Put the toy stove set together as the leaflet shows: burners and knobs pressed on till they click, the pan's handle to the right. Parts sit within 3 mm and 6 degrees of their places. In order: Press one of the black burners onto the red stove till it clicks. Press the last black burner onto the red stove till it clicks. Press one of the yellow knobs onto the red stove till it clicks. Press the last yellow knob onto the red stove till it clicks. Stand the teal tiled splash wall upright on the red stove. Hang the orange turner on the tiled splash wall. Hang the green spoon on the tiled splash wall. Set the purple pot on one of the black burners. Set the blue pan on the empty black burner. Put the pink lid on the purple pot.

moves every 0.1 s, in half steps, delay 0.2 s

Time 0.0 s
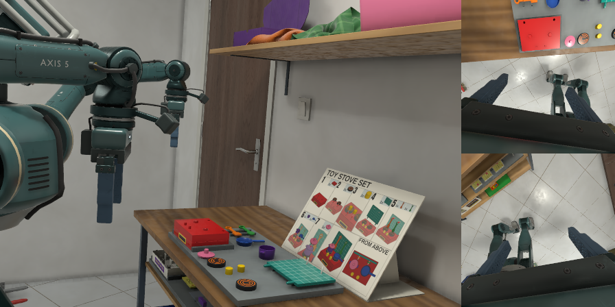C508 R455552436500600501512501401110e402501383 L458545617500600501511501401110e384502628

hold
R500494500 L500494500
R500480500e500482500 L500480500e500482500
R500464500e500464500 L500464500e500464500
R500454500e500454500 L500454500e500454500
R500458500e500456500 L500458500e500456500
R500468500e500464498 L500468500e500464502
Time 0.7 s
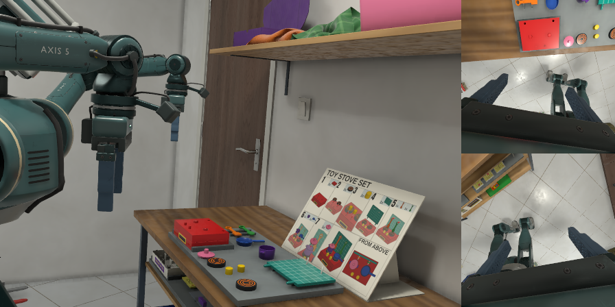C508 R455546436500600501512501401110e402498383 L458540617500600501511501401110e385498628

hold
hold
hold
hold
hold
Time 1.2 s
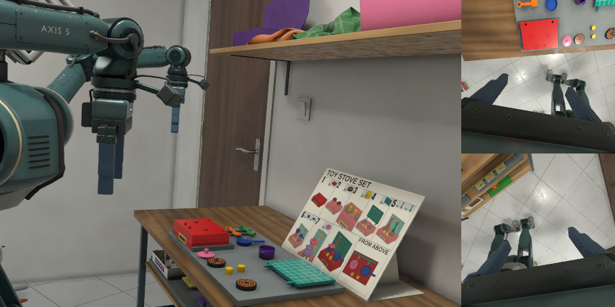C508 R455542436500600501512501401110e402491383 L458535617500600501511501401110e384492629

hold
B502503502
B506508506
B511514511
B515519515
B518524519
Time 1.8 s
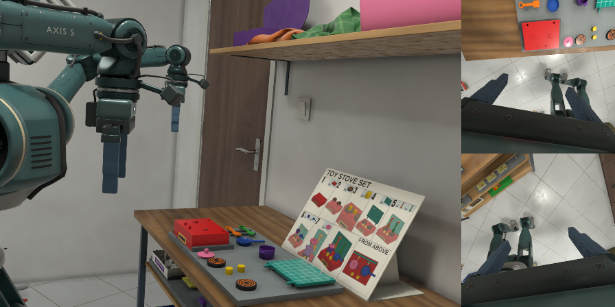C508 R456541438500600501513501401110e403491385 L458534619500600501512501401110e384492630

B521528522
B524532524
B526535526
B528537528
B529538530
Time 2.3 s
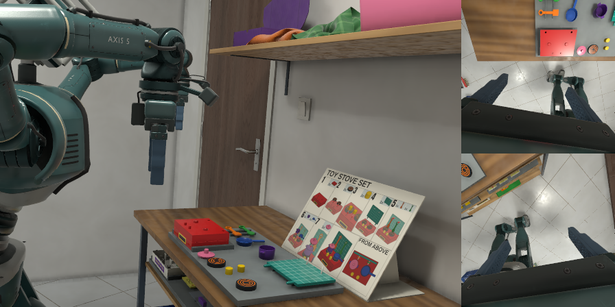C508 R470541461500600501520501402110e420491401 L458535641500600501520501402110e383492645

B529539531
B528539530
B528537528
B527535527
B524532525
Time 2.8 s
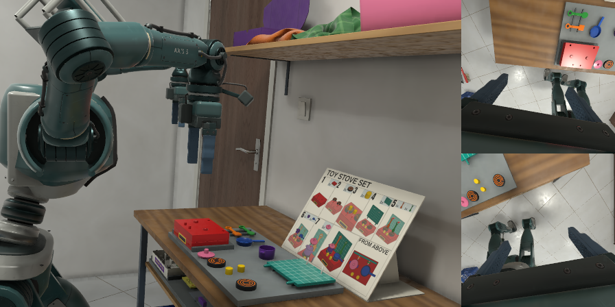C508 R486541494500600500531500405110e442491429 L454535672500600501530501405110e380492667

B522529523
B519525520
B515520516
B511515512
B508510507
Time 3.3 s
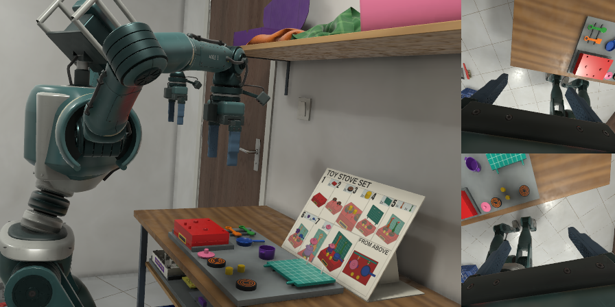C508 R496541521500600500539500408110e459491454 L449535696500600500538501408110e376492685

B504505503
hold
hold
hold
hold
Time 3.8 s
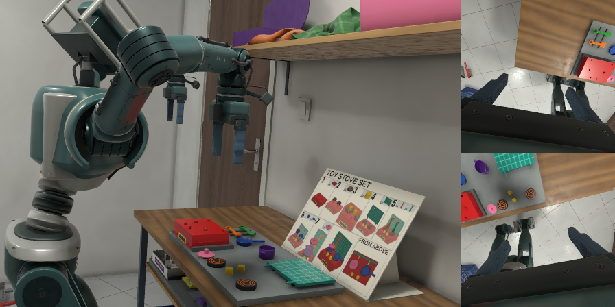C508 R498541526500600500540500409110e463491461 L448535701500600501540501408110e374492690

hold
hold
R502502498500502500500
R505506493502508500500
R508510487504512501500
R512514482506518501500
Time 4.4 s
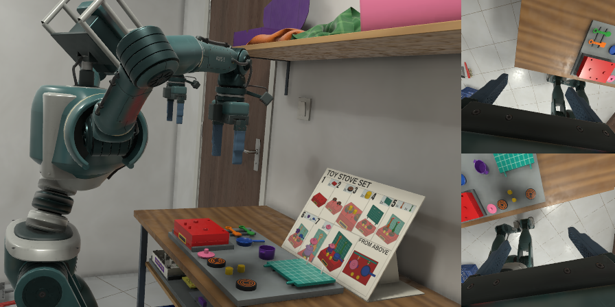C508 R498541526500600500540500408110e463491461 L448535701500600501540501408110e374492690

R515520480508522501500e495534477
R517526477510526503500e494542475
R517532477511530505500e496550474
R517540479511532507500e501558476
R518550483513532508500
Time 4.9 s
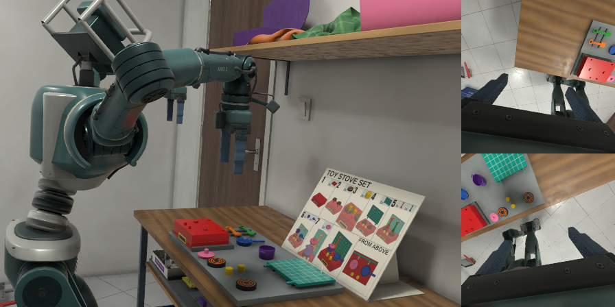C508 R501545523499600506527506404110e462499455 L448535701500600501540501408110e374492690

R517558492514534510500
R514562502512532512500e516578488
R512568512510530515500e523582495
R510572527510528515500e533584503
R506574542508524515500e536584513
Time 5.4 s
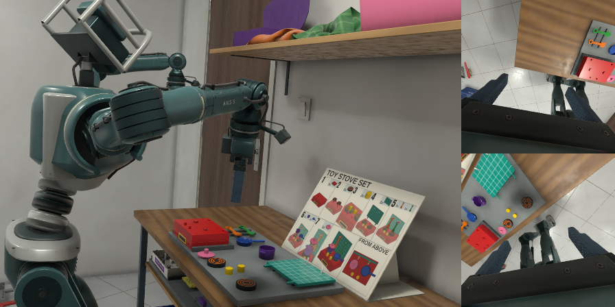C508 R505558519495598518497518402110e463517450 L448535701500600501540501408110e374492690

R502572554504520516500e548580523
R497572565502516516500e549576533
R495564576500512512500e555568545
R486562583495508511500e558560552
R484554587493504507500e561546560
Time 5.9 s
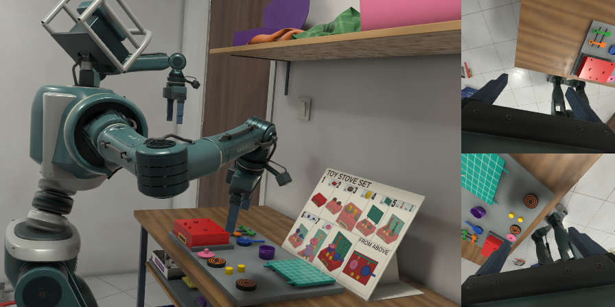C508 R507577531485595527472522407110e474538454 L448535701500600501540501408110e374492690

R482546585490502503500e560534564
R479542582490500499500e559522570
R479536576487498496500e555514571
R478530570487498494500e551506572
R480526561487496492500e546496568
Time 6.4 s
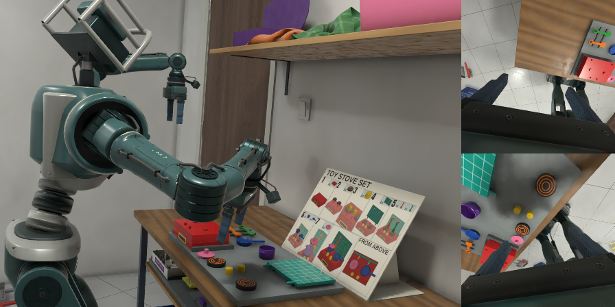C508 R502591553481596521468514406110e490550471 L448535701500600501540501408110e374492690

R483524553486496488500e542488565
R486520544488496486500e535484560
R489516536490496487500e526488553
R492512527490498487500e521488548
R495510521492498489500e518482540
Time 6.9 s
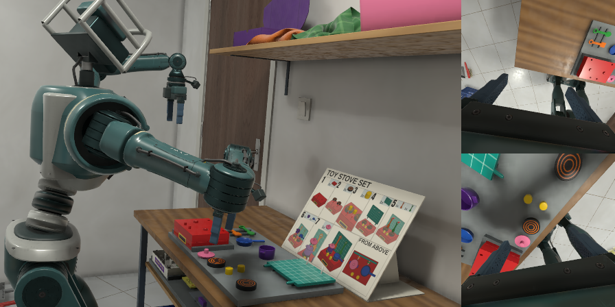C508 R498598568490599508471504404110e501549488 L448535701500600501540501408110e374492690

R496508517495498491500e514482528
R499504510495498493500
R499502504
hold
R500500500500500500500
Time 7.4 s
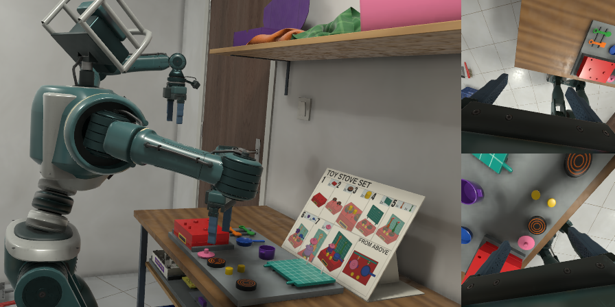C508 R497601574499600501473500404110e506545498 L448535701500600501540501408110e374492690

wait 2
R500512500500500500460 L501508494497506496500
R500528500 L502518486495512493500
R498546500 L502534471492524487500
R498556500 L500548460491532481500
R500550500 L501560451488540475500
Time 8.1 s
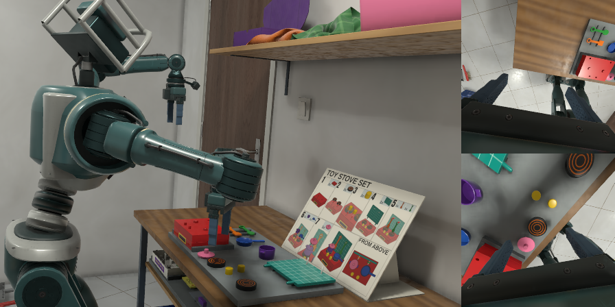C508 R497603574500600500473500404097e506547498 L448537699502600499536498407110e373494691

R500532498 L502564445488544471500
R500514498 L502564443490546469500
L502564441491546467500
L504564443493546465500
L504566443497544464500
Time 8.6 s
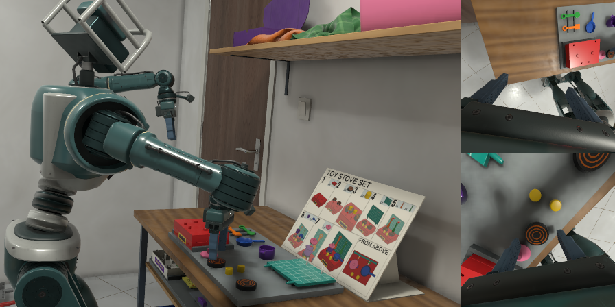C508 R496613574499600500474500404070e504551498 L448550688519597487504486401110e363514697

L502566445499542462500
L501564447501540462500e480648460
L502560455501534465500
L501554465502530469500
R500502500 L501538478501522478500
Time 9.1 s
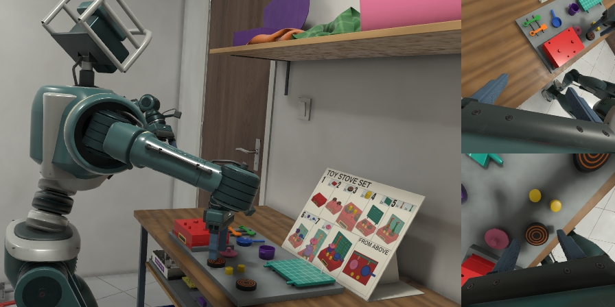C508 R496613574500600500474500404070e504551498 L449568673543585470457490410110e357552693

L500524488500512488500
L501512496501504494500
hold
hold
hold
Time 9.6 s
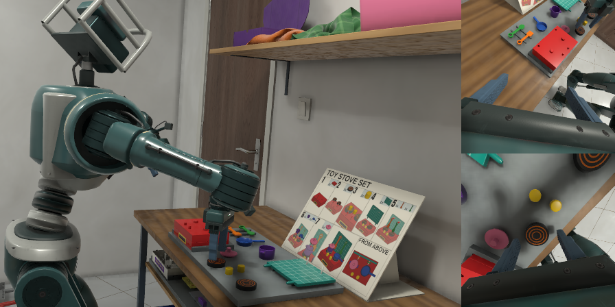C508 R496613574500600500474500404070e504551498 L449577667552577463442500419110e353568684

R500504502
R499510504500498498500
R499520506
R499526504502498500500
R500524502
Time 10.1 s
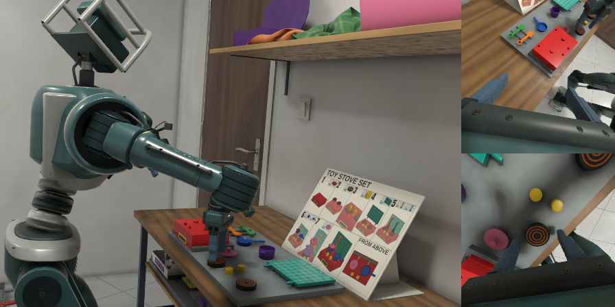C508 R496615574500600500474500403070e504552499 L449577667552577463442500419110e353568684

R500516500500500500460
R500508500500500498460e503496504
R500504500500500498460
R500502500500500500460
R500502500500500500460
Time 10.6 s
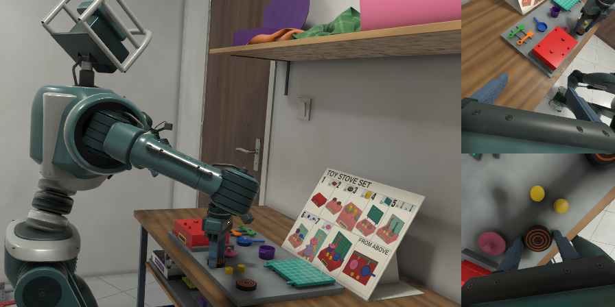C508 R496619575500600501475501403059e504554500 L449577667552577463442500419110e353568684

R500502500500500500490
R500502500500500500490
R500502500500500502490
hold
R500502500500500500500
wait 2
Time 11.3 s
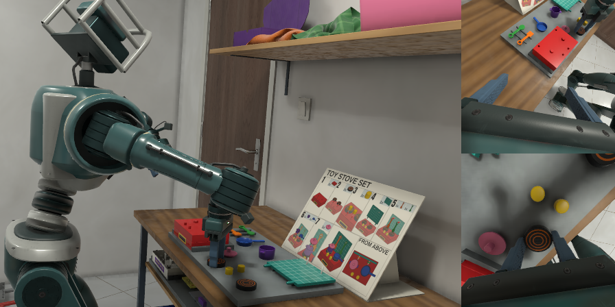C508 R496619575500600501475501403051e504553500 L449577667552577463442500419110e353568684

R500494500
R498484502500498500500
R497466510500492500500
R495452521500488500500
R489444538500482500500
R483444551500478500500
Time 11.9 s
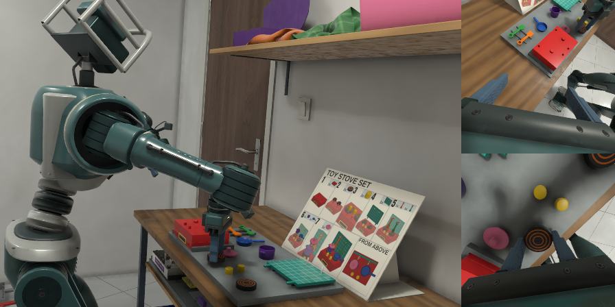C508 R496615576501600501478501402051e505552500 L449577667552577463442500419110e353568684

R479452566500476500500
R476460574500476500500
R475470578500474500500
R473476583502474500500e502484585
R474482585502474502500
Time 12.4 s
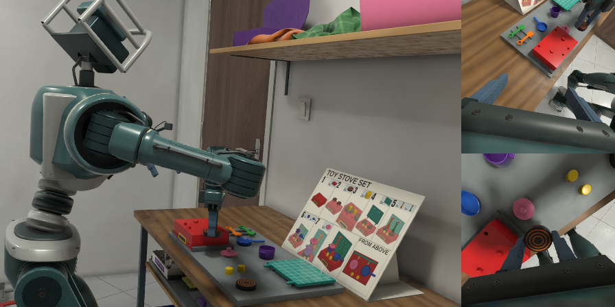C508 R491602591501600500498500400051e508548515 L449577667552577463442500419110e353568684

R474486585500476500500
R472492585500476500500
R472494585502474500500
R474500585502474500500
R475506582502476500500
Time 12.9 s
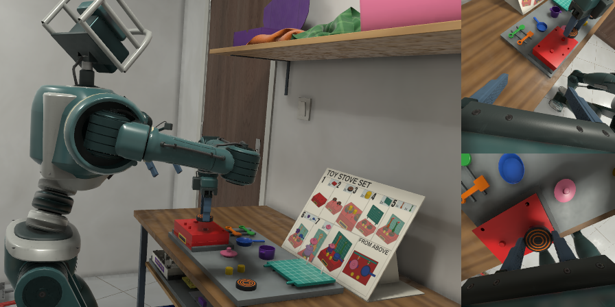C508 R485599611500600500519500402051e507545538 L449577667552577463442500419110e353568684

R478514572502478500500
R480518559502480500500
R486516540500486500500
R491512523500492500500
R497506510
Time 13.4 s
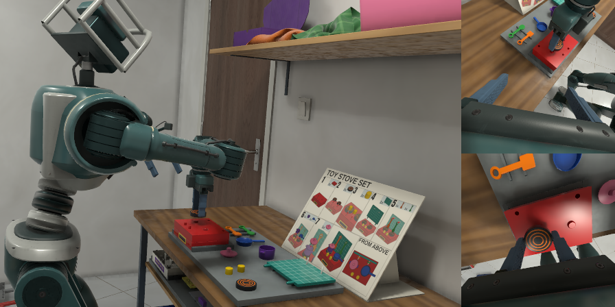C508 R478601631500600501539500408051e499546557 L449577667552577463442500419110e353568684

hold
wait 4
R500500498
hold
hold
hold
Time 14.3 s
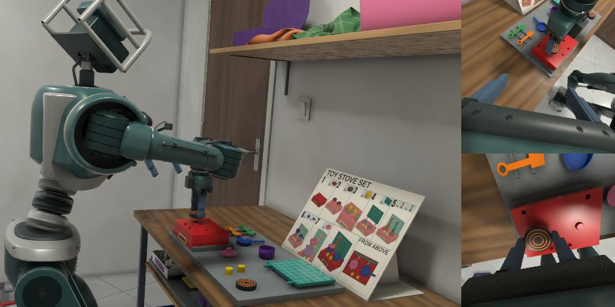C508 R477602634500600501543500410051e497547560 L449577667552577463442500419110e353568684

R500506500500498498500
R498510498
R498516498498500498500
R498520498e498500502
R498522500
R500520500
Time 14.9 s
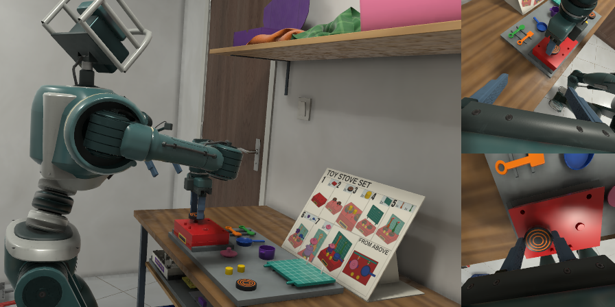C508 R477604634501600500543499410051e497548560 L449577667552577463442500419110e353568684

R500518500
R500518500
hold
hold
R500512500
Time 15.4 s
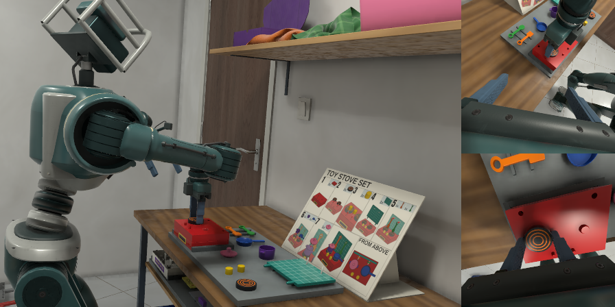C508 R477607634501600500543499410051e496548561 L449577667552577463442501419110e353568684

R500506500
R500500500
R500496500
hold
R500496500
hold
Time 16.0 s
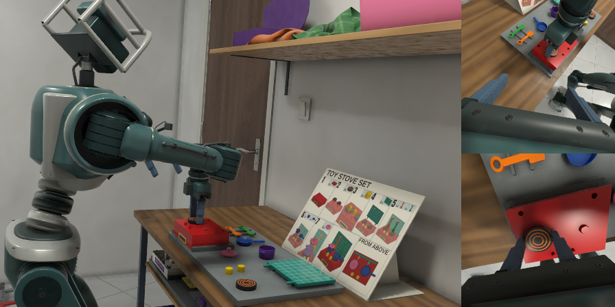C508 R477607634501600500543499410051e496548561 L449577667552577463442500419110e353568684

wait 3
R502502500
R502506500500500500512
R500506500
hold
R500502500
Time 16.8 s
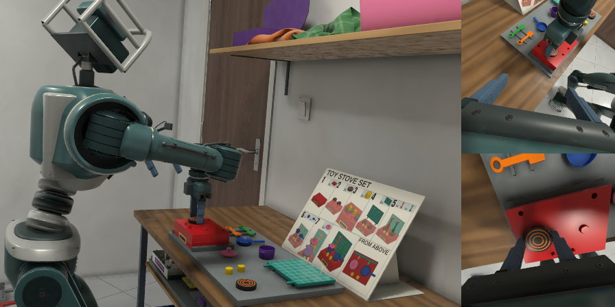C508 R477607634501600500543499410051e496548561 L449577667552577463442500419110e353568684

hold
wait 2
R500494500500500500507
R500488498
R503478493
R508472483
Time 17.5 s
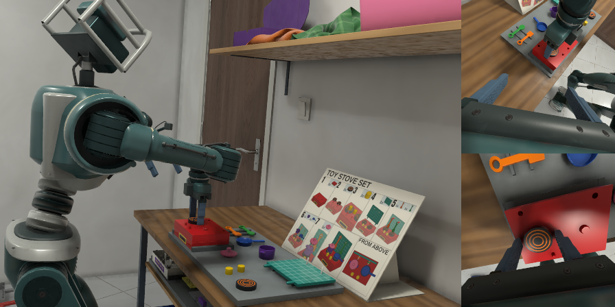C508 R477607634501600500543499410065e496548561 L449577667552577463442500419110e353568684

R515472464
R522476444
R532484427
R536492414500500500500e536492416
R537498408e533492406
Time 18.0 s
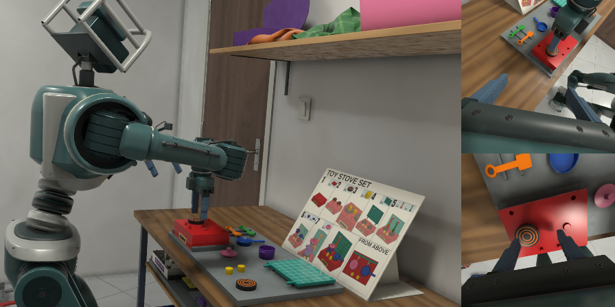C508 R479602628501600500543499410070e501546554 L449577667552577463442500419110e353568684

R537502408e527496403
R539504408e519498404
R539506406
R539508406
R539510406500500500500
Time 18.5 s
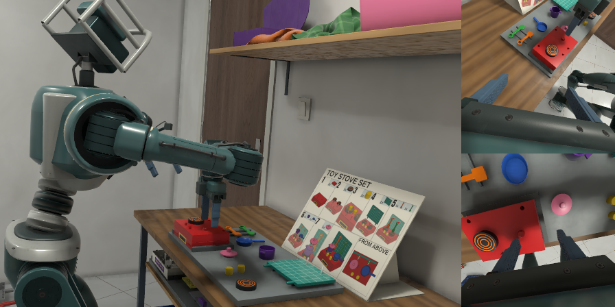C508 R490600603501600500543500410070e508545529 L449577667552577463442500419110e353568684

R539508408
R539510408
R537512408e480488406
R537514406
R539512408
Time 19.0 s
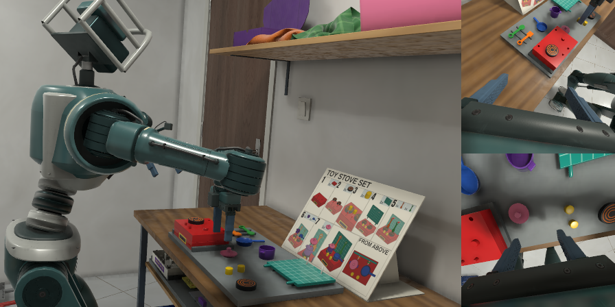C508 R500602579501600501543500410070e507544503 L449577667552577463442500419110e353568684

R539516406
R538518410
R536520412
R533522421
R527524434
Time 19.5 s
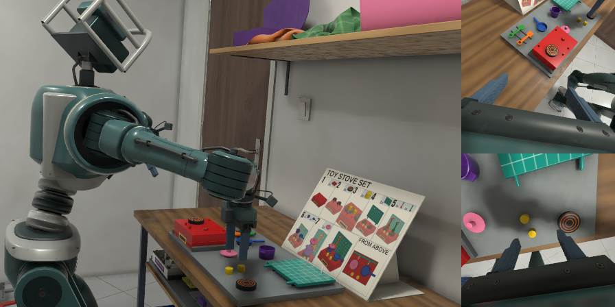C508 R509606555501600501543501410070e498542480 L449577667552577463442500419110e353568684

R518520455
R510514474
R507506489
hold
hold
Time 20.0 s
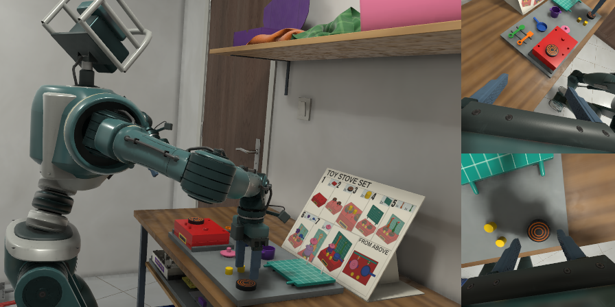C508 R515611541500600501543501410070e491541470 L449577667552577463442500419110e353568684

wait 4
R498500502
hold
hold
hold
R500506500
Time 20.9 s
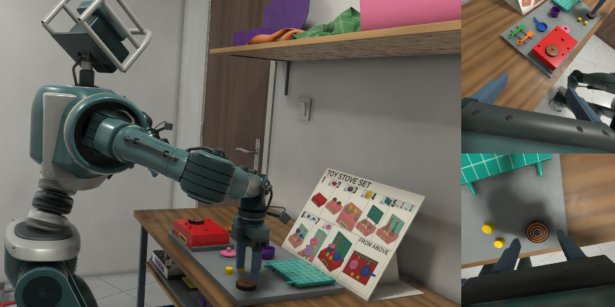C508 R516612540500600501543500410070e491541470 L449577667552577463442500419110e353568684

R502514500
R502526502498500500500
R500534502e508506511
R500532502
R502522500500500498460
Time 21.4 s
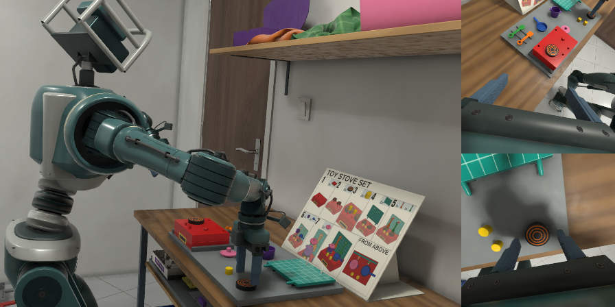C508 R516615540500600500543500410070e491542470 L449577667552577463442500419110e353568684

R500512500500500498460
R500504500500500500460
R500502500500500500460
R500500500500500500490
R500500500500500500490
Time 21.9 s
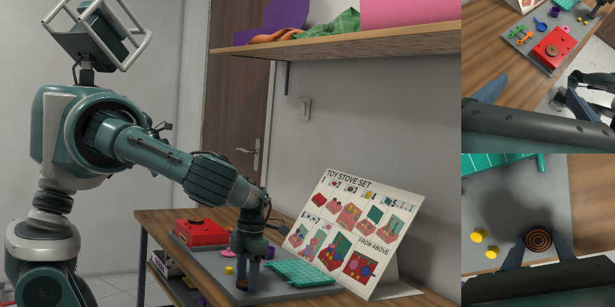C508 R516620540501600500543500410051e492543472 L449577667552577463442500419110e353568684

R500500500500500500490
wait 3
R498494502
R497486507
R491472521
R483462539
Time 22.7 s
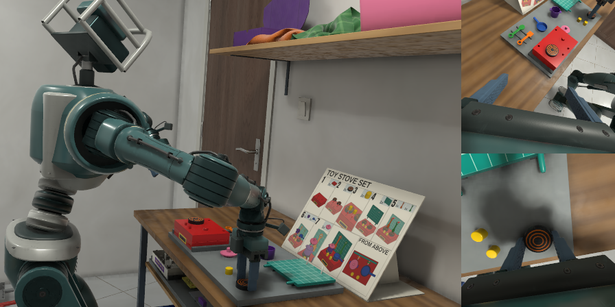C508 R516619541501600500543499410051e492543472 L449577667552577463442500419110e353568684

R476460560
R472464573
R469470581e539498561
R465474584
R465478582
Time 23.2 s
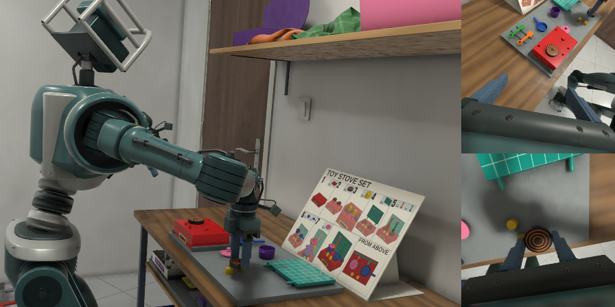C508 R511610554501600499543499410051e497543478 L449577667552577463442500419110e353568684

R465480584
R465482584
R466482586502500502500
R466484586
R466486586
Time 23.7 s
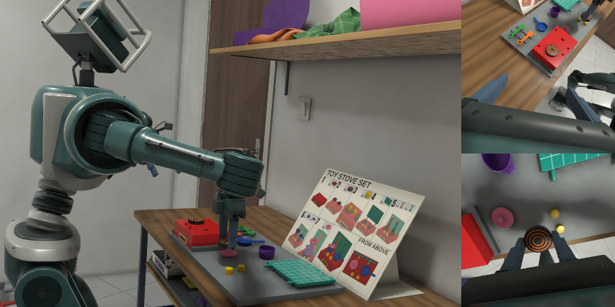C508 R501604575501600499543499410051e506544498 L449577667552577463442500419110e353568684

R464488584e509494590
R464488586e503494592
R465490584
R465496582
R468502575
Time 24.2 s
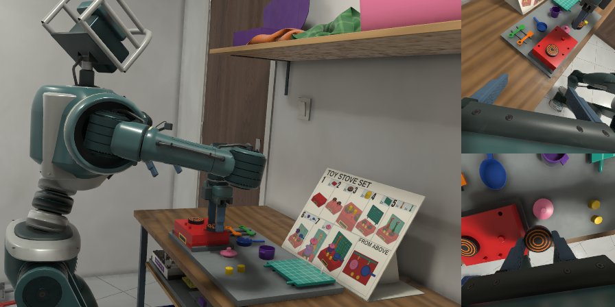C508 R492601598501600499543499410051e509544522 L449577667552577463442500419110e353568684

R475508562500498500500
R482508545
R490506528
R496504513
hold
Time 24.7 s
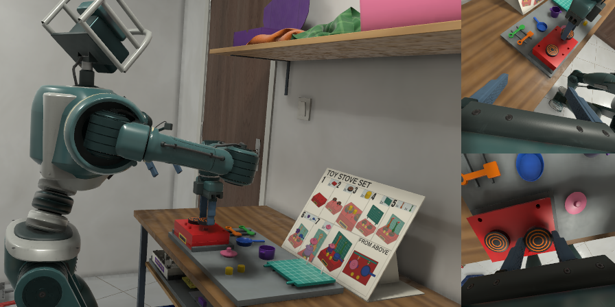C508 R486602614501600499544499410051e506546540 L449577667552577463442500419110e353568684

hold
hold
R500504498
R502510498
R502516500
R502518500
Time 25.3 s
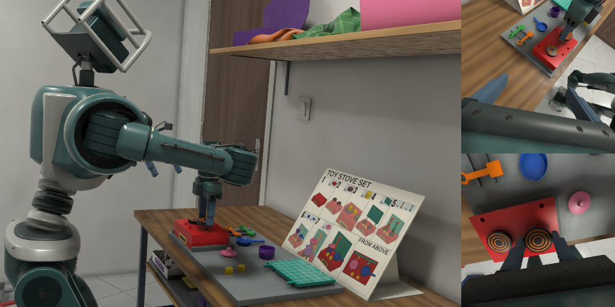C508 R485603614501600500544499410051e505547542 L449577667552577463442500419110e353568684

R500520500
R500522500
R500520500
R500516500
R500514498498500500500
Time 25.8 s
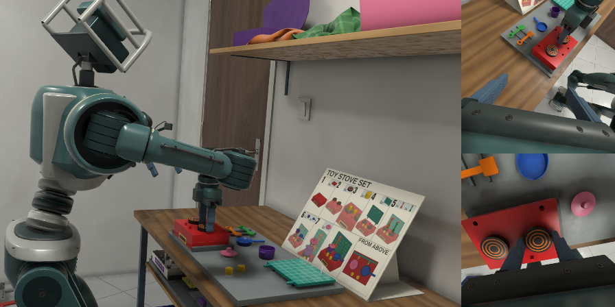C508 R486607615501600500544499410051e505549541 L449577667552577463442500419110e353568684

hold
R500508498
R500502498 L500500500
R500498498
R500494498500500500500
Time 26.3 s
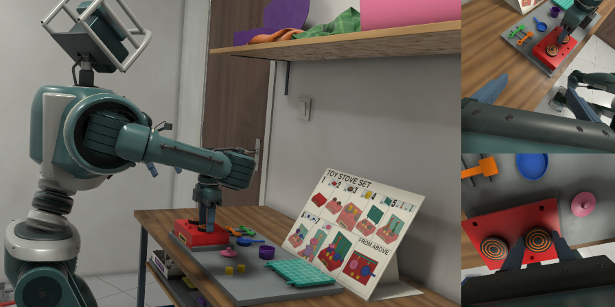C508 R486608615502600499544499410051e505549542 L449577667552577463442500419110e353568684

R500492500
hold
hold
hold
R500502500
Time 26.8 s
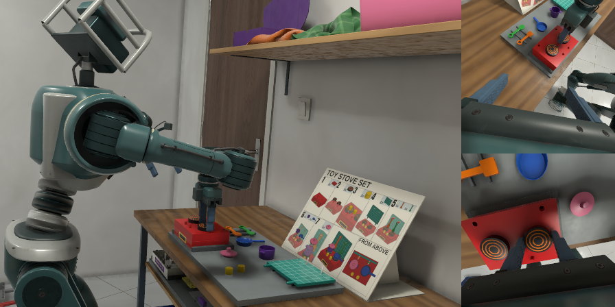C508 R486607614502600499544498410051e505549542 L449577667552577463442500419110e353568684

R500506500500500500512
R500506500
hold
R498502500
hold
hold
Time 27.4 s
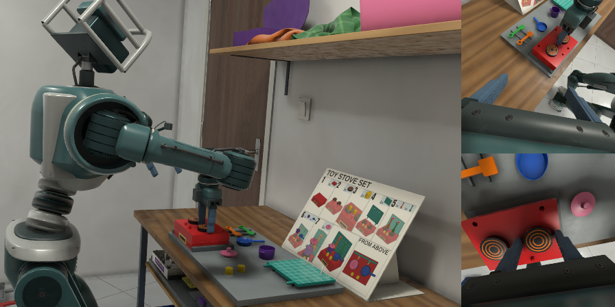C508 R486608615502600499544498410063e505549542 L449577667552577463442500419110e353568684

hold
R500496500
R502488498
R503478495e507482491
R508472489
R516472471
R526474454500500500475
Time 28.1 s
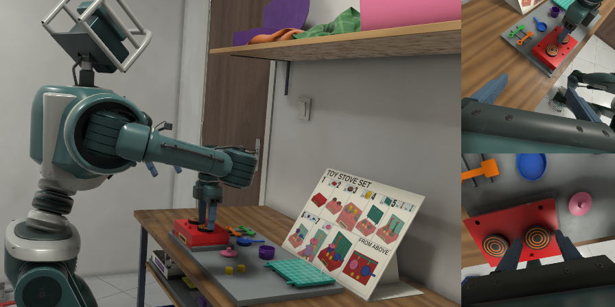C508 R486605614502600499544498410063e505548541 L449577667552577463442500419110e353568684

R537484436
R544494425
R547504417500502502500
R546510415e503496409
R547514417e498494413
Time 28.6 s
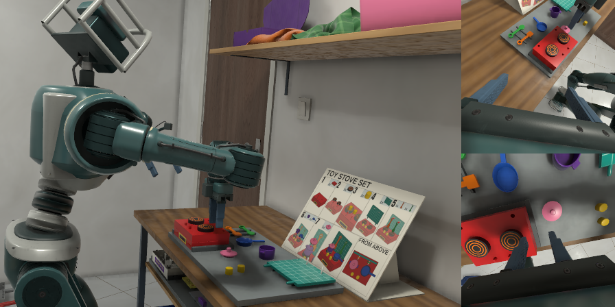C508 R495600599502600499544499410038e509545527 L449577667552577463442500419110e353568684

R549516416e493492412
R547522417
R545526421
R539530432
R532532441
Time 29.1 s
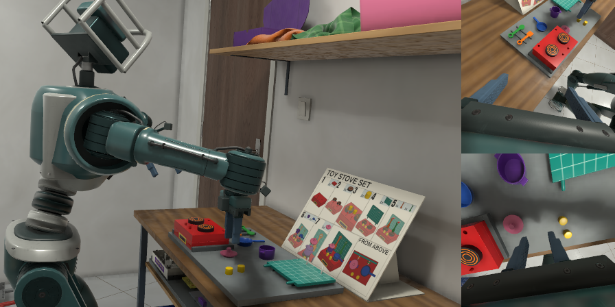C508 R506604579501600500543499410038e507544504 L449577667552577463442500419110e353568684

R523526460
R515518476
hold
hold
R500500500
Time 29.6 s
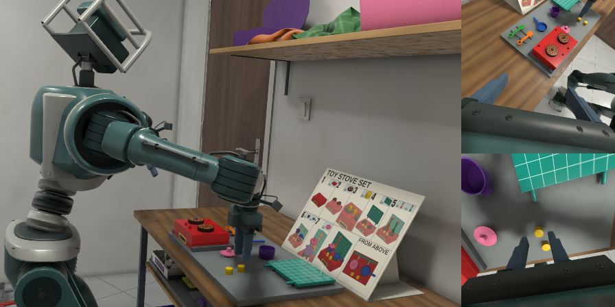C508 R513611566500600500543500410038e504545492 L449577667552577463442500419110e353568684

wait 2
R500506500
R500516500500500498500
R498526500
R498532498
R500528498
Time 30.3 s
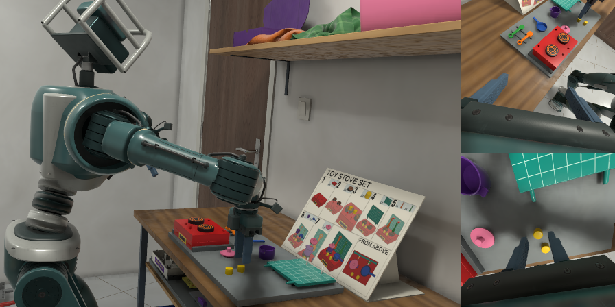C508 R513613566501600499543499410038e503546492 L449577667552577463442500419110e353568684

R500522500500500500462
R500512500
R500506500
hold
hold
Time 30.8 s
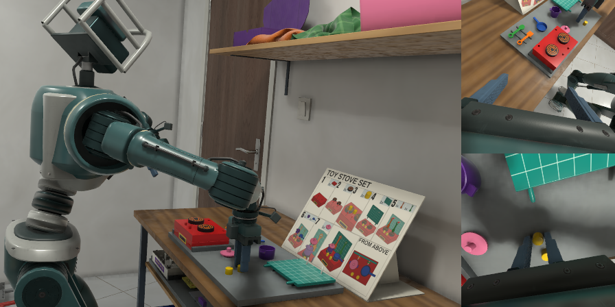C508 R513619566501600499543499410021e503549492 L449577667552577463442500419110e353568684

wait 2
R498492502
R497484505
R490468514502498500500
R482456527500494500500e511480519
R468450545500490500500e516482538
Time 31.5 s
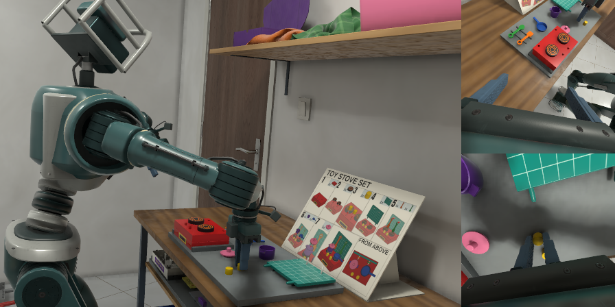C508 R513618566501600499543499410019e503548492 L449577667552577463442500419110e353568684

R456452561500488500500e520484552
R447460570500488500500
R444466575500488500500
R441472579500486502500
R441478581500486502500
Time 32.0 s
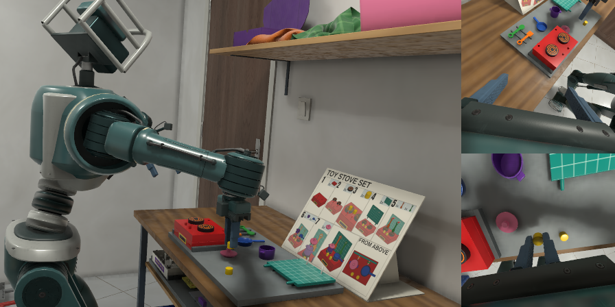C508 R504606578502600500550499414019e507545503 L449577667552577463442500419110e353568684

R441482581500486500500
R441484581500486500500
R441486581500488500500e491494594
R441490579500488502500
R441496579500488500500
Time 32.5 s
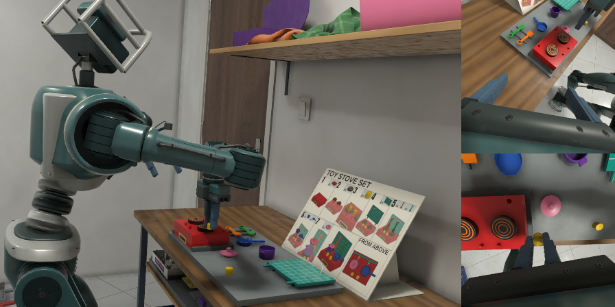C508 R489600599502600499561498421019e509545526 L449577667552577463442500419110e353568684

R442500577502486500500
R449506568502488500500
R458512557500490500500
R471512538500494500500
R483510521
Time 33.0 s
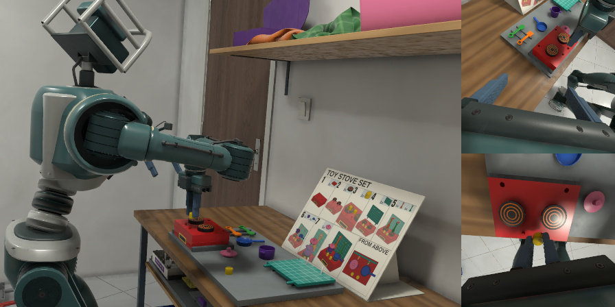C508 R474599619502600499569498428019e503545549 L449577667552577463442500419110e353568684

R493504507502498502500
R498502502
hold
hold
R502504498500500498500
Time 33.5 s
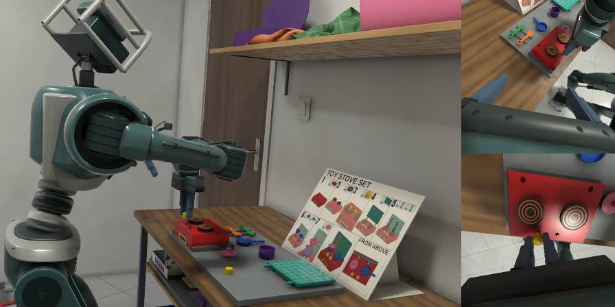C508 R469601624501600500572499430019e500547555 L449577667552577463442500419110e353568684

R501510496
R501516496
R502520498
R500522500
R500522500
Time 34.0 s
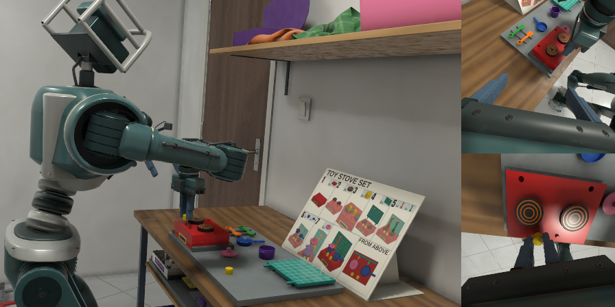C508 R470603624502600499572498430019e500547555 L449577667552577463442500419110e353568684

R500520500
R500516500
R500514500e500498500
hold
R500508500
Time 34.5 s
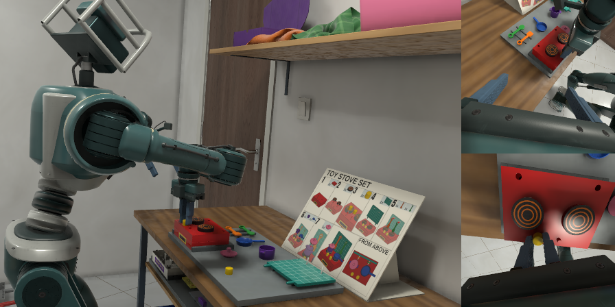C508 R470607624502600500572499430019e499550555 L449577667552577463442500419110e353568684

R500502500
R500498500
R500492500
hold
hold
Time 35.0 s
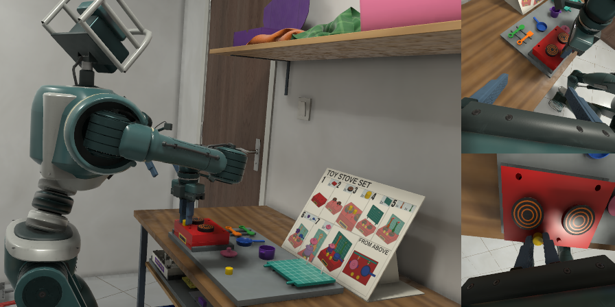C508 R470607624502600500572498430019e500548555 L449577667552577463442500419110e353568684

hold
R500502500
R500506500500500500511
hold
R502504500
hold
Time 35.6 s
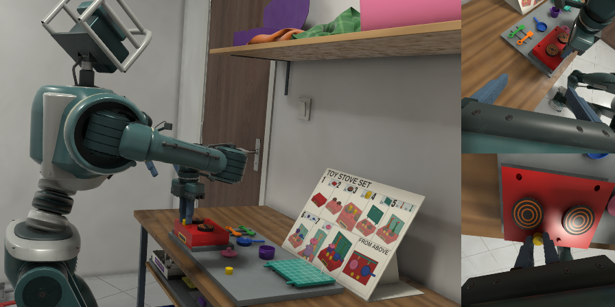C508 R470607624502600500572499430020e500548555 L449577667552577463442500419110e353568684

hold
hold
R500494500500500500508
R500488500
R502478498
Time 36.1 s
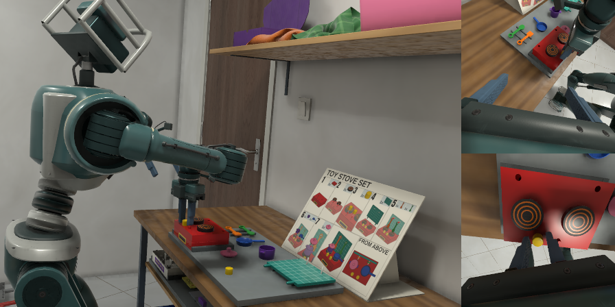C508 R470607624502600500572498430032e500549555 L449577667552577463442500419110e353568684

R505472491500502500500
R511470478500504500500
R521472463500506500500
R533480445500510500500
R540490430500512500500
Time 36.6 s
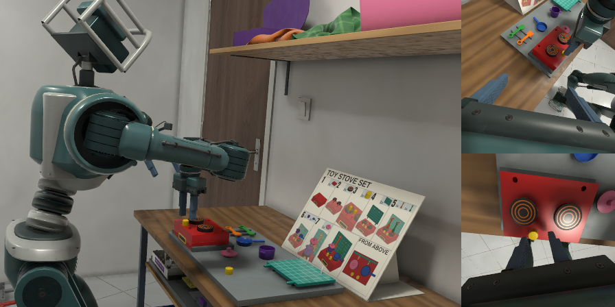C508 R471601621502600500570499429038e501546553 L449577667552577463442500419110e353568684

R545498419500512500500
R546504415498512500500e523494408
R546508415498512500500
R547510417500514500500
R547512417500514500500
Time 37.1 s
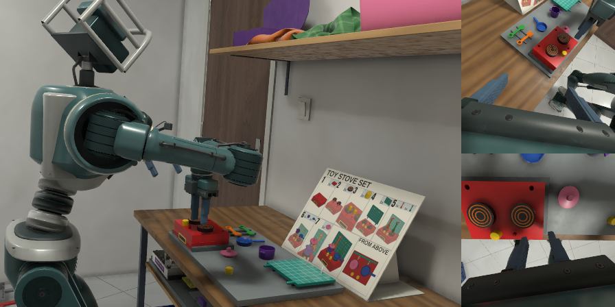C508 R482599601502600500562499422038e508545533 L449577667552577463442500419110e353568684

R547514417498512500500
R547516417498512500500
R547520417500514500500
R545522419500514500500e481492410
R543526421500512500500
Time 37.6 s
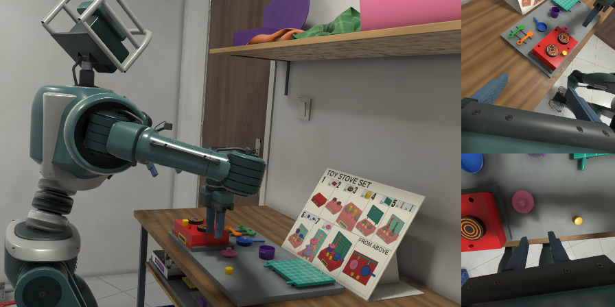C508 R494603579501600500553499415038e508545507 L449577667552577463442500419110e353568684

R539526432500510498500
R530528443498510500500
R521522463
R511516478500504500500
R505506491
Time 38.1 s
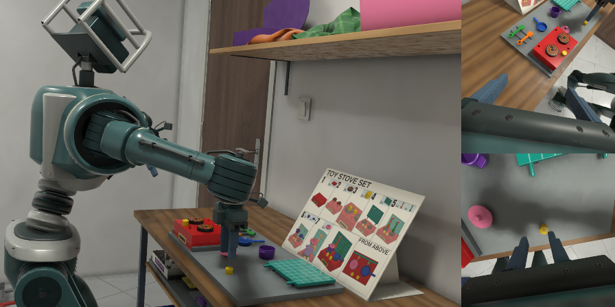C508 R504610562501600500544499410038e502544488 L449577667552577463442500419110e353568684

hold
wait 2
R500508502
R500518500498500500500
R500528500
R500534500
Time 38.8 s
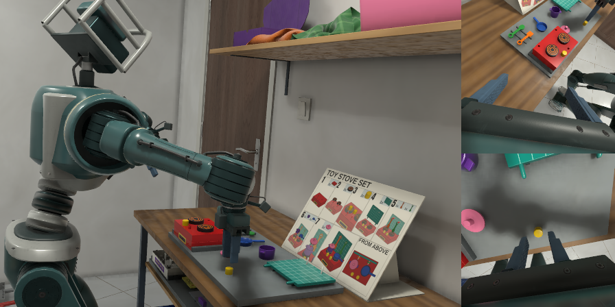C508 R505611560501600500543500410038e501545485 L449577667552577463442500419110e353568684

R500530500
R500522500500500500462
R500512500
hold
R500502500
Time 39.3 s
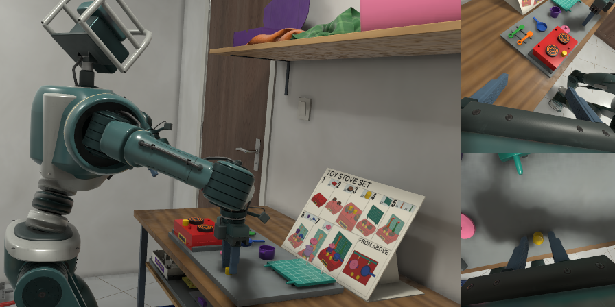C508 R505618560501600499543499410038e501548486 L449577667552577463442500419110e353568684

hold
hold
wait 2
R498492502
R495482507500502500500
R489468522500510500500
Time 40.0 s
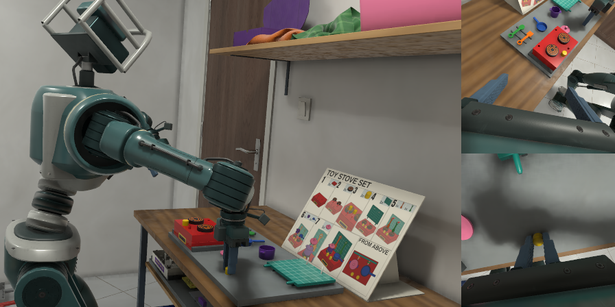C508 R505619560501600499543499410019e501548487 L449577667552577463442500419110e353568684

R479458539500516500500
R468456557500522500500e523488549
R459460568500526500500
R456464577500528500500
R455470579500528500500
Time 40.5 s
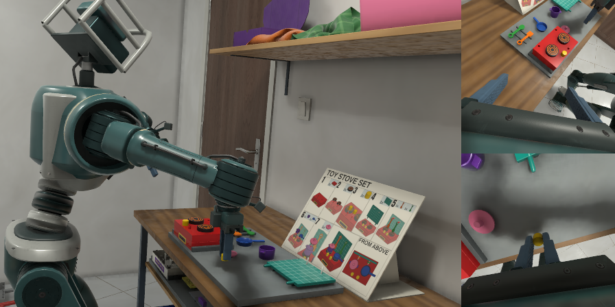C508 R501611568501600499533499406019e504547493 L449577667552577463442500419110e353568684

R455474581500528500500
R455476581500528500500
R455480581502528500500
R453482579502528500500
R453486579502528500500e491502592
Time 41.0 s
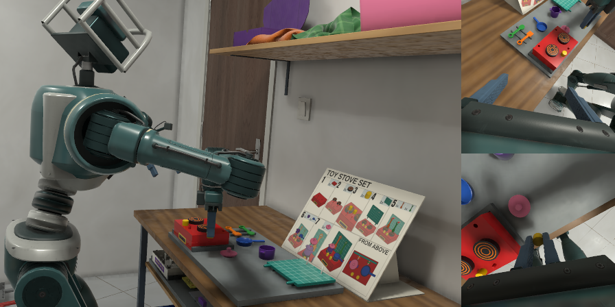C508 R489603588501600499508498400019e508548515 L449577667552577463442500419110e353568684

R455490579500528500500e487498591
R458498573500526500500
R463504564500522500500
R474508544502516500500
R484508527502510500500
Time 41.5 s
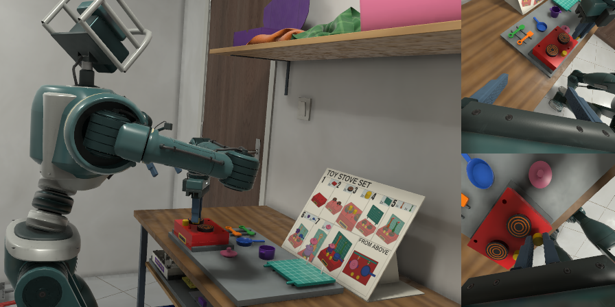C508 R477600608502600499483499401019e506549539 L449577667552577463442500419110e353568684

R493504511
hold
hold
R500500500
hold
R500502500
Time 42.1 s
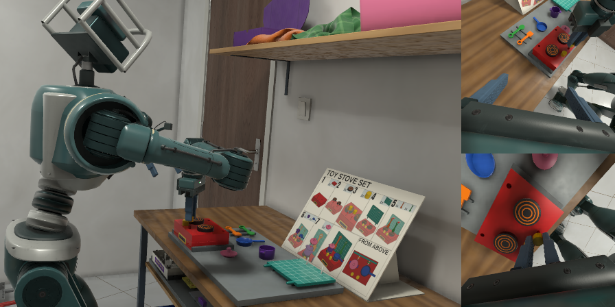C508 R474601615502600499475500403019e503550546 L449577667552577463442500419110e353568684

R500508500500502502500
R500514498
R502518498
R502520498
R500522500
R500522500
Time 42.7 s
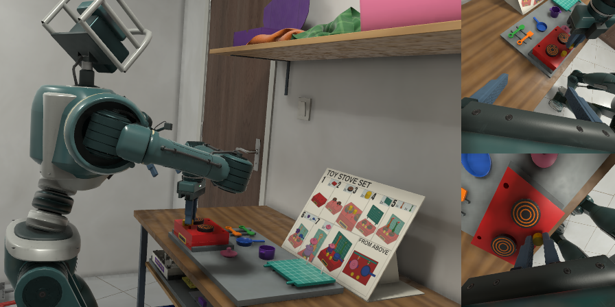C508 R474604615501600499474500403019e503552545 L449577667552577463442500419110e353568684

R500518500
R500514500
R500514500
R500510500
R500504500
R500500500
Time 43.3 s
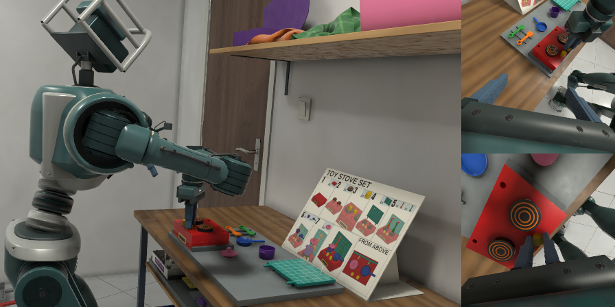C508 R474607615501600500474500403019e502554545 L449577667552577463442500419110e353568684

R500494500
R500492500
hold
hold
hold
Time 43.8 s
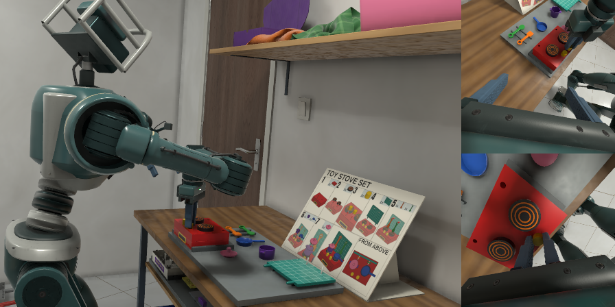C508 R474606615501600499474499403019e503553545 L449577667552577463442500419110e353568684

R500502500
R500504500500500500511
R500506500
hold
hold
hold
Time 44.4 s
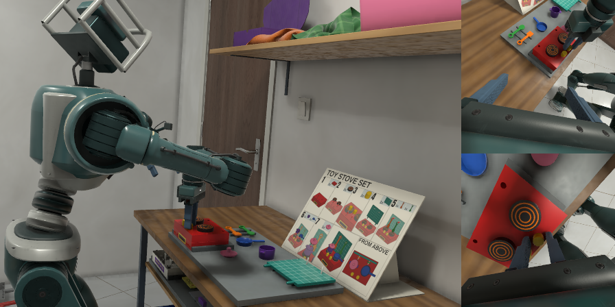C508 R474607615501600499474499403030e502554545 L449577667552577463442500419110e353568684

hold
R500494500
R502484500
R510472497500496500500
R523466489500494500500e514474484
R545466477500490502500
R564472469499486504540
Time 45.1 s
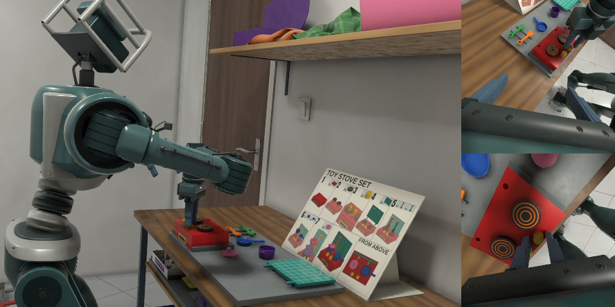C508 R474605615501600499475499403030e503552545 L449577667552577463442500419110e353568684

R577482461499484504540
R585490458498482502540
R589498457498480502540
R587500457498480502539
R587502457501482504500
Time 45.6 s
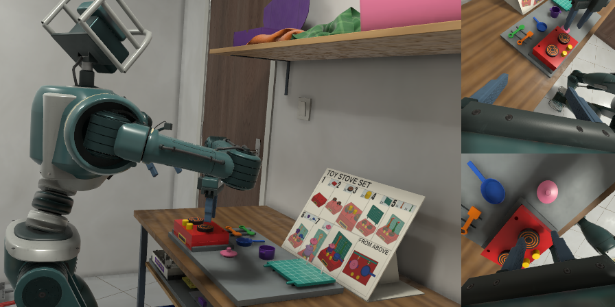C508 R488598607498600499486498401049e507547533 L449577667552577463442500419110e353568684

R589502455500482502500
R589504455500482502500e505484461
R587506455498480502500e502488469
R587506455499480504500e501494478
R587508457501480504500e502494486
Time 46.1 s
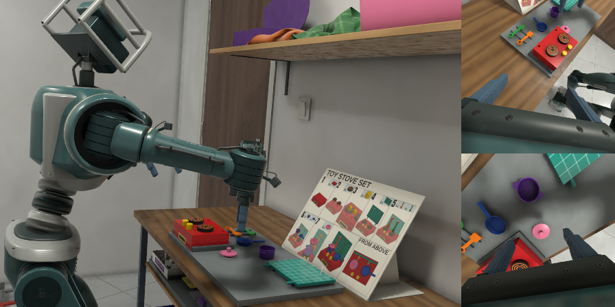C508 R514598595496600497505498400092e509545521 L449577667552577463442500419110e353568684

R589508457500482502500
R585510458500482502500
R585512456500482502500
R585514456500480502500
R585516456500480502500
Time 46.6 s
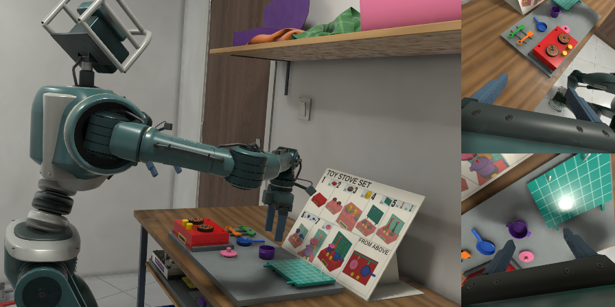C508 R536600584492600496522498403092e509543517 L449577667552577463442500419110e353568684

R579518458500482502500
R570522464500484502500
R556524470500486502500
R539520478498490502500
R525514488498494500500
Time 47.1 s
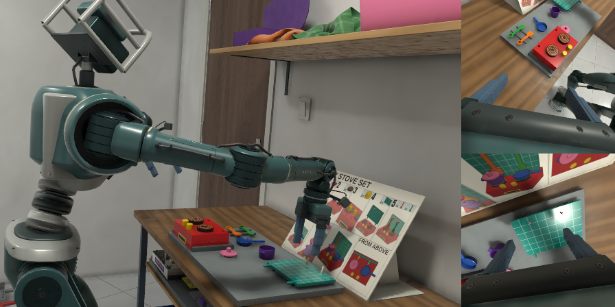C508 R556603574490599495536499407092e509544523 L449577667552577463442500419110e353568684

R510506497
R504502497500498498500
hold
R500500500500500500500
hold
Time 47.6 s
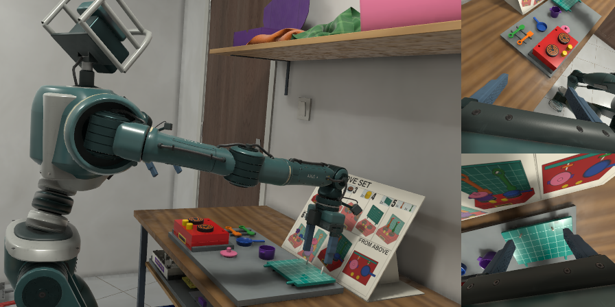C508 R563607570489599494542499409092e509544529 L449577667552577463442500419110e353568684

R500500502
R499506504
R499514506
R497526505
R496534503
R496532501
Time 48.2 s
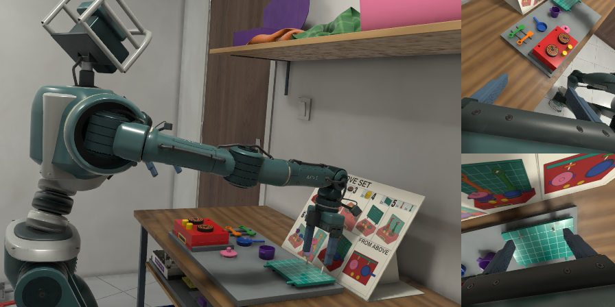C508 R563608570489599494543499410092e508545530 L449577667552577463442500419110e353568684

R496522499500500500460
R498512498500500500460
R500504498500500500460
R500502500500500500460
R500500502500500500460
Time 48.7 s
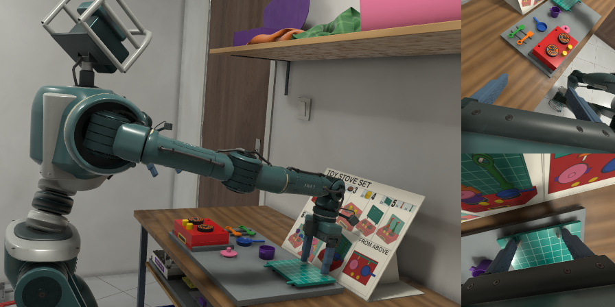C508 R563615570489599494543499410082e507548531 L449577667552577463442500419110e353568684

R500500500500500500490
R500500500500500500490
R500500500500500500490
hold
hold
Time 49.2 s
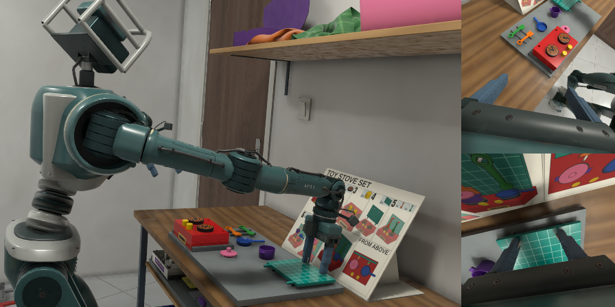C508 R563615571489599494543499410073e507548531 L449577667552577463442500419110e353568684

R500492502502500498500
R500480502503500495500
R497462507506500487500e510478442 L500500500
R492448513509500479500
R483440523514500470500
R474438530519500463500
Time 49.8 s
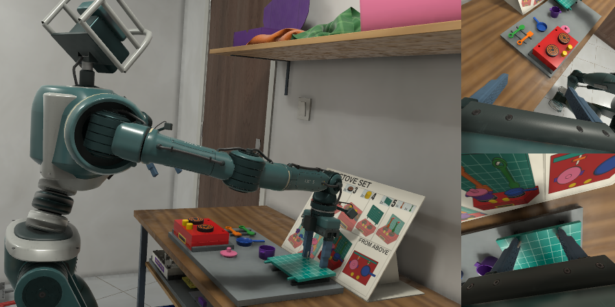C508 R562610572496600497543499410073e508547525 L449577667552577463442500419110e353568684

R465438537520498459500
R452440549521498452500
R440442559523498448500
R432446562525500448500
R428452563525500448500
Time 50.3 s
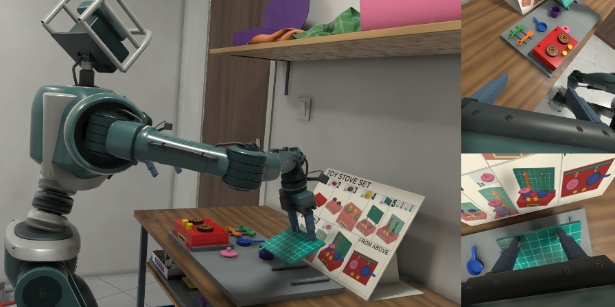C508 R553594581533593514543498410073e508541504 L449577667552577463442500419110e353568684

R426458565525498448500e502512512
R425462567525498446500e505520534
R424462565527498446500e504530554
R422464566527500446500e502540572
R422466564525500446500e500542585
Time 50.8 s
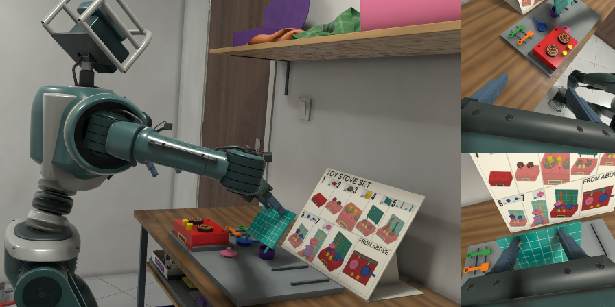C508 R536584595568566531543498410073e507544503 L449577667552577463442500419110e353568684

R420468564523500448500e494542598
R416472563520500457500e486538603
R414480563516500467500e479534606
R414486561509500480500e472528603
R417496558e467524596
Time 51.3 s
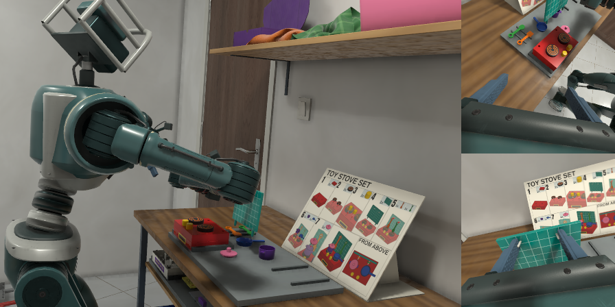C508 R513575614589519542543499409073e506554526 L449577667552577463442500419110e353568684

R425502553
R437508543
R458510530500498498500
R474508518
R489504508
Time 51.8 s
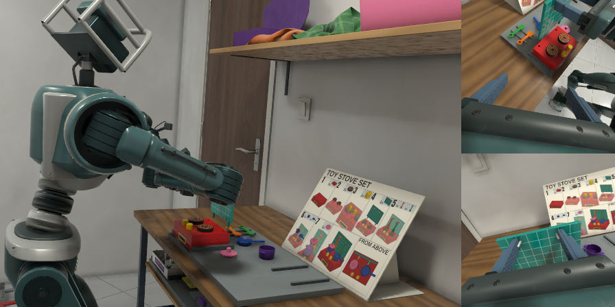C508 R493575627590512542542499409073e498561549 L449577667552577463442500419110e353568684

hold
hold
R500504502500500502500
R498508502
R498512502502502502500
R498516500
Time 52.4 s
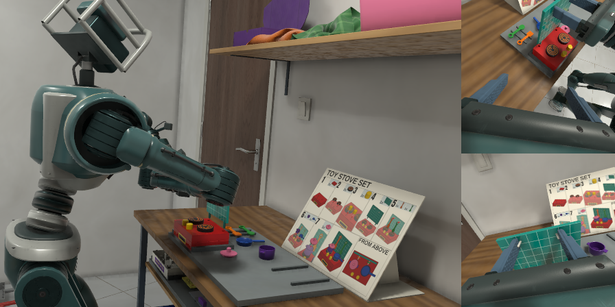C508 R491575628590512543543499410073e496562552 L449577667552577463442500419110e353568684

R498518500
R498520500e498504500
R500522500e498504500
R500520500e498506500
R500516500
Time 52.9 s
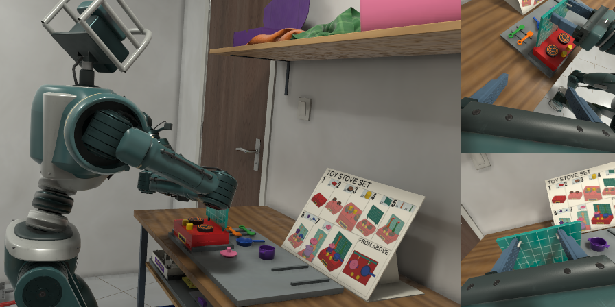C508 R491580629590512542542500409073e494564553 L449577667552577463442500419110e353568684

R500512500
hold
hold
hold
R500506500498500502515
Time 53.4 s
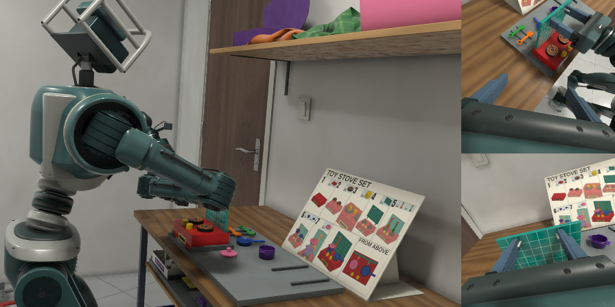C508 R491583629590511542542501409073e494565553 L449577667552577463442500419110e353568684

R500504500
hold
hold
hold
hold
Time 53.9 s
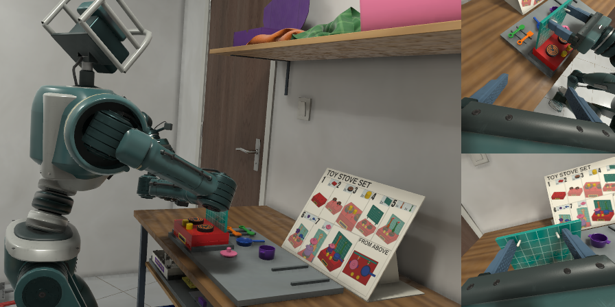C508 R491583629590513542542500409088e494566553 L449577667552577463442500419110e353568684

hold
hold
Re505482507
R500498502e509454523
Re511434535
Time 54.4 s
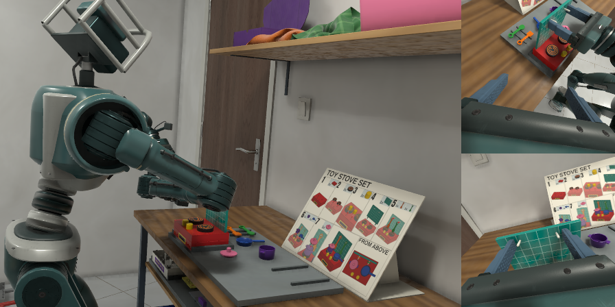C508 R491583629590513542542500409088e494566552 L449577667552577463442500419110e353568684

Re508426539
R498500500e501428538
R498498500500500502500e493430539
R498498500e488430540
Re483432539 L500502500500500500460
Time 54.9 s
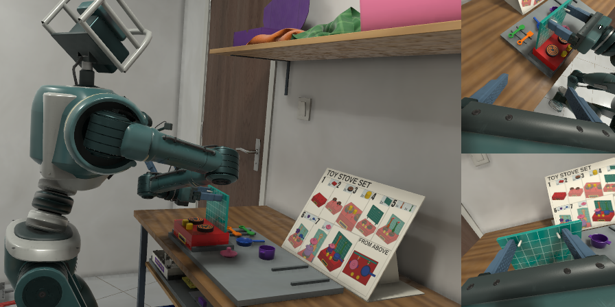C508 R491583629590512542542500409088e496550561 L449577667552577463442500419110e353568684

R496494501e488450526 L508504499500504500460
R496488499e497472508 L520510495500506500460
R495474491497500507500 L537520491498510500460
R495462480494500513500 L553532486498514500460
R505460467489500524500 L564538485500516500460
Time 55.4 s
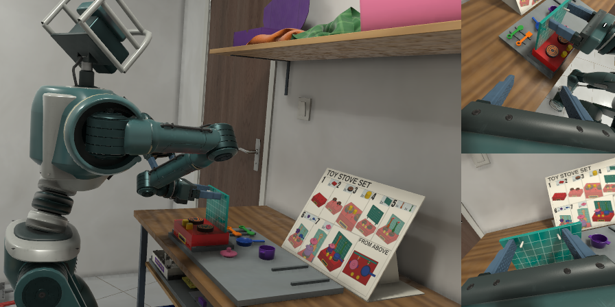C508 R490582629590513542542500409088e493536568 L451578667551577462440500420088e354567686

R518464453485500535500 L570540484500518500460e576504523
R529470437482500541500 L574542483500520500500e589542503
R538480426478500546500 L578542481498520498500
R545490419477500550500e545474360 L580544479498520498500
R547496417477500552500e530476358 L580544480498520498500
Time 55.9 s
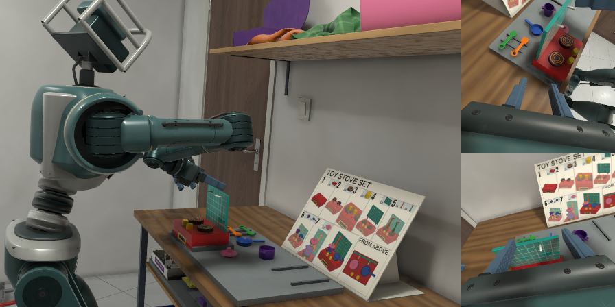C508 R494572617582542538542500409088e503527553 L469589663543577453428499431038e371566692

R544500415477500550500e516480360 L576542481498520498500
R544502415477500550500 L576542481497520496500
R544506415477500550500 L572542482497518496500
R546504415477500552500 L570540482497516496500
R542508413477500552500 L560536483497514496500
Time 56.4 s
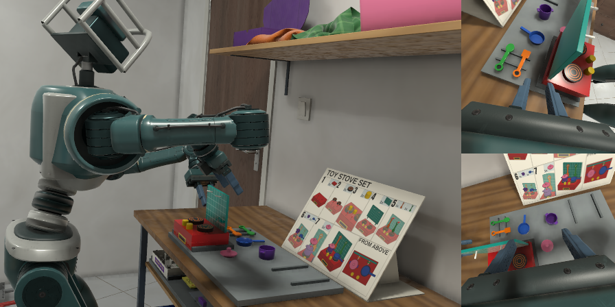C508 R504572597557578526542499409088e510522516 L487600658536575444417498444030e395578686

R542510413477500550500 L550534483497512496500
R537510422478498546500 L538528486499510496500
R531510433479498539500 L531524488500508498500
R521508451484500529500 L525518488500506498500
R514506470490500518500e497496492 L519516489498506498500
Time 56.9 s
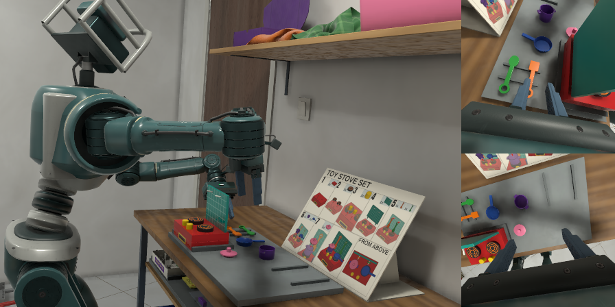C508 R516574573513599506543500410088e506524495 L503610653530572438410499456030e412580679

R508504485495500509500 L513512492
L507508495
L504504497500500500500
hold
hold
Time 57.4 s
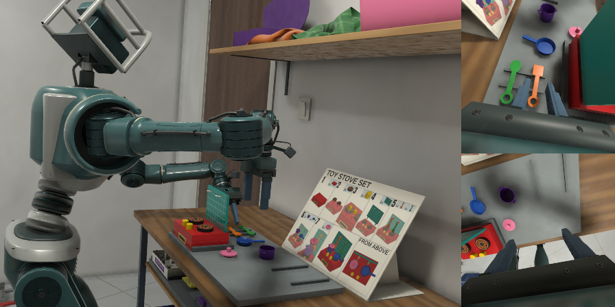C508 R519575567501600500543500410088e505524493 L506613651528571436409499459030e417581676

hold
L502504498
L503510495500498498500
L507518489
L508520485500498500500
L508518485502498500500
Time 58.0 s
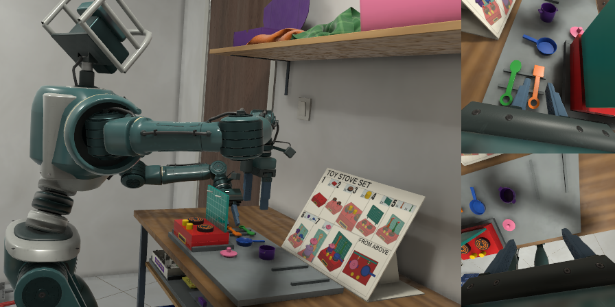C508 R519575567501600500543499410088e505524493 L507614651529571436409500459030e417581676

L505514489502498500470
L503508493500500500500
hold
hold
hold
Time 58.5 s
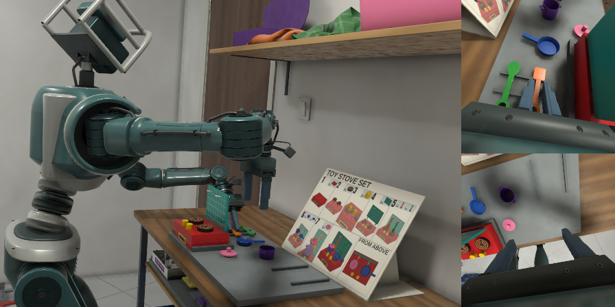C508 R519575567501600500543499410088e505524493 L508618648530571436409500458016e418583674

hold
L500492500
L500482500
L500466502
L499450504502500498500
L500434512507504493500
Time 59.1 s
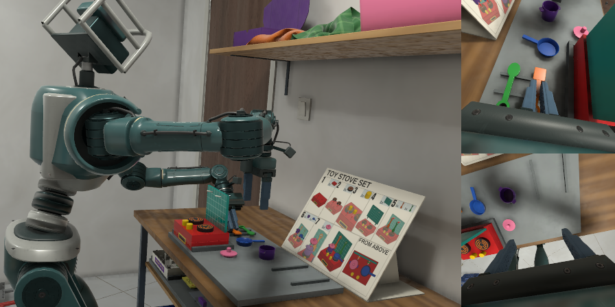C508 R519575567501600500543499410088e505524493 L508617648529571436409500458009e418582674

L499424518513510490500
L498418527522516483500
L496414527531520475500
L494412527538522472500
L491410523540524472500
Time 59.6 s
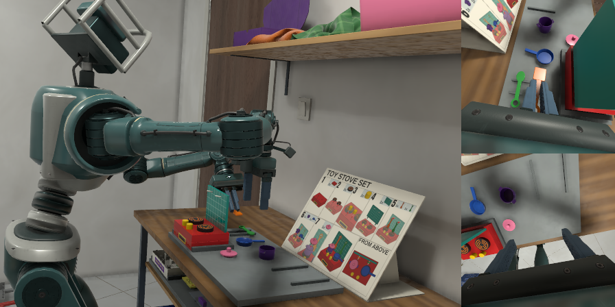C508 R519575567501600500543499410088e505524493 L508599651531575441407511464009e419576679

L486412516541526474500
L479412509541528476500
L471416498543528478500
L466422487543528478500
L458436472544528480500
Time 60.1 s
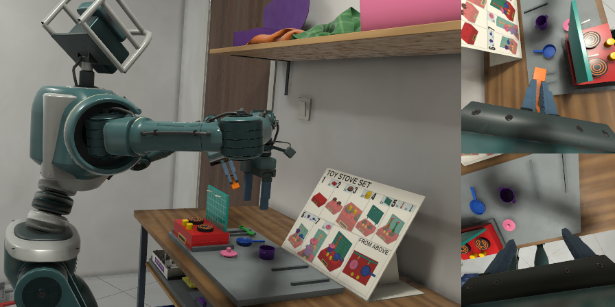C508 R519575567501600500543499410088e505524493 L505576656540583462409541495009e418566686

L452450460544530484500
L448474449544530486500
L447496443544528486500
L449520441545528488500
L454540444545528492500
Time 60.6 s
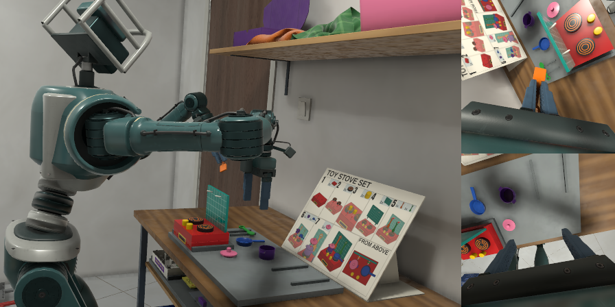C508 R519575567501600500543499410088e505524493 L494561648548586485422550537009e418558691

L461558453548528493500
L468570462548528493500
L476580473548528495500
L483584482546526497500
L491580493544524498500
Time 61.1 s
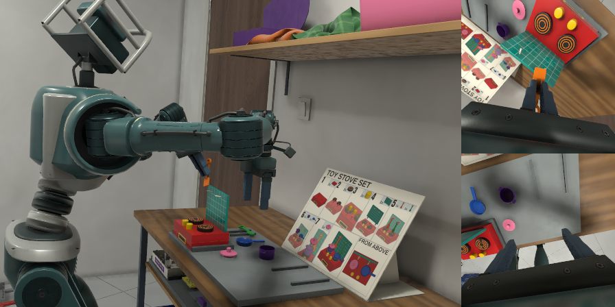C508 R519575567501600500543499410088e505524493 L483572635555583509440533573009e419559689

L496572501540522498500
L501554504530516500500
L501532504518508499500
L501516504508504501500
hold
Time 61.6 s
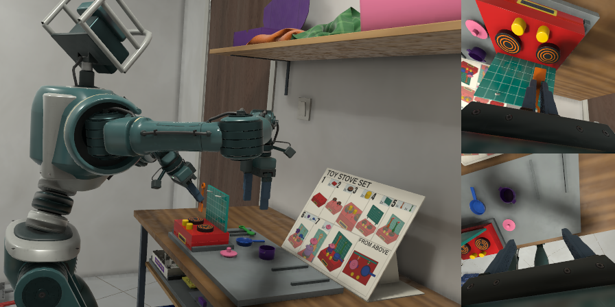C508 R519575567501600500543499410088e505524493 L480591634560575527457503590009e419564687

hold
hold
L504500499
L510500501498498498500
L517502504
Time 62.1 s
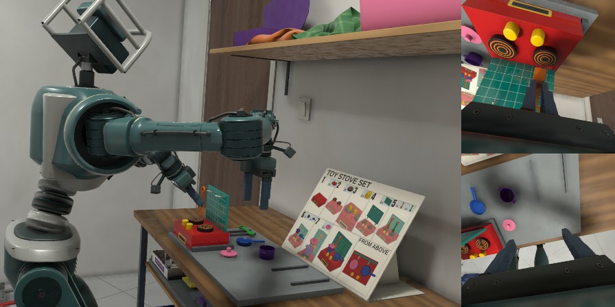C508 R519575567501600500543499410088e505524493 L480593634561574528459499591009e419564687

L519504505
L521504507
L519504507
L515506508
L511508505
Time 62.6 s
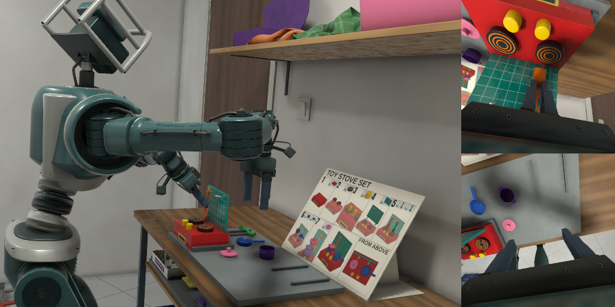C508 R519575567501600500543499410088e505524493 L484594635561574528458500591009e420564687

L505508503
L500508500500500500513
hold
hold
hold
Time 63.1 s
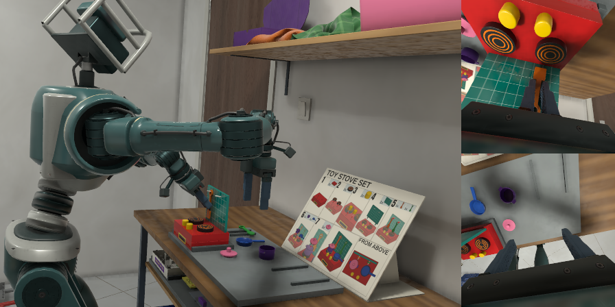C508 R519575567501600500543499410088e505524493 L487596636561574528458500591017e419564687

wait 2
L496494499500500500508
L491488495
L483478492
L474468490
L472456486494496499500
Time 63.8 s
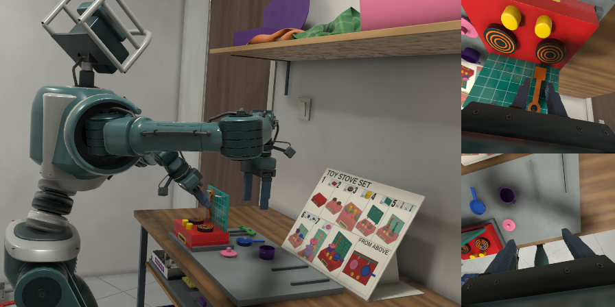C508 R519575567501600500543499410088e505524493 L485594635561574528458500591030e420564687

L476446485486492500500
L486438490476488499500
L498432498466484501500e502470512
L511430508458478502500e497456521
L523432519456476504500
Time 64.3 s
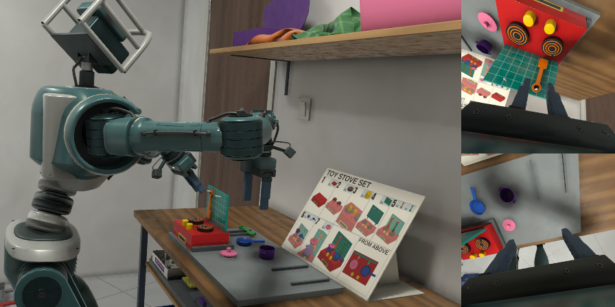C508 R519575567501600500543499410088e505524493 L480583632560576524454509588030e422562687

L535444529454476505500
L542458538454476507500
L549476546455476508500
L553492549457474508500
L555512549457474510500
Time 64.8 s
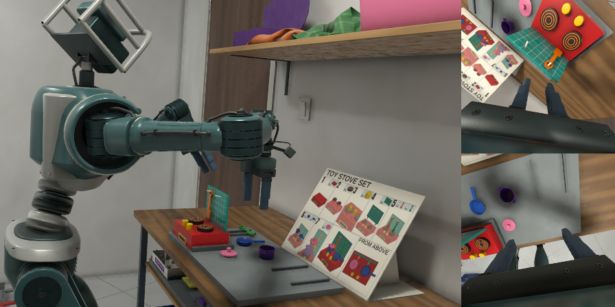C508 R519575567501600500543499410088e505524493 L486567638554584504436538567030e419555691

L553526547459474510500
L550538541459474512500
L548548536460474514500e503536481
L543558530460474516500e507540477
L540564527460474518500
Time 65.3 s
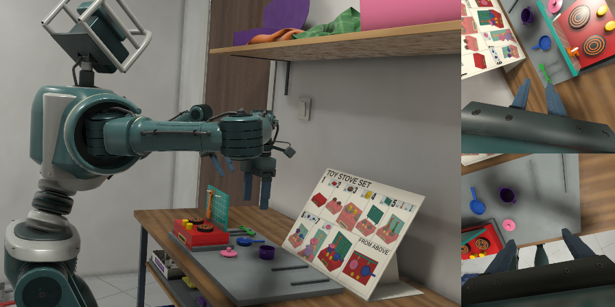C508 R519575567501600500543499410088e505524493 L500571650547586482420551532030e416559691

L535568521460474520500
L533568516460474520500
L530572512463476521500
L527574508463476523500
L525576505463476525500
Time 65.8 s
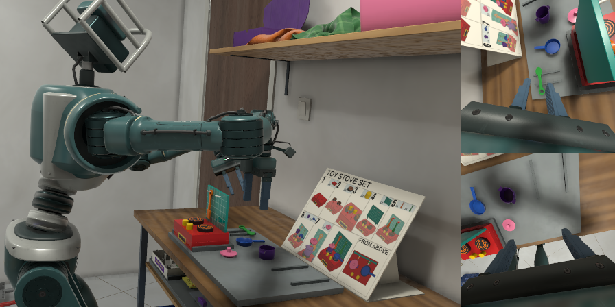C508 R519575567501600500543499410088e505524493 L510587657539583461409541494030e419567685

L521574503463476525500
L518570501467480525500
L514560500473482522500
L510542499482488517500
L506528499490492512500
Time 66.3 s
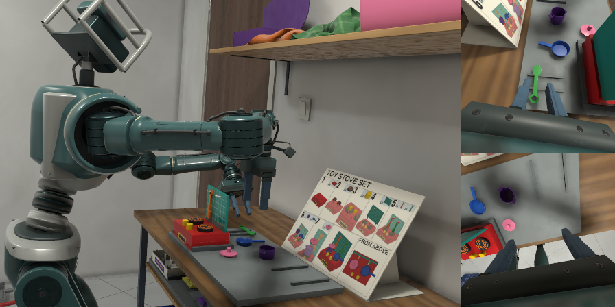C508 R519575567501600500543499410088e505524493 L516607658531575441407512466030e426573677

L504512499495496505500
hold
hold
L502504498
L503510493
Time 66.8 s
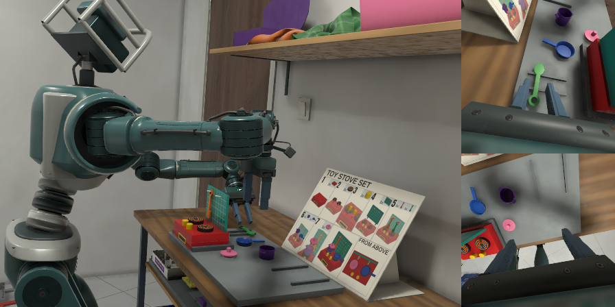C508 R519575567501600500543499410088e505524493 L518613658529571436409500459030e430573673

L506518487500498500500
L510522482
L508520483
L506512487
L501506496
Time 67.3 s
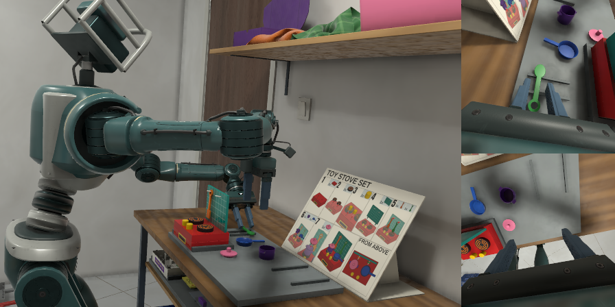C508 R519575567501600500543499410088e505524493 L519616655530571436409500458030e431574672

L500502498
L500500500500500500470
hold
L502502498
L500502498
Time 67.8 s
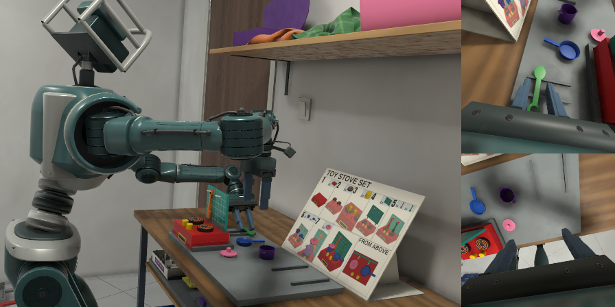C508 R519575567501600500543499410088e505524493 L520618654530571436409500458025e431575671

hold
hold
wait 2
L500492500
L500482500
L500464502504502499500
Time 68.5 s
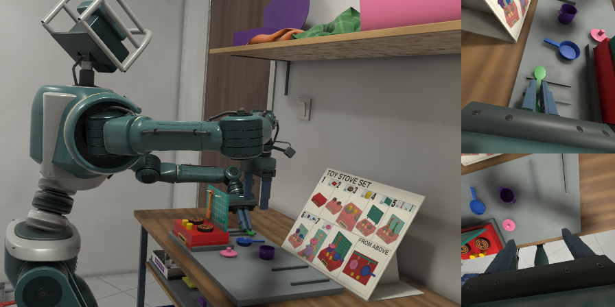C508 R519575567501600500543499410088e505524493 L520618654530571436409500458009e431575670

L500448502508504497500
L500426500514508488500
L498410498521514481500
L493398495533522475500
L491394491538526470500
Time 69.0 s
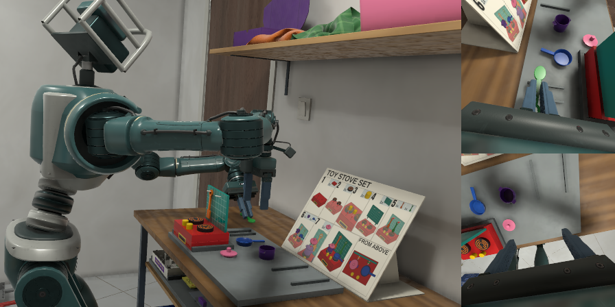C508 R519575567501600500543499410088e505524493 L520605654531574441408508462009e430573674

L484392484542528470500e491462534
L479396479542528472500e494458531
L469400470545530473500
L462406461547530477500
L454418450548530479500
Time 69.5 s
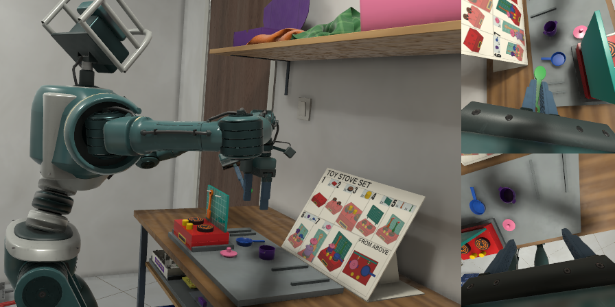C508 R519575567501600500543499410088e505524493 L516577650540583461409541493009e427564682

L447432443546530481500
L440454434548532483500
L435474428548532485500
L435504426549532487500
L439530430549530489500e521474493
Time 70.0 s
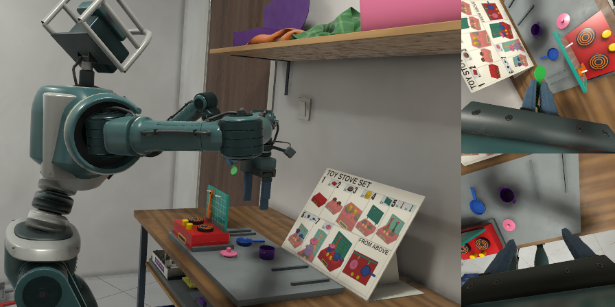C508 R519575567501600500543499410088e505524493 L502560635549586486422550538009e429554685

L449558441549530491500e523478489
L459578451551530493500
L473594465550530495500
L484596476548528497500
L492592489544524498500
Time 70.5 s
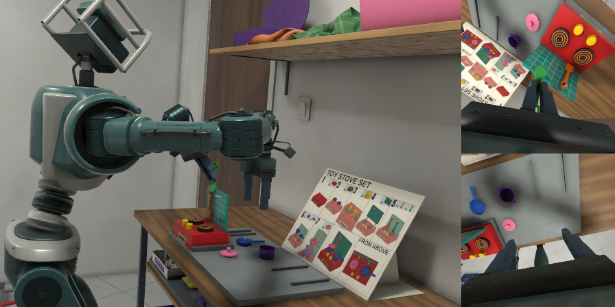C508 R519575567501600500543499410088e505524493 L489572620556582511442530576009e435550682

L499578496538520499500
L502556500526514500500
L502534502516508500500
L502516502
L500504502502500500500
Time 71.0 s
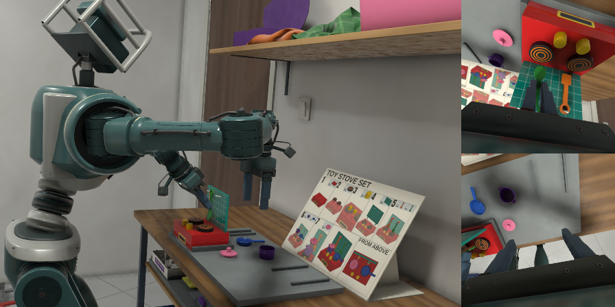C508 R519575567501600500543499410088e505524493 L488592617561575527458502590009e440554676

L500500500
hold
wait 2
L504500501500500502500
L508500503
L513500504
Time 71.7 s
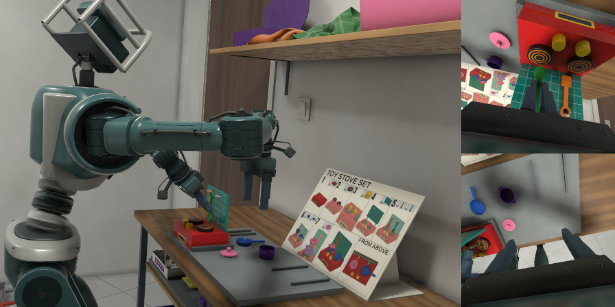C508 R519575567501600500543499410088e505524493 L488593618561574528458501591009e440555676

L517502508
L520504509
L520504509
L515506506
L509508505
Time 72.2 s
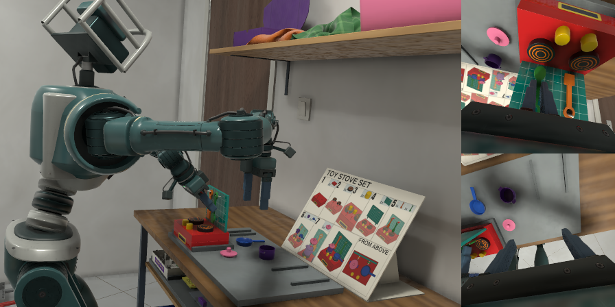C508 R519575567501600500543499410088e505524493 L491594619560575528458500591009e440554676

L504508501
L502506500500500500513
hold
hold
hold
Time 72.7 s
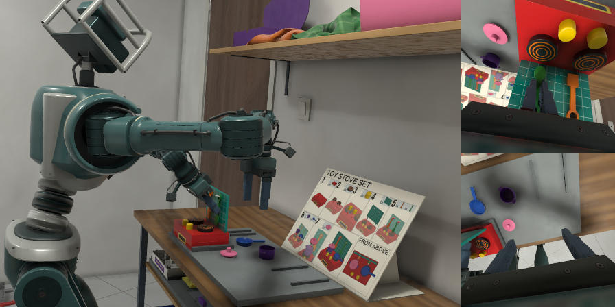C508 R519575567501600500543499410088e505524493 L494596620561575528458500591011e440554676

hold
hold
R503506504500506500491 L494494499
R506514511500512498500 L489488495
R509526523498522498500 L480476491
R513534535497530496500 L472466490
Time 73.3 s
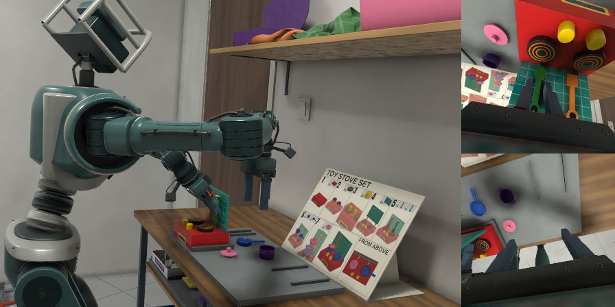C508 R519575568501600500541499409086e505524493 L493595620560575528458500591022e440554676

R518542544497538494500 L467458495494494501500
R519548548499542494500 L464456505486486504500e498476512
R519548550499544494500 L467458527477476505500e484456529
R521550549499546492500 L468462547471468506500e464448548
R521548551499546492500 L471470563465462509500e441464557
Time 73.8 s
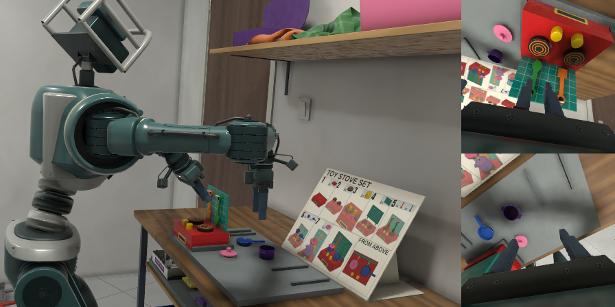C508 R523586578505600497510497401079e508527503 L485585619558577527452505588022e440551677

R519550550501544492500 L474478570465458511500e428490559
R519550548501544492500 L477484578465456511500e420498550
R518554542501544492500 L477490580467454513500
R517550536501540492500 L477492582469454512500
R514548526501534492500 L479492580472452514500
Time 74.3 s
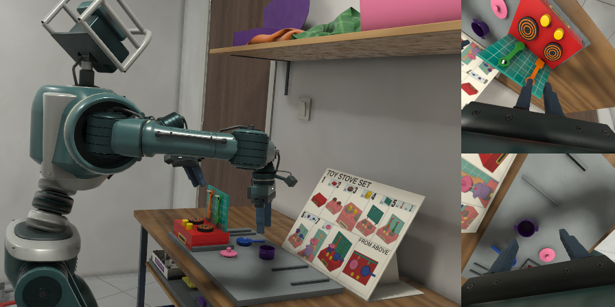C508 R529599591510599494469497405079e510533519 L478579637542588519424523560022e425544691

R511536519503526493500 L479494582474452516500
R508524511501516496500 L479494582476452516500
R505510503502508498500 L479496582478450515500
L479496582480450517500
L479496582482450519500
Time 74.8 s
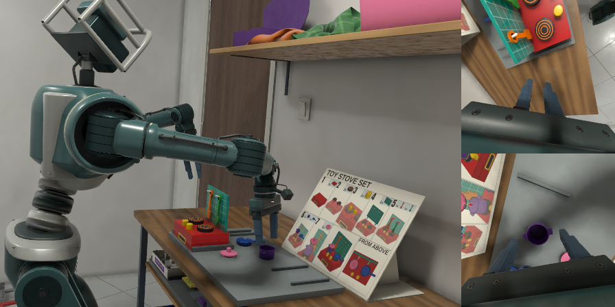C508 R532608596513599492448500415079e509539528 L473577656525596512405522521022e406542699

R500500500 L481496579486450518500
L480496574488452518500
L483496565490458516500
L487496548493470511500
L490498530497482508500
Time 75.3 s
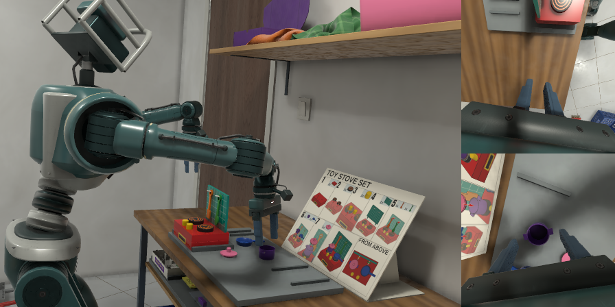C508 R532608596514599493447501415079e509539528 L468576678504600503405505470022e398541701

L496498513
L498500502500498502500
L500500500
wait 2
R500508500498500500500
R500516500
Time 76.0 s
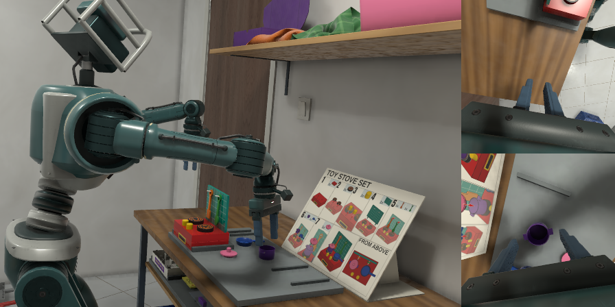C508 R532608596514599493447501415079e509539528 L466575684499600500409499459022e396540701

R500528500498498500500
R504534499498498500500
R504532497
R504524497498500500460
R500514498500500498460
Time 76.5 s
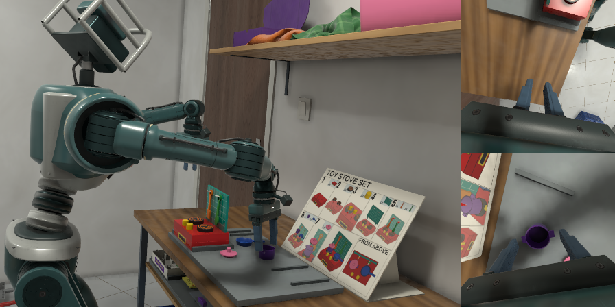C508 R532613596514599491448500415079e509542529 L466575684499600501409499459022e397540701

R500506500500500498460
R500502500500500500460
R502500500500500500490
R500500500500500500490
R500500500500500500490
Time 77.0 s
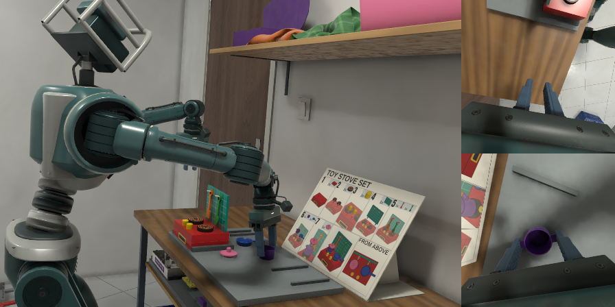C508 R532616596514599491448499415063e508544530 L466575684499600501409499459022e397540701

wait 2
R500492498
R499478496
R495454493500496500500e506472483
R488432486500488502500e508458473
R473414482500478502500e508448458
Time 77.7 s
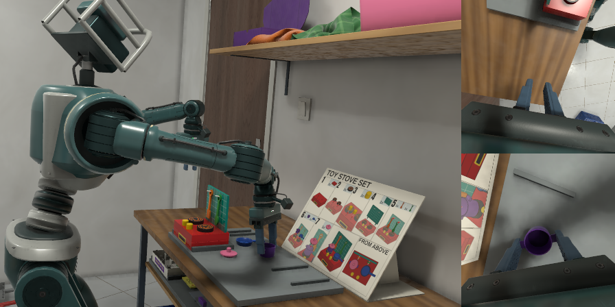C508 R532615596514599491448500415063e509543529 L466575684499600500409499459022e397540701

R457408480500468502500 Le500496500
R437414485500462502500e503460461
R420424493500458502500e500466470
R405444501500458502500e499474490
R401454514500458502500 Le502498500
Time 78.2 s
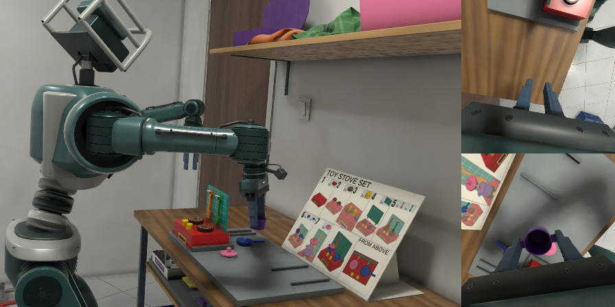C508 R521592591515599495471500404063e510531519 L466575684499600500409499459022e397539701

R394470525500456502500
R394484537500456502500
R400500551500458500500 L500502500
R408510566500458500500
R422522576500458500500
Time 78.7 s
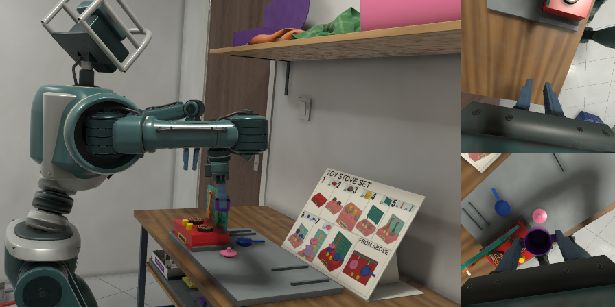C508 R495584597515599501510499400063e510525522 L466575684499600500409499459022e397540701

R437530584500462498500
R454538591502472498500
R467542598502480500500
R483540591502490500500
R495536577e465516568
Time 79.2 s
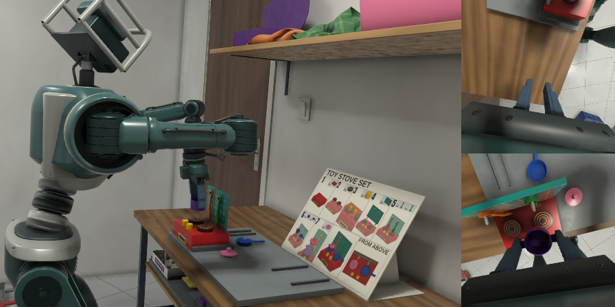C508 R478591618516599505540498408063e506529546 L466575684499600501409499459022e397540701

R502526554
R505516534502500500500
R504508516
hold
hold
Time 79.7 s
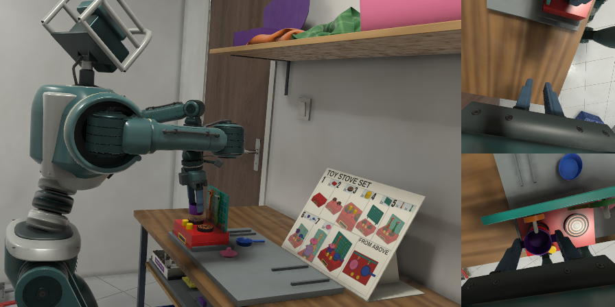C508 R477598633516599506543499410063e498534561 L466575684499600501409499459022e397540701

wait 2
R502504498
R501508496
R499514496
R500516498
R500514500
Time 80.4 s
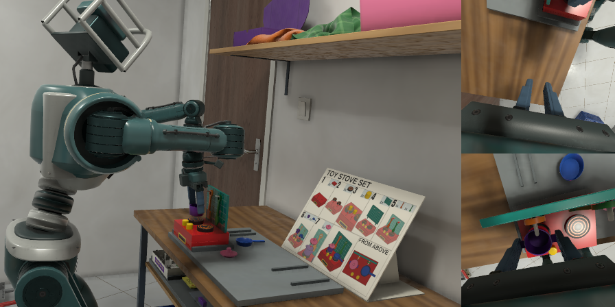C508 R477599633516599506543499410063e498535561 L466575684499600500409499459022e397540701

R500510500500502500512
R500506500
R500504500
hold
hold
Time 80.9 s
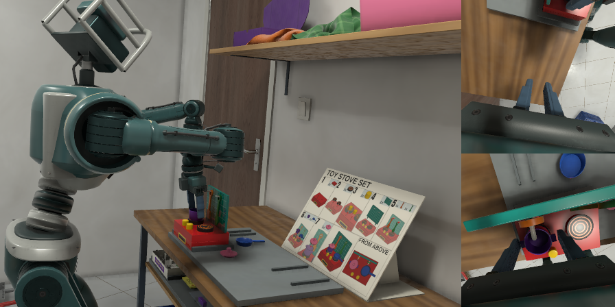C508 R477602633516599506543499409071e498536561 L466575684499600500409499459022e397540701

hold
R500492500
R498484498
R496466499
R496450499
R502434500498502502500
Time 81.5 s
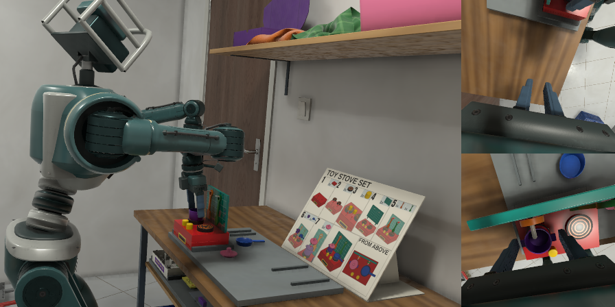C508 R477601633516599506543499409075e498536561 L466575684499600500409499459022e397540701

R510424499499506504460
R526422498499508506460e505458491
R540428498499508506460
R560442497499508506500
R576458495499508506500
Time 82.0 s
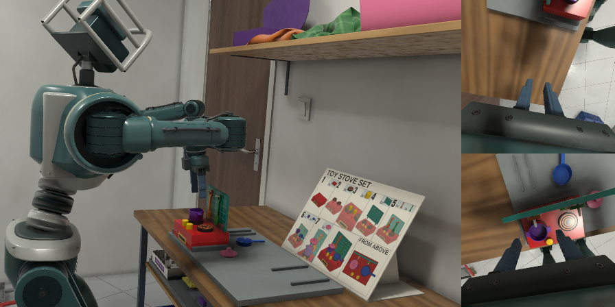C508 R479584633513599505539499408062e499527559 L466575684499600500409499459022e397540701

R586482492497508507500
R589500489497508505500
R585520490499508504500
R585534490499508504500
R579548489499508504500
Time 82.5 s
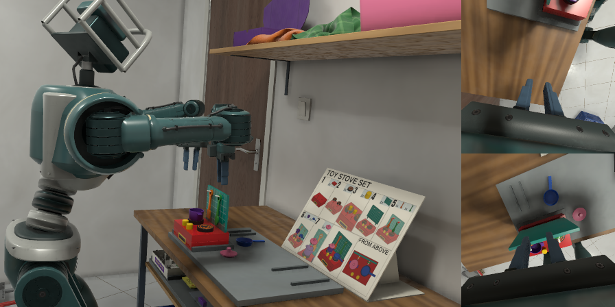C508 R498575631508600502533499405031e502525555 L466575684499600500409499459022e397540701

R573558490499508504500
R563568489499508504500e499532506
R555574490497508505500e493530509
R547580491499508504500 Le500500500
R541582490498506502500
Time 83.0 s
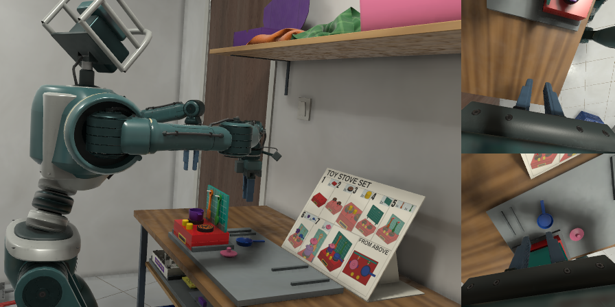C508 R517585629504600501526500404031e502532554 L466575684499600501409499459022e397540701

R531580492
R521572493500502500500
R516552496
R508532497500500500500
R502514500
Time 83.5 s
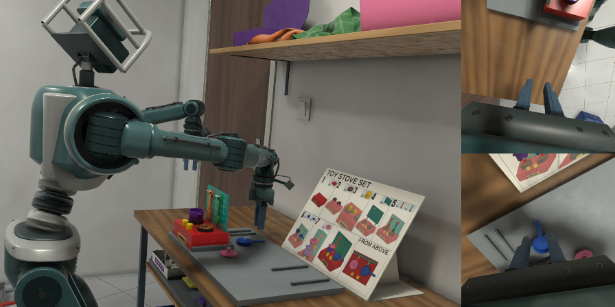C508 R527606627501600499522499402031e499542558 L466575684499600501409499459022e397540701

R502504500
hold
hold
R500504500
R500512502
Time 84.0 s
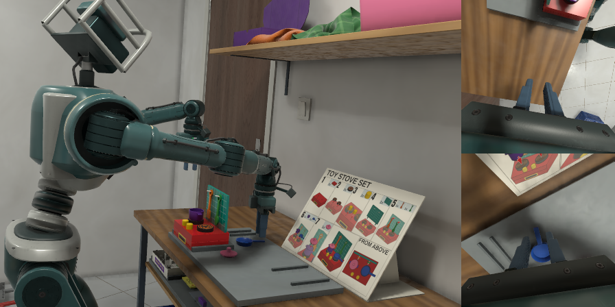C508 R529612626500600499521499402031e498545559 L466575684499600500409499459022e397540701

R498524502500498500500
R498530502
R498526500
R500518500
R500510500
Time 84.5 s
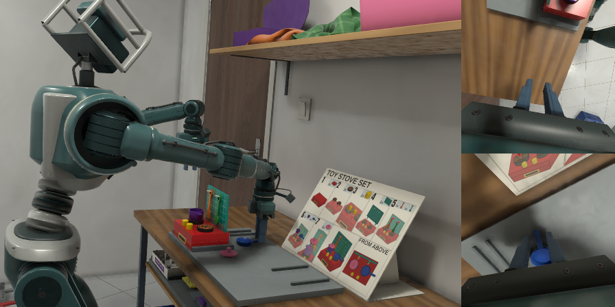C508 R529617627500600499522499403031e497547560 L466575684499600500409499459022e397540701

R500504500
hold
R500500500500500500469
R500502500
hold
hold
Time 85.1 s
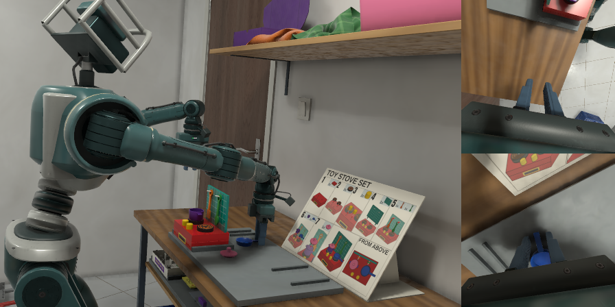C508 R529618627500600499522499403026e496548560 L466575684499600500409499459022e397540701

hold
hold
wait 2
R500494498500502500500
R501486496500504500500
R502478488500512500500
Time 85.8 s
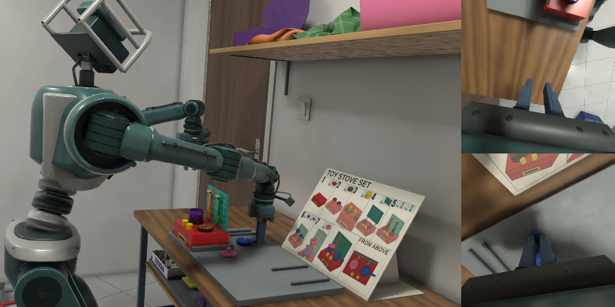C508 R529619627500600499522499403009e496549560 L466575684499600500409499459022e397540701

R503472477500522500500
R505472461500534500500
R507476449500542500500
R505486439500546500500e533486431
R507492434498548500500
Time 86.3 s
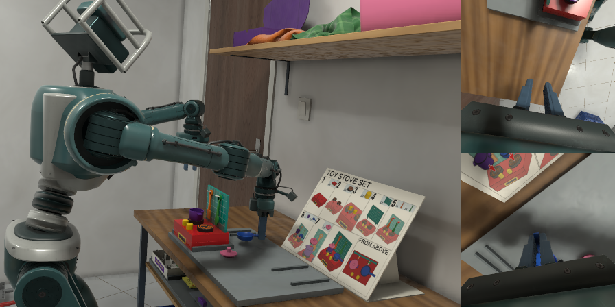C508 R529613620501600499503499400009e501546553 L466575684499600500409499459022e397540701

R507500432498550500500
R507506434500550500500
R504512441500544500500
R503514451500538502500
R503516467500530500500
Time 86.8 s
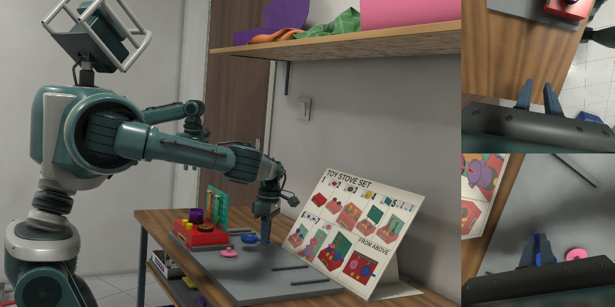C508 R531612603501600499460500408009e508544534 L466575684499600500409499459022e397540701

R503514481500518500500
R501508492498508500500
hold
hold
hold
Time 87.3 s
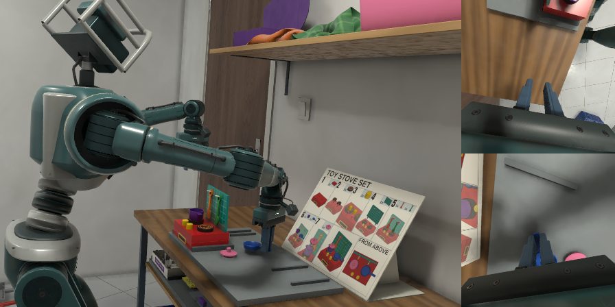C508 R532615597501600499444500417009e508546527 L466575684499600500409499459022e397540701

R500504500500502500500
R500508498
R500514498500502498500
R502516498
R500514500
R500510500502500500513
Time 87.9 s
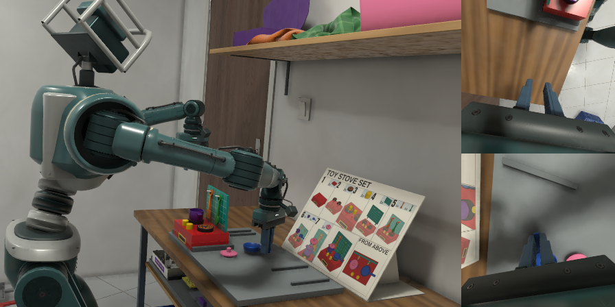C508 R532617597501600499443499418009e508546527 L466575684499600500409499459022e397540701

R500506500
Re502492502
R500502500
R500500500
hold
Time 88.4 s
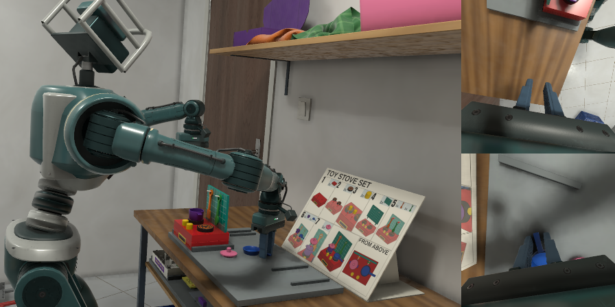C508 R532619597501600499443500418022e508547527 L466575684499600500409499459022e397540701

hold
R500494500500500500508
R500486500
R500476500503500504500
R502468500505500509500
R506470497510500517500
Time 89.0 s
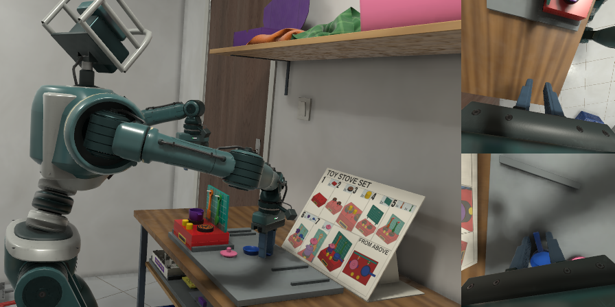C508 R532618597501600499442500418030e508546527 L466575684499600500409499459022e397540701

R507478495518500524500
R507488493523500533500
R509494491525500537500
R509498493525500535500
R507500495523500531500
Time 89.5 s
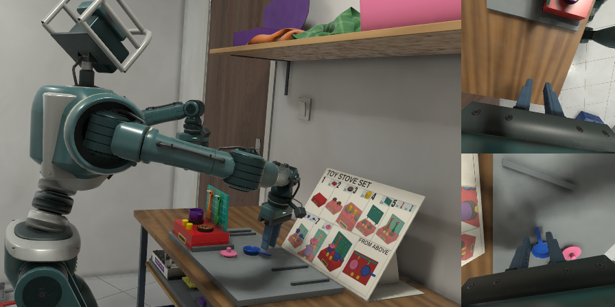C508 R533612596487599509443500418030e509547522 L466575684499600500409499459022e397540701

R504500497515500522500
R502502498510500515500
hold
hold
hold
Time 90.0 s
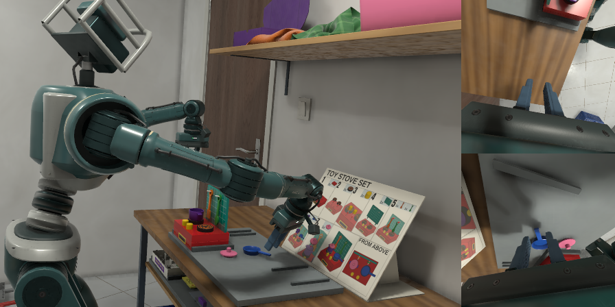C508 R534611595461588527443500418030e507552523 L466575684499600500409499459022e397540701

R498504502500502500500
R495510507
R489520510
R486528512
R487526508
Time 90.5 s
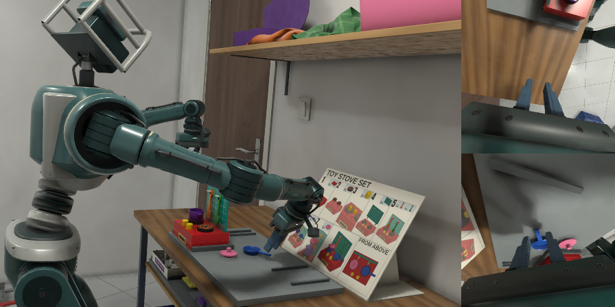C508 R534613596460587528442500418030e507553523 L466575684499600500409499459022e397540701

R491518505
hold
R498504502
hold
R500500500500500502470
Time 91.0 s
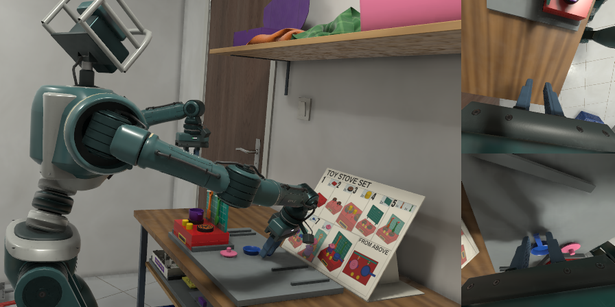C508 R531617597460587528442500418030e506555524 L466575684499600500409499459022e397540701

R500500500
hold
hold
R500500500
hold
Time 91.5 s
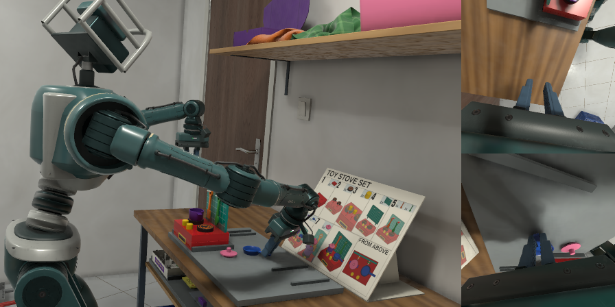C508 R531618597460587528442500418010e506556524 L466575684499600500409499459022e397540701

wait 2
R500494500
R498484498500502498500
R491466493500506498500
R482452488500510500500e507476451
R469446482500514500500e505472433
R456446478500518500500
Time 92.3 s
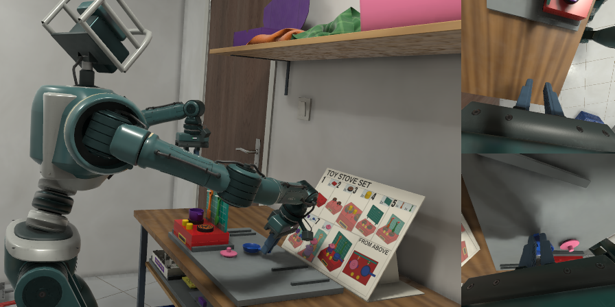C508 R530614597461587529441500420009e507554521 L466575684499600500409499459022e397540701

R446450475500520500500
R440454476500522500500
R433464481498522500500
R428472490500520502500
R427482500500520502500
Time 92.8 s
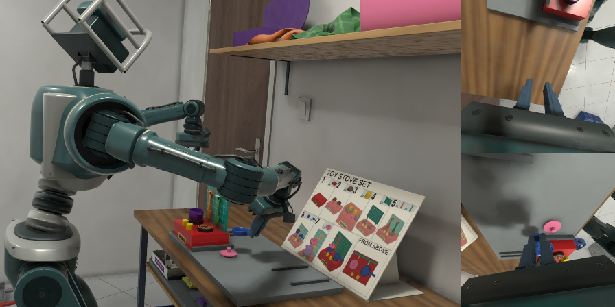C508 R519601591467588535428501431009e506548502 L466575684499600500409499459022e397540701

R427490512500520502500
R431498528500520502500e502494502
R437504541500520502500
R448508548502520502500
R460510548502518502500
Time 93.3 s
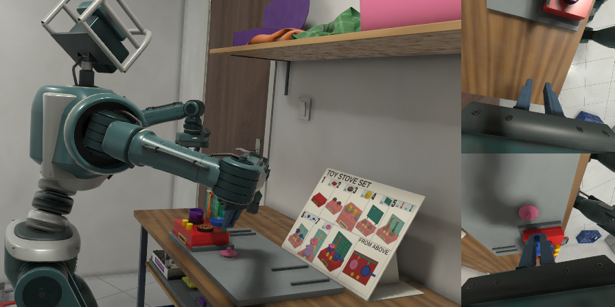C508 R500597592474588540416500445009e504546495 L466575684499600500409499459022e397540701

R475510538502512500500
R485506524500506500500
R493504511500504500500
hold
R500500500
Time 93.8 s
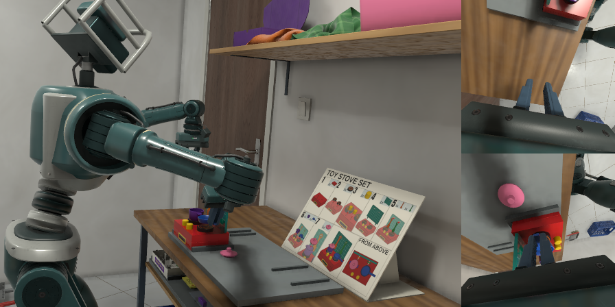C508 R490599603479587544410500457009e506548502 L466575684499600500409499459022e397540701

hold
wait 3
R502500500
hold
hold
hold
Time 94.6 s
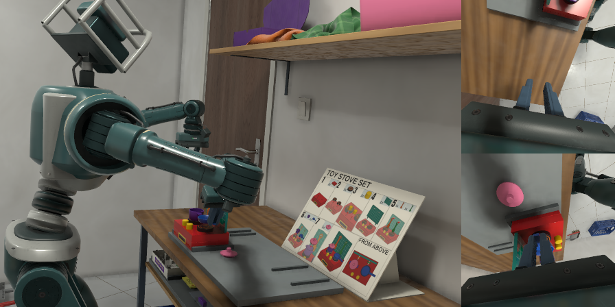C508 R491599603479587545409500458009e506549503 L466575684499600500409499459022e397540701

R498506500
R496510501500498502500
R496516503
R496516503
R498516500
R500512500500500500513
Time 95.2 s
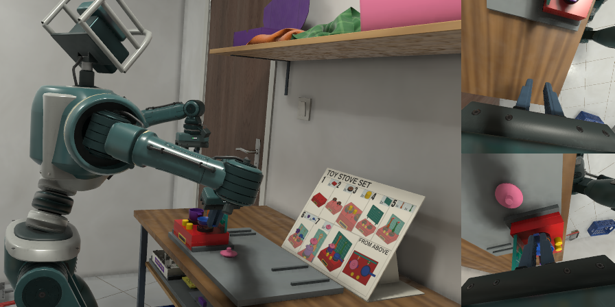C508 R490601603478587545410500457009e506550503 L466575684499600500409499459022e397540701

hold
R500504500
hold
hold
hold
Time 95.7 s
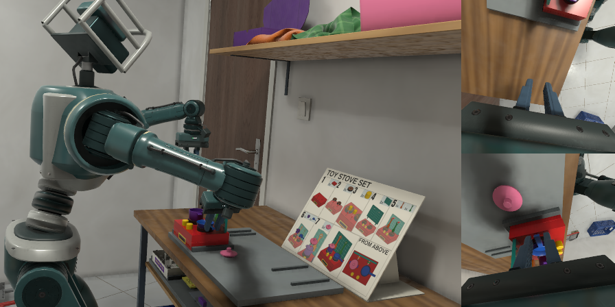C508 R490604603478587545410500457022e506551503 L466575684499600500409499459022e397540701

R502492498500500500510
R505484493
R510476486497496496500
R516474482493492491500
R523482480488484486500
R530494482483478480500
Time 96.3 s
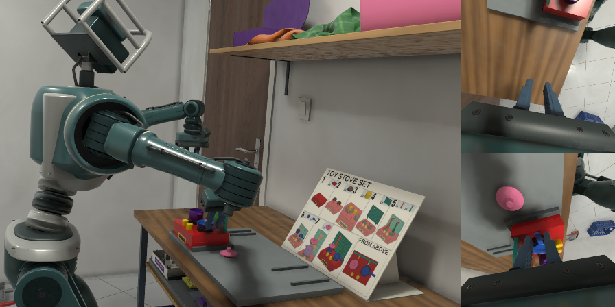C508 R491601602479587544410500456022e506550502 L466575684499600500409499459022e397540701

R536508483477472477500
R536518485474470475500
R533528487473468478500e509482549
R529532490473468480500e507486551
R521534491473470482500e505490552
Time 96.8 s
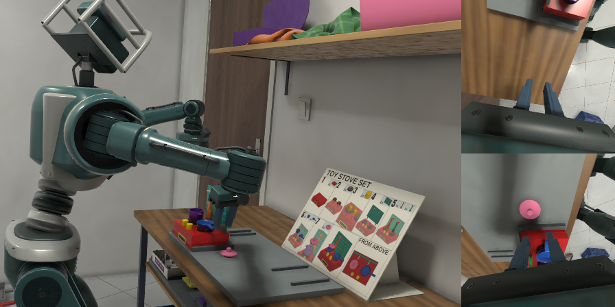C508 R499601597488596525422506438032e508544508 L466575684499600501409499459022e397540701

R515532492475474483500e503496548
R509524495482480488500e501496538
R505514495489486493500
R504506497493494497500
hold
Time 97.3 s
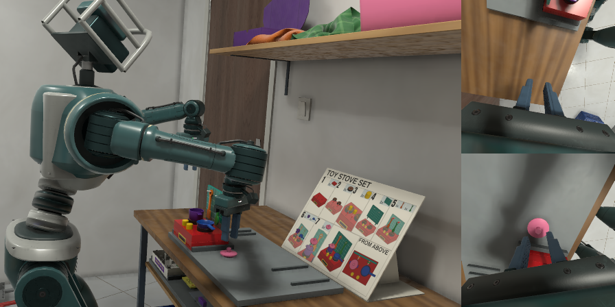C508 R504609595500600501440501420032e509542519 L466575684499600501409499459022e397540701

hold
hold
R500508500
R498516500502498500500
R498526500
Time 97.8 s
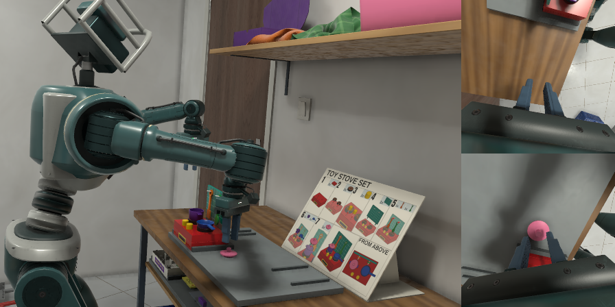C508 R505609595501600499442499418032e510541521 L466575684499600500409499459022e397540701

R498532500
R498530500
R500522500
R500512500
hold
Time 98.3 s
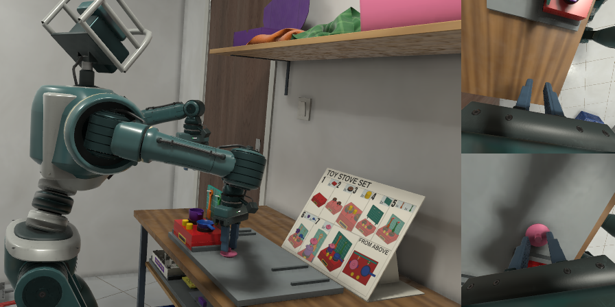C508 R504616595501600499443500418032e509545521 L466575684499600500409499459022e397540701

hold
R500500500500500500468
hold
hold
R500502500
hold
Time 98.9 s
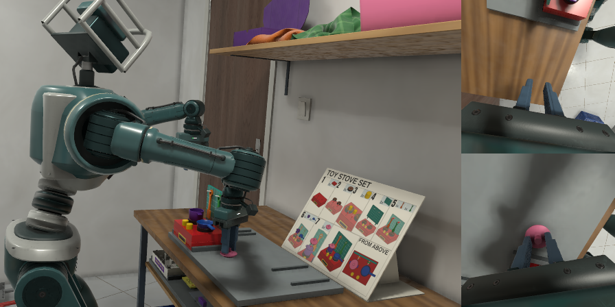C508 R504617595501600499443500418026e509546521 L466575684499600500409499459022e397540701

hold
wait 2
R500492498
R499482496
R495458493
R486438488500498500500
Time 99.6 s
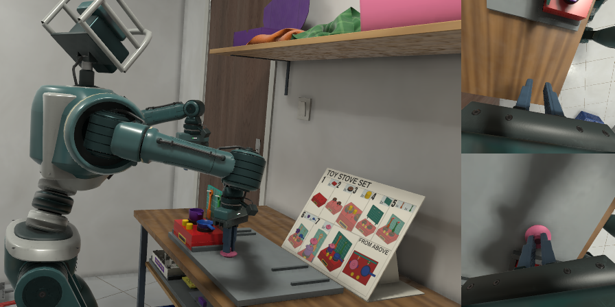C508 R504617595501600499443500418012e509545521 L466575684499600500409499459022e397540701

R478420489500494500500e506454485
R469416492500486500500
R457418510500472500500
R450428529498460502500
R445446550498448502500
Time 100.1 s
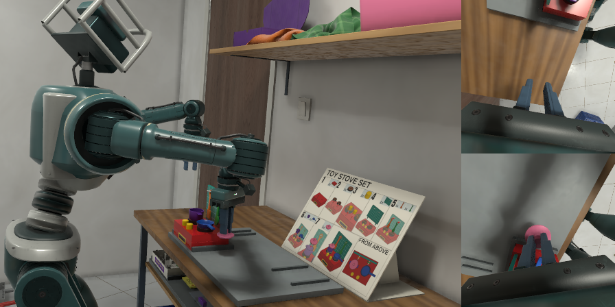C508 R500601592502600500447501415012e510537518 L466575684499600500409499459022e397540701

R445464566498444500500
R447482580500440500500
R452494588500440500500
R458504591502440502500e473500597
R465510592502442500500
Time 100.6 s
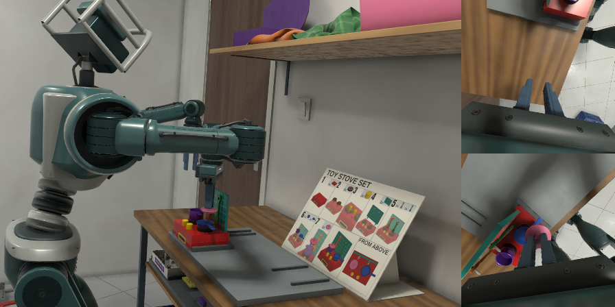C508 R486588605502600499490499401012e509531534 L466575684499600501409499459022e397540701

R474514587502450500500
R480516576500460500500
R488512556502474500500
R493508533502486500500
R498504514
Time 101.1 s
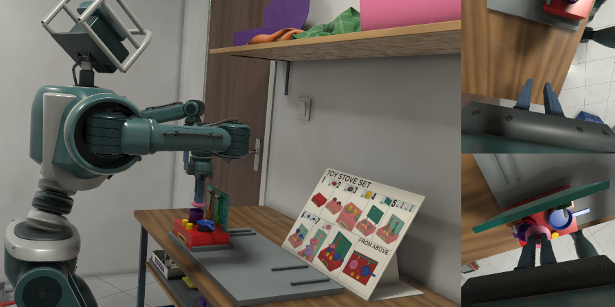C508 R478591628501600498537498407012e501533557 L466575684499600501409499459022e397540701

R501502504500498500500
hold
hold
R500504500
R500508502
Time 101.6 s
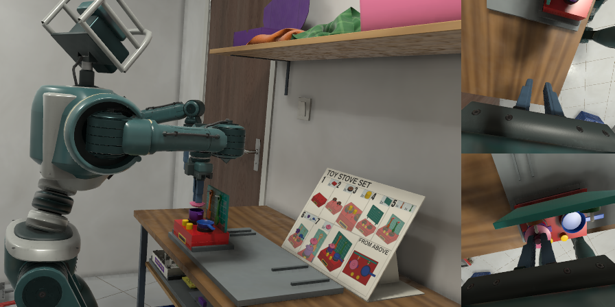C508 R477592633502600499543499410012e498534561 L466575684499600500409499459022e397540701

R500514502
R498516502
R498516500
R500516500
R500512500
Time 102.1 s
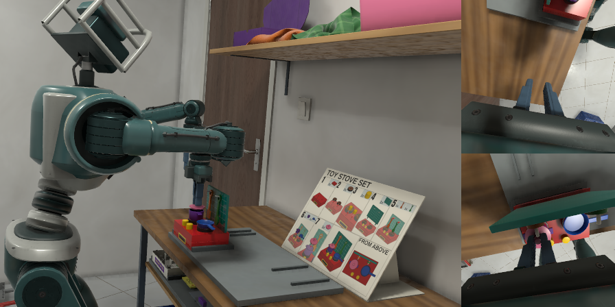C508 R477594633502600499543498410012e498535561 L466575684499600500409499459022e397540701

R500510500500500500512
hold
hold
hold
hold
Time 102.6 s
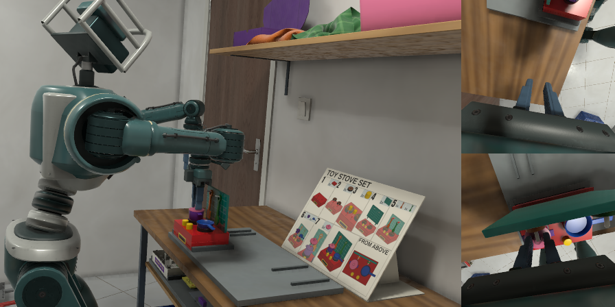C508 R477597633501600499543499410024e498537561 L466575684499600500409499459022e397540701

hold
R500494500
R502484500
R503468493
R508458483e512470484
R517454461
R528458439
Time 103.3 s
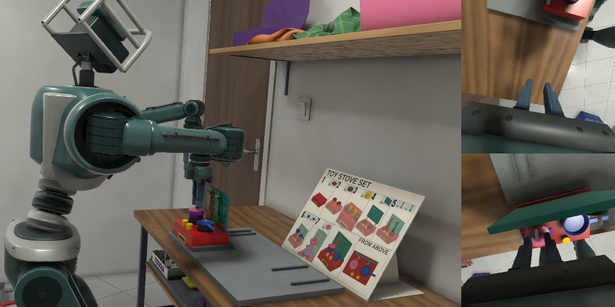C508 R477594633502600499543498410024e498535561 L466575684499600500409499459022e397540701

R535470420
R539480408
R543488403
R544492401500500500540e525494395
R544494401500500500540e517492395
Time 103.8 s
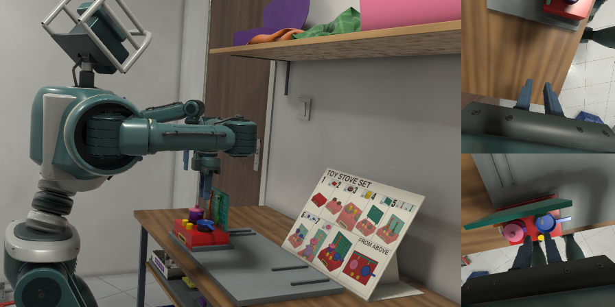C508 R484585616502600499543499410024e506530544 L466575684499600500409499459022e397540701

R544494399498500500540e510492389
R542496399498500500540
R542498399498500500534
R542498401
R543496403
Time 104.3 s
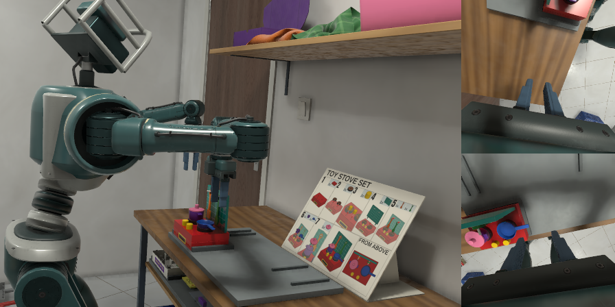C508 R495583590501600500543499410055e510529516 L466575684499600500409499459022e397540701

R538496412
R533496423e475496423
R523498446e480494448 Le500498500
R516498467
R506500485
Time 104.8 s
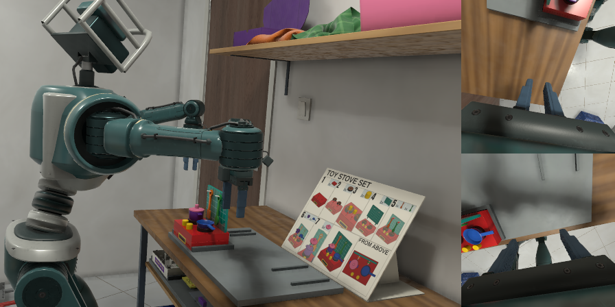C508 R505582566501600500543499410080e505529491 L466575684499600500409499459022e396539701

hold
hold
hold
hold
hold
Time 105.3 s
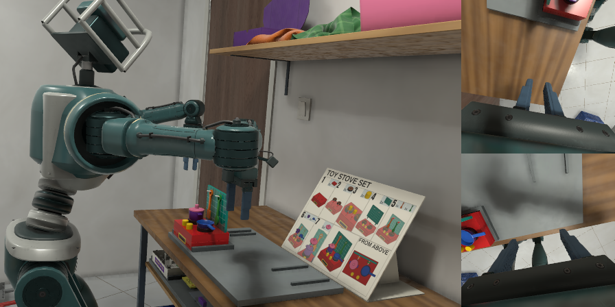C508 R507581562501600499543499410080e503529487 L466575684499600500409499459022e397540701

hold
hold
hold
hold
hold
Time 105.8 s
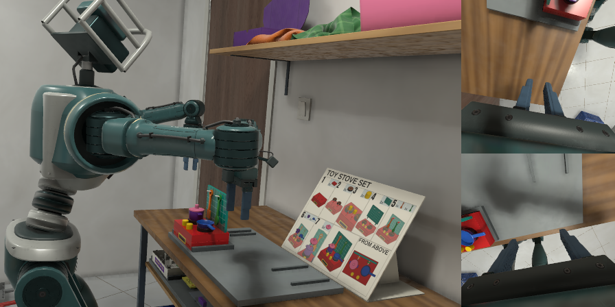C508 R507581562501600499543499410080e503529487 L466575684499600500409499459022e397540701

done
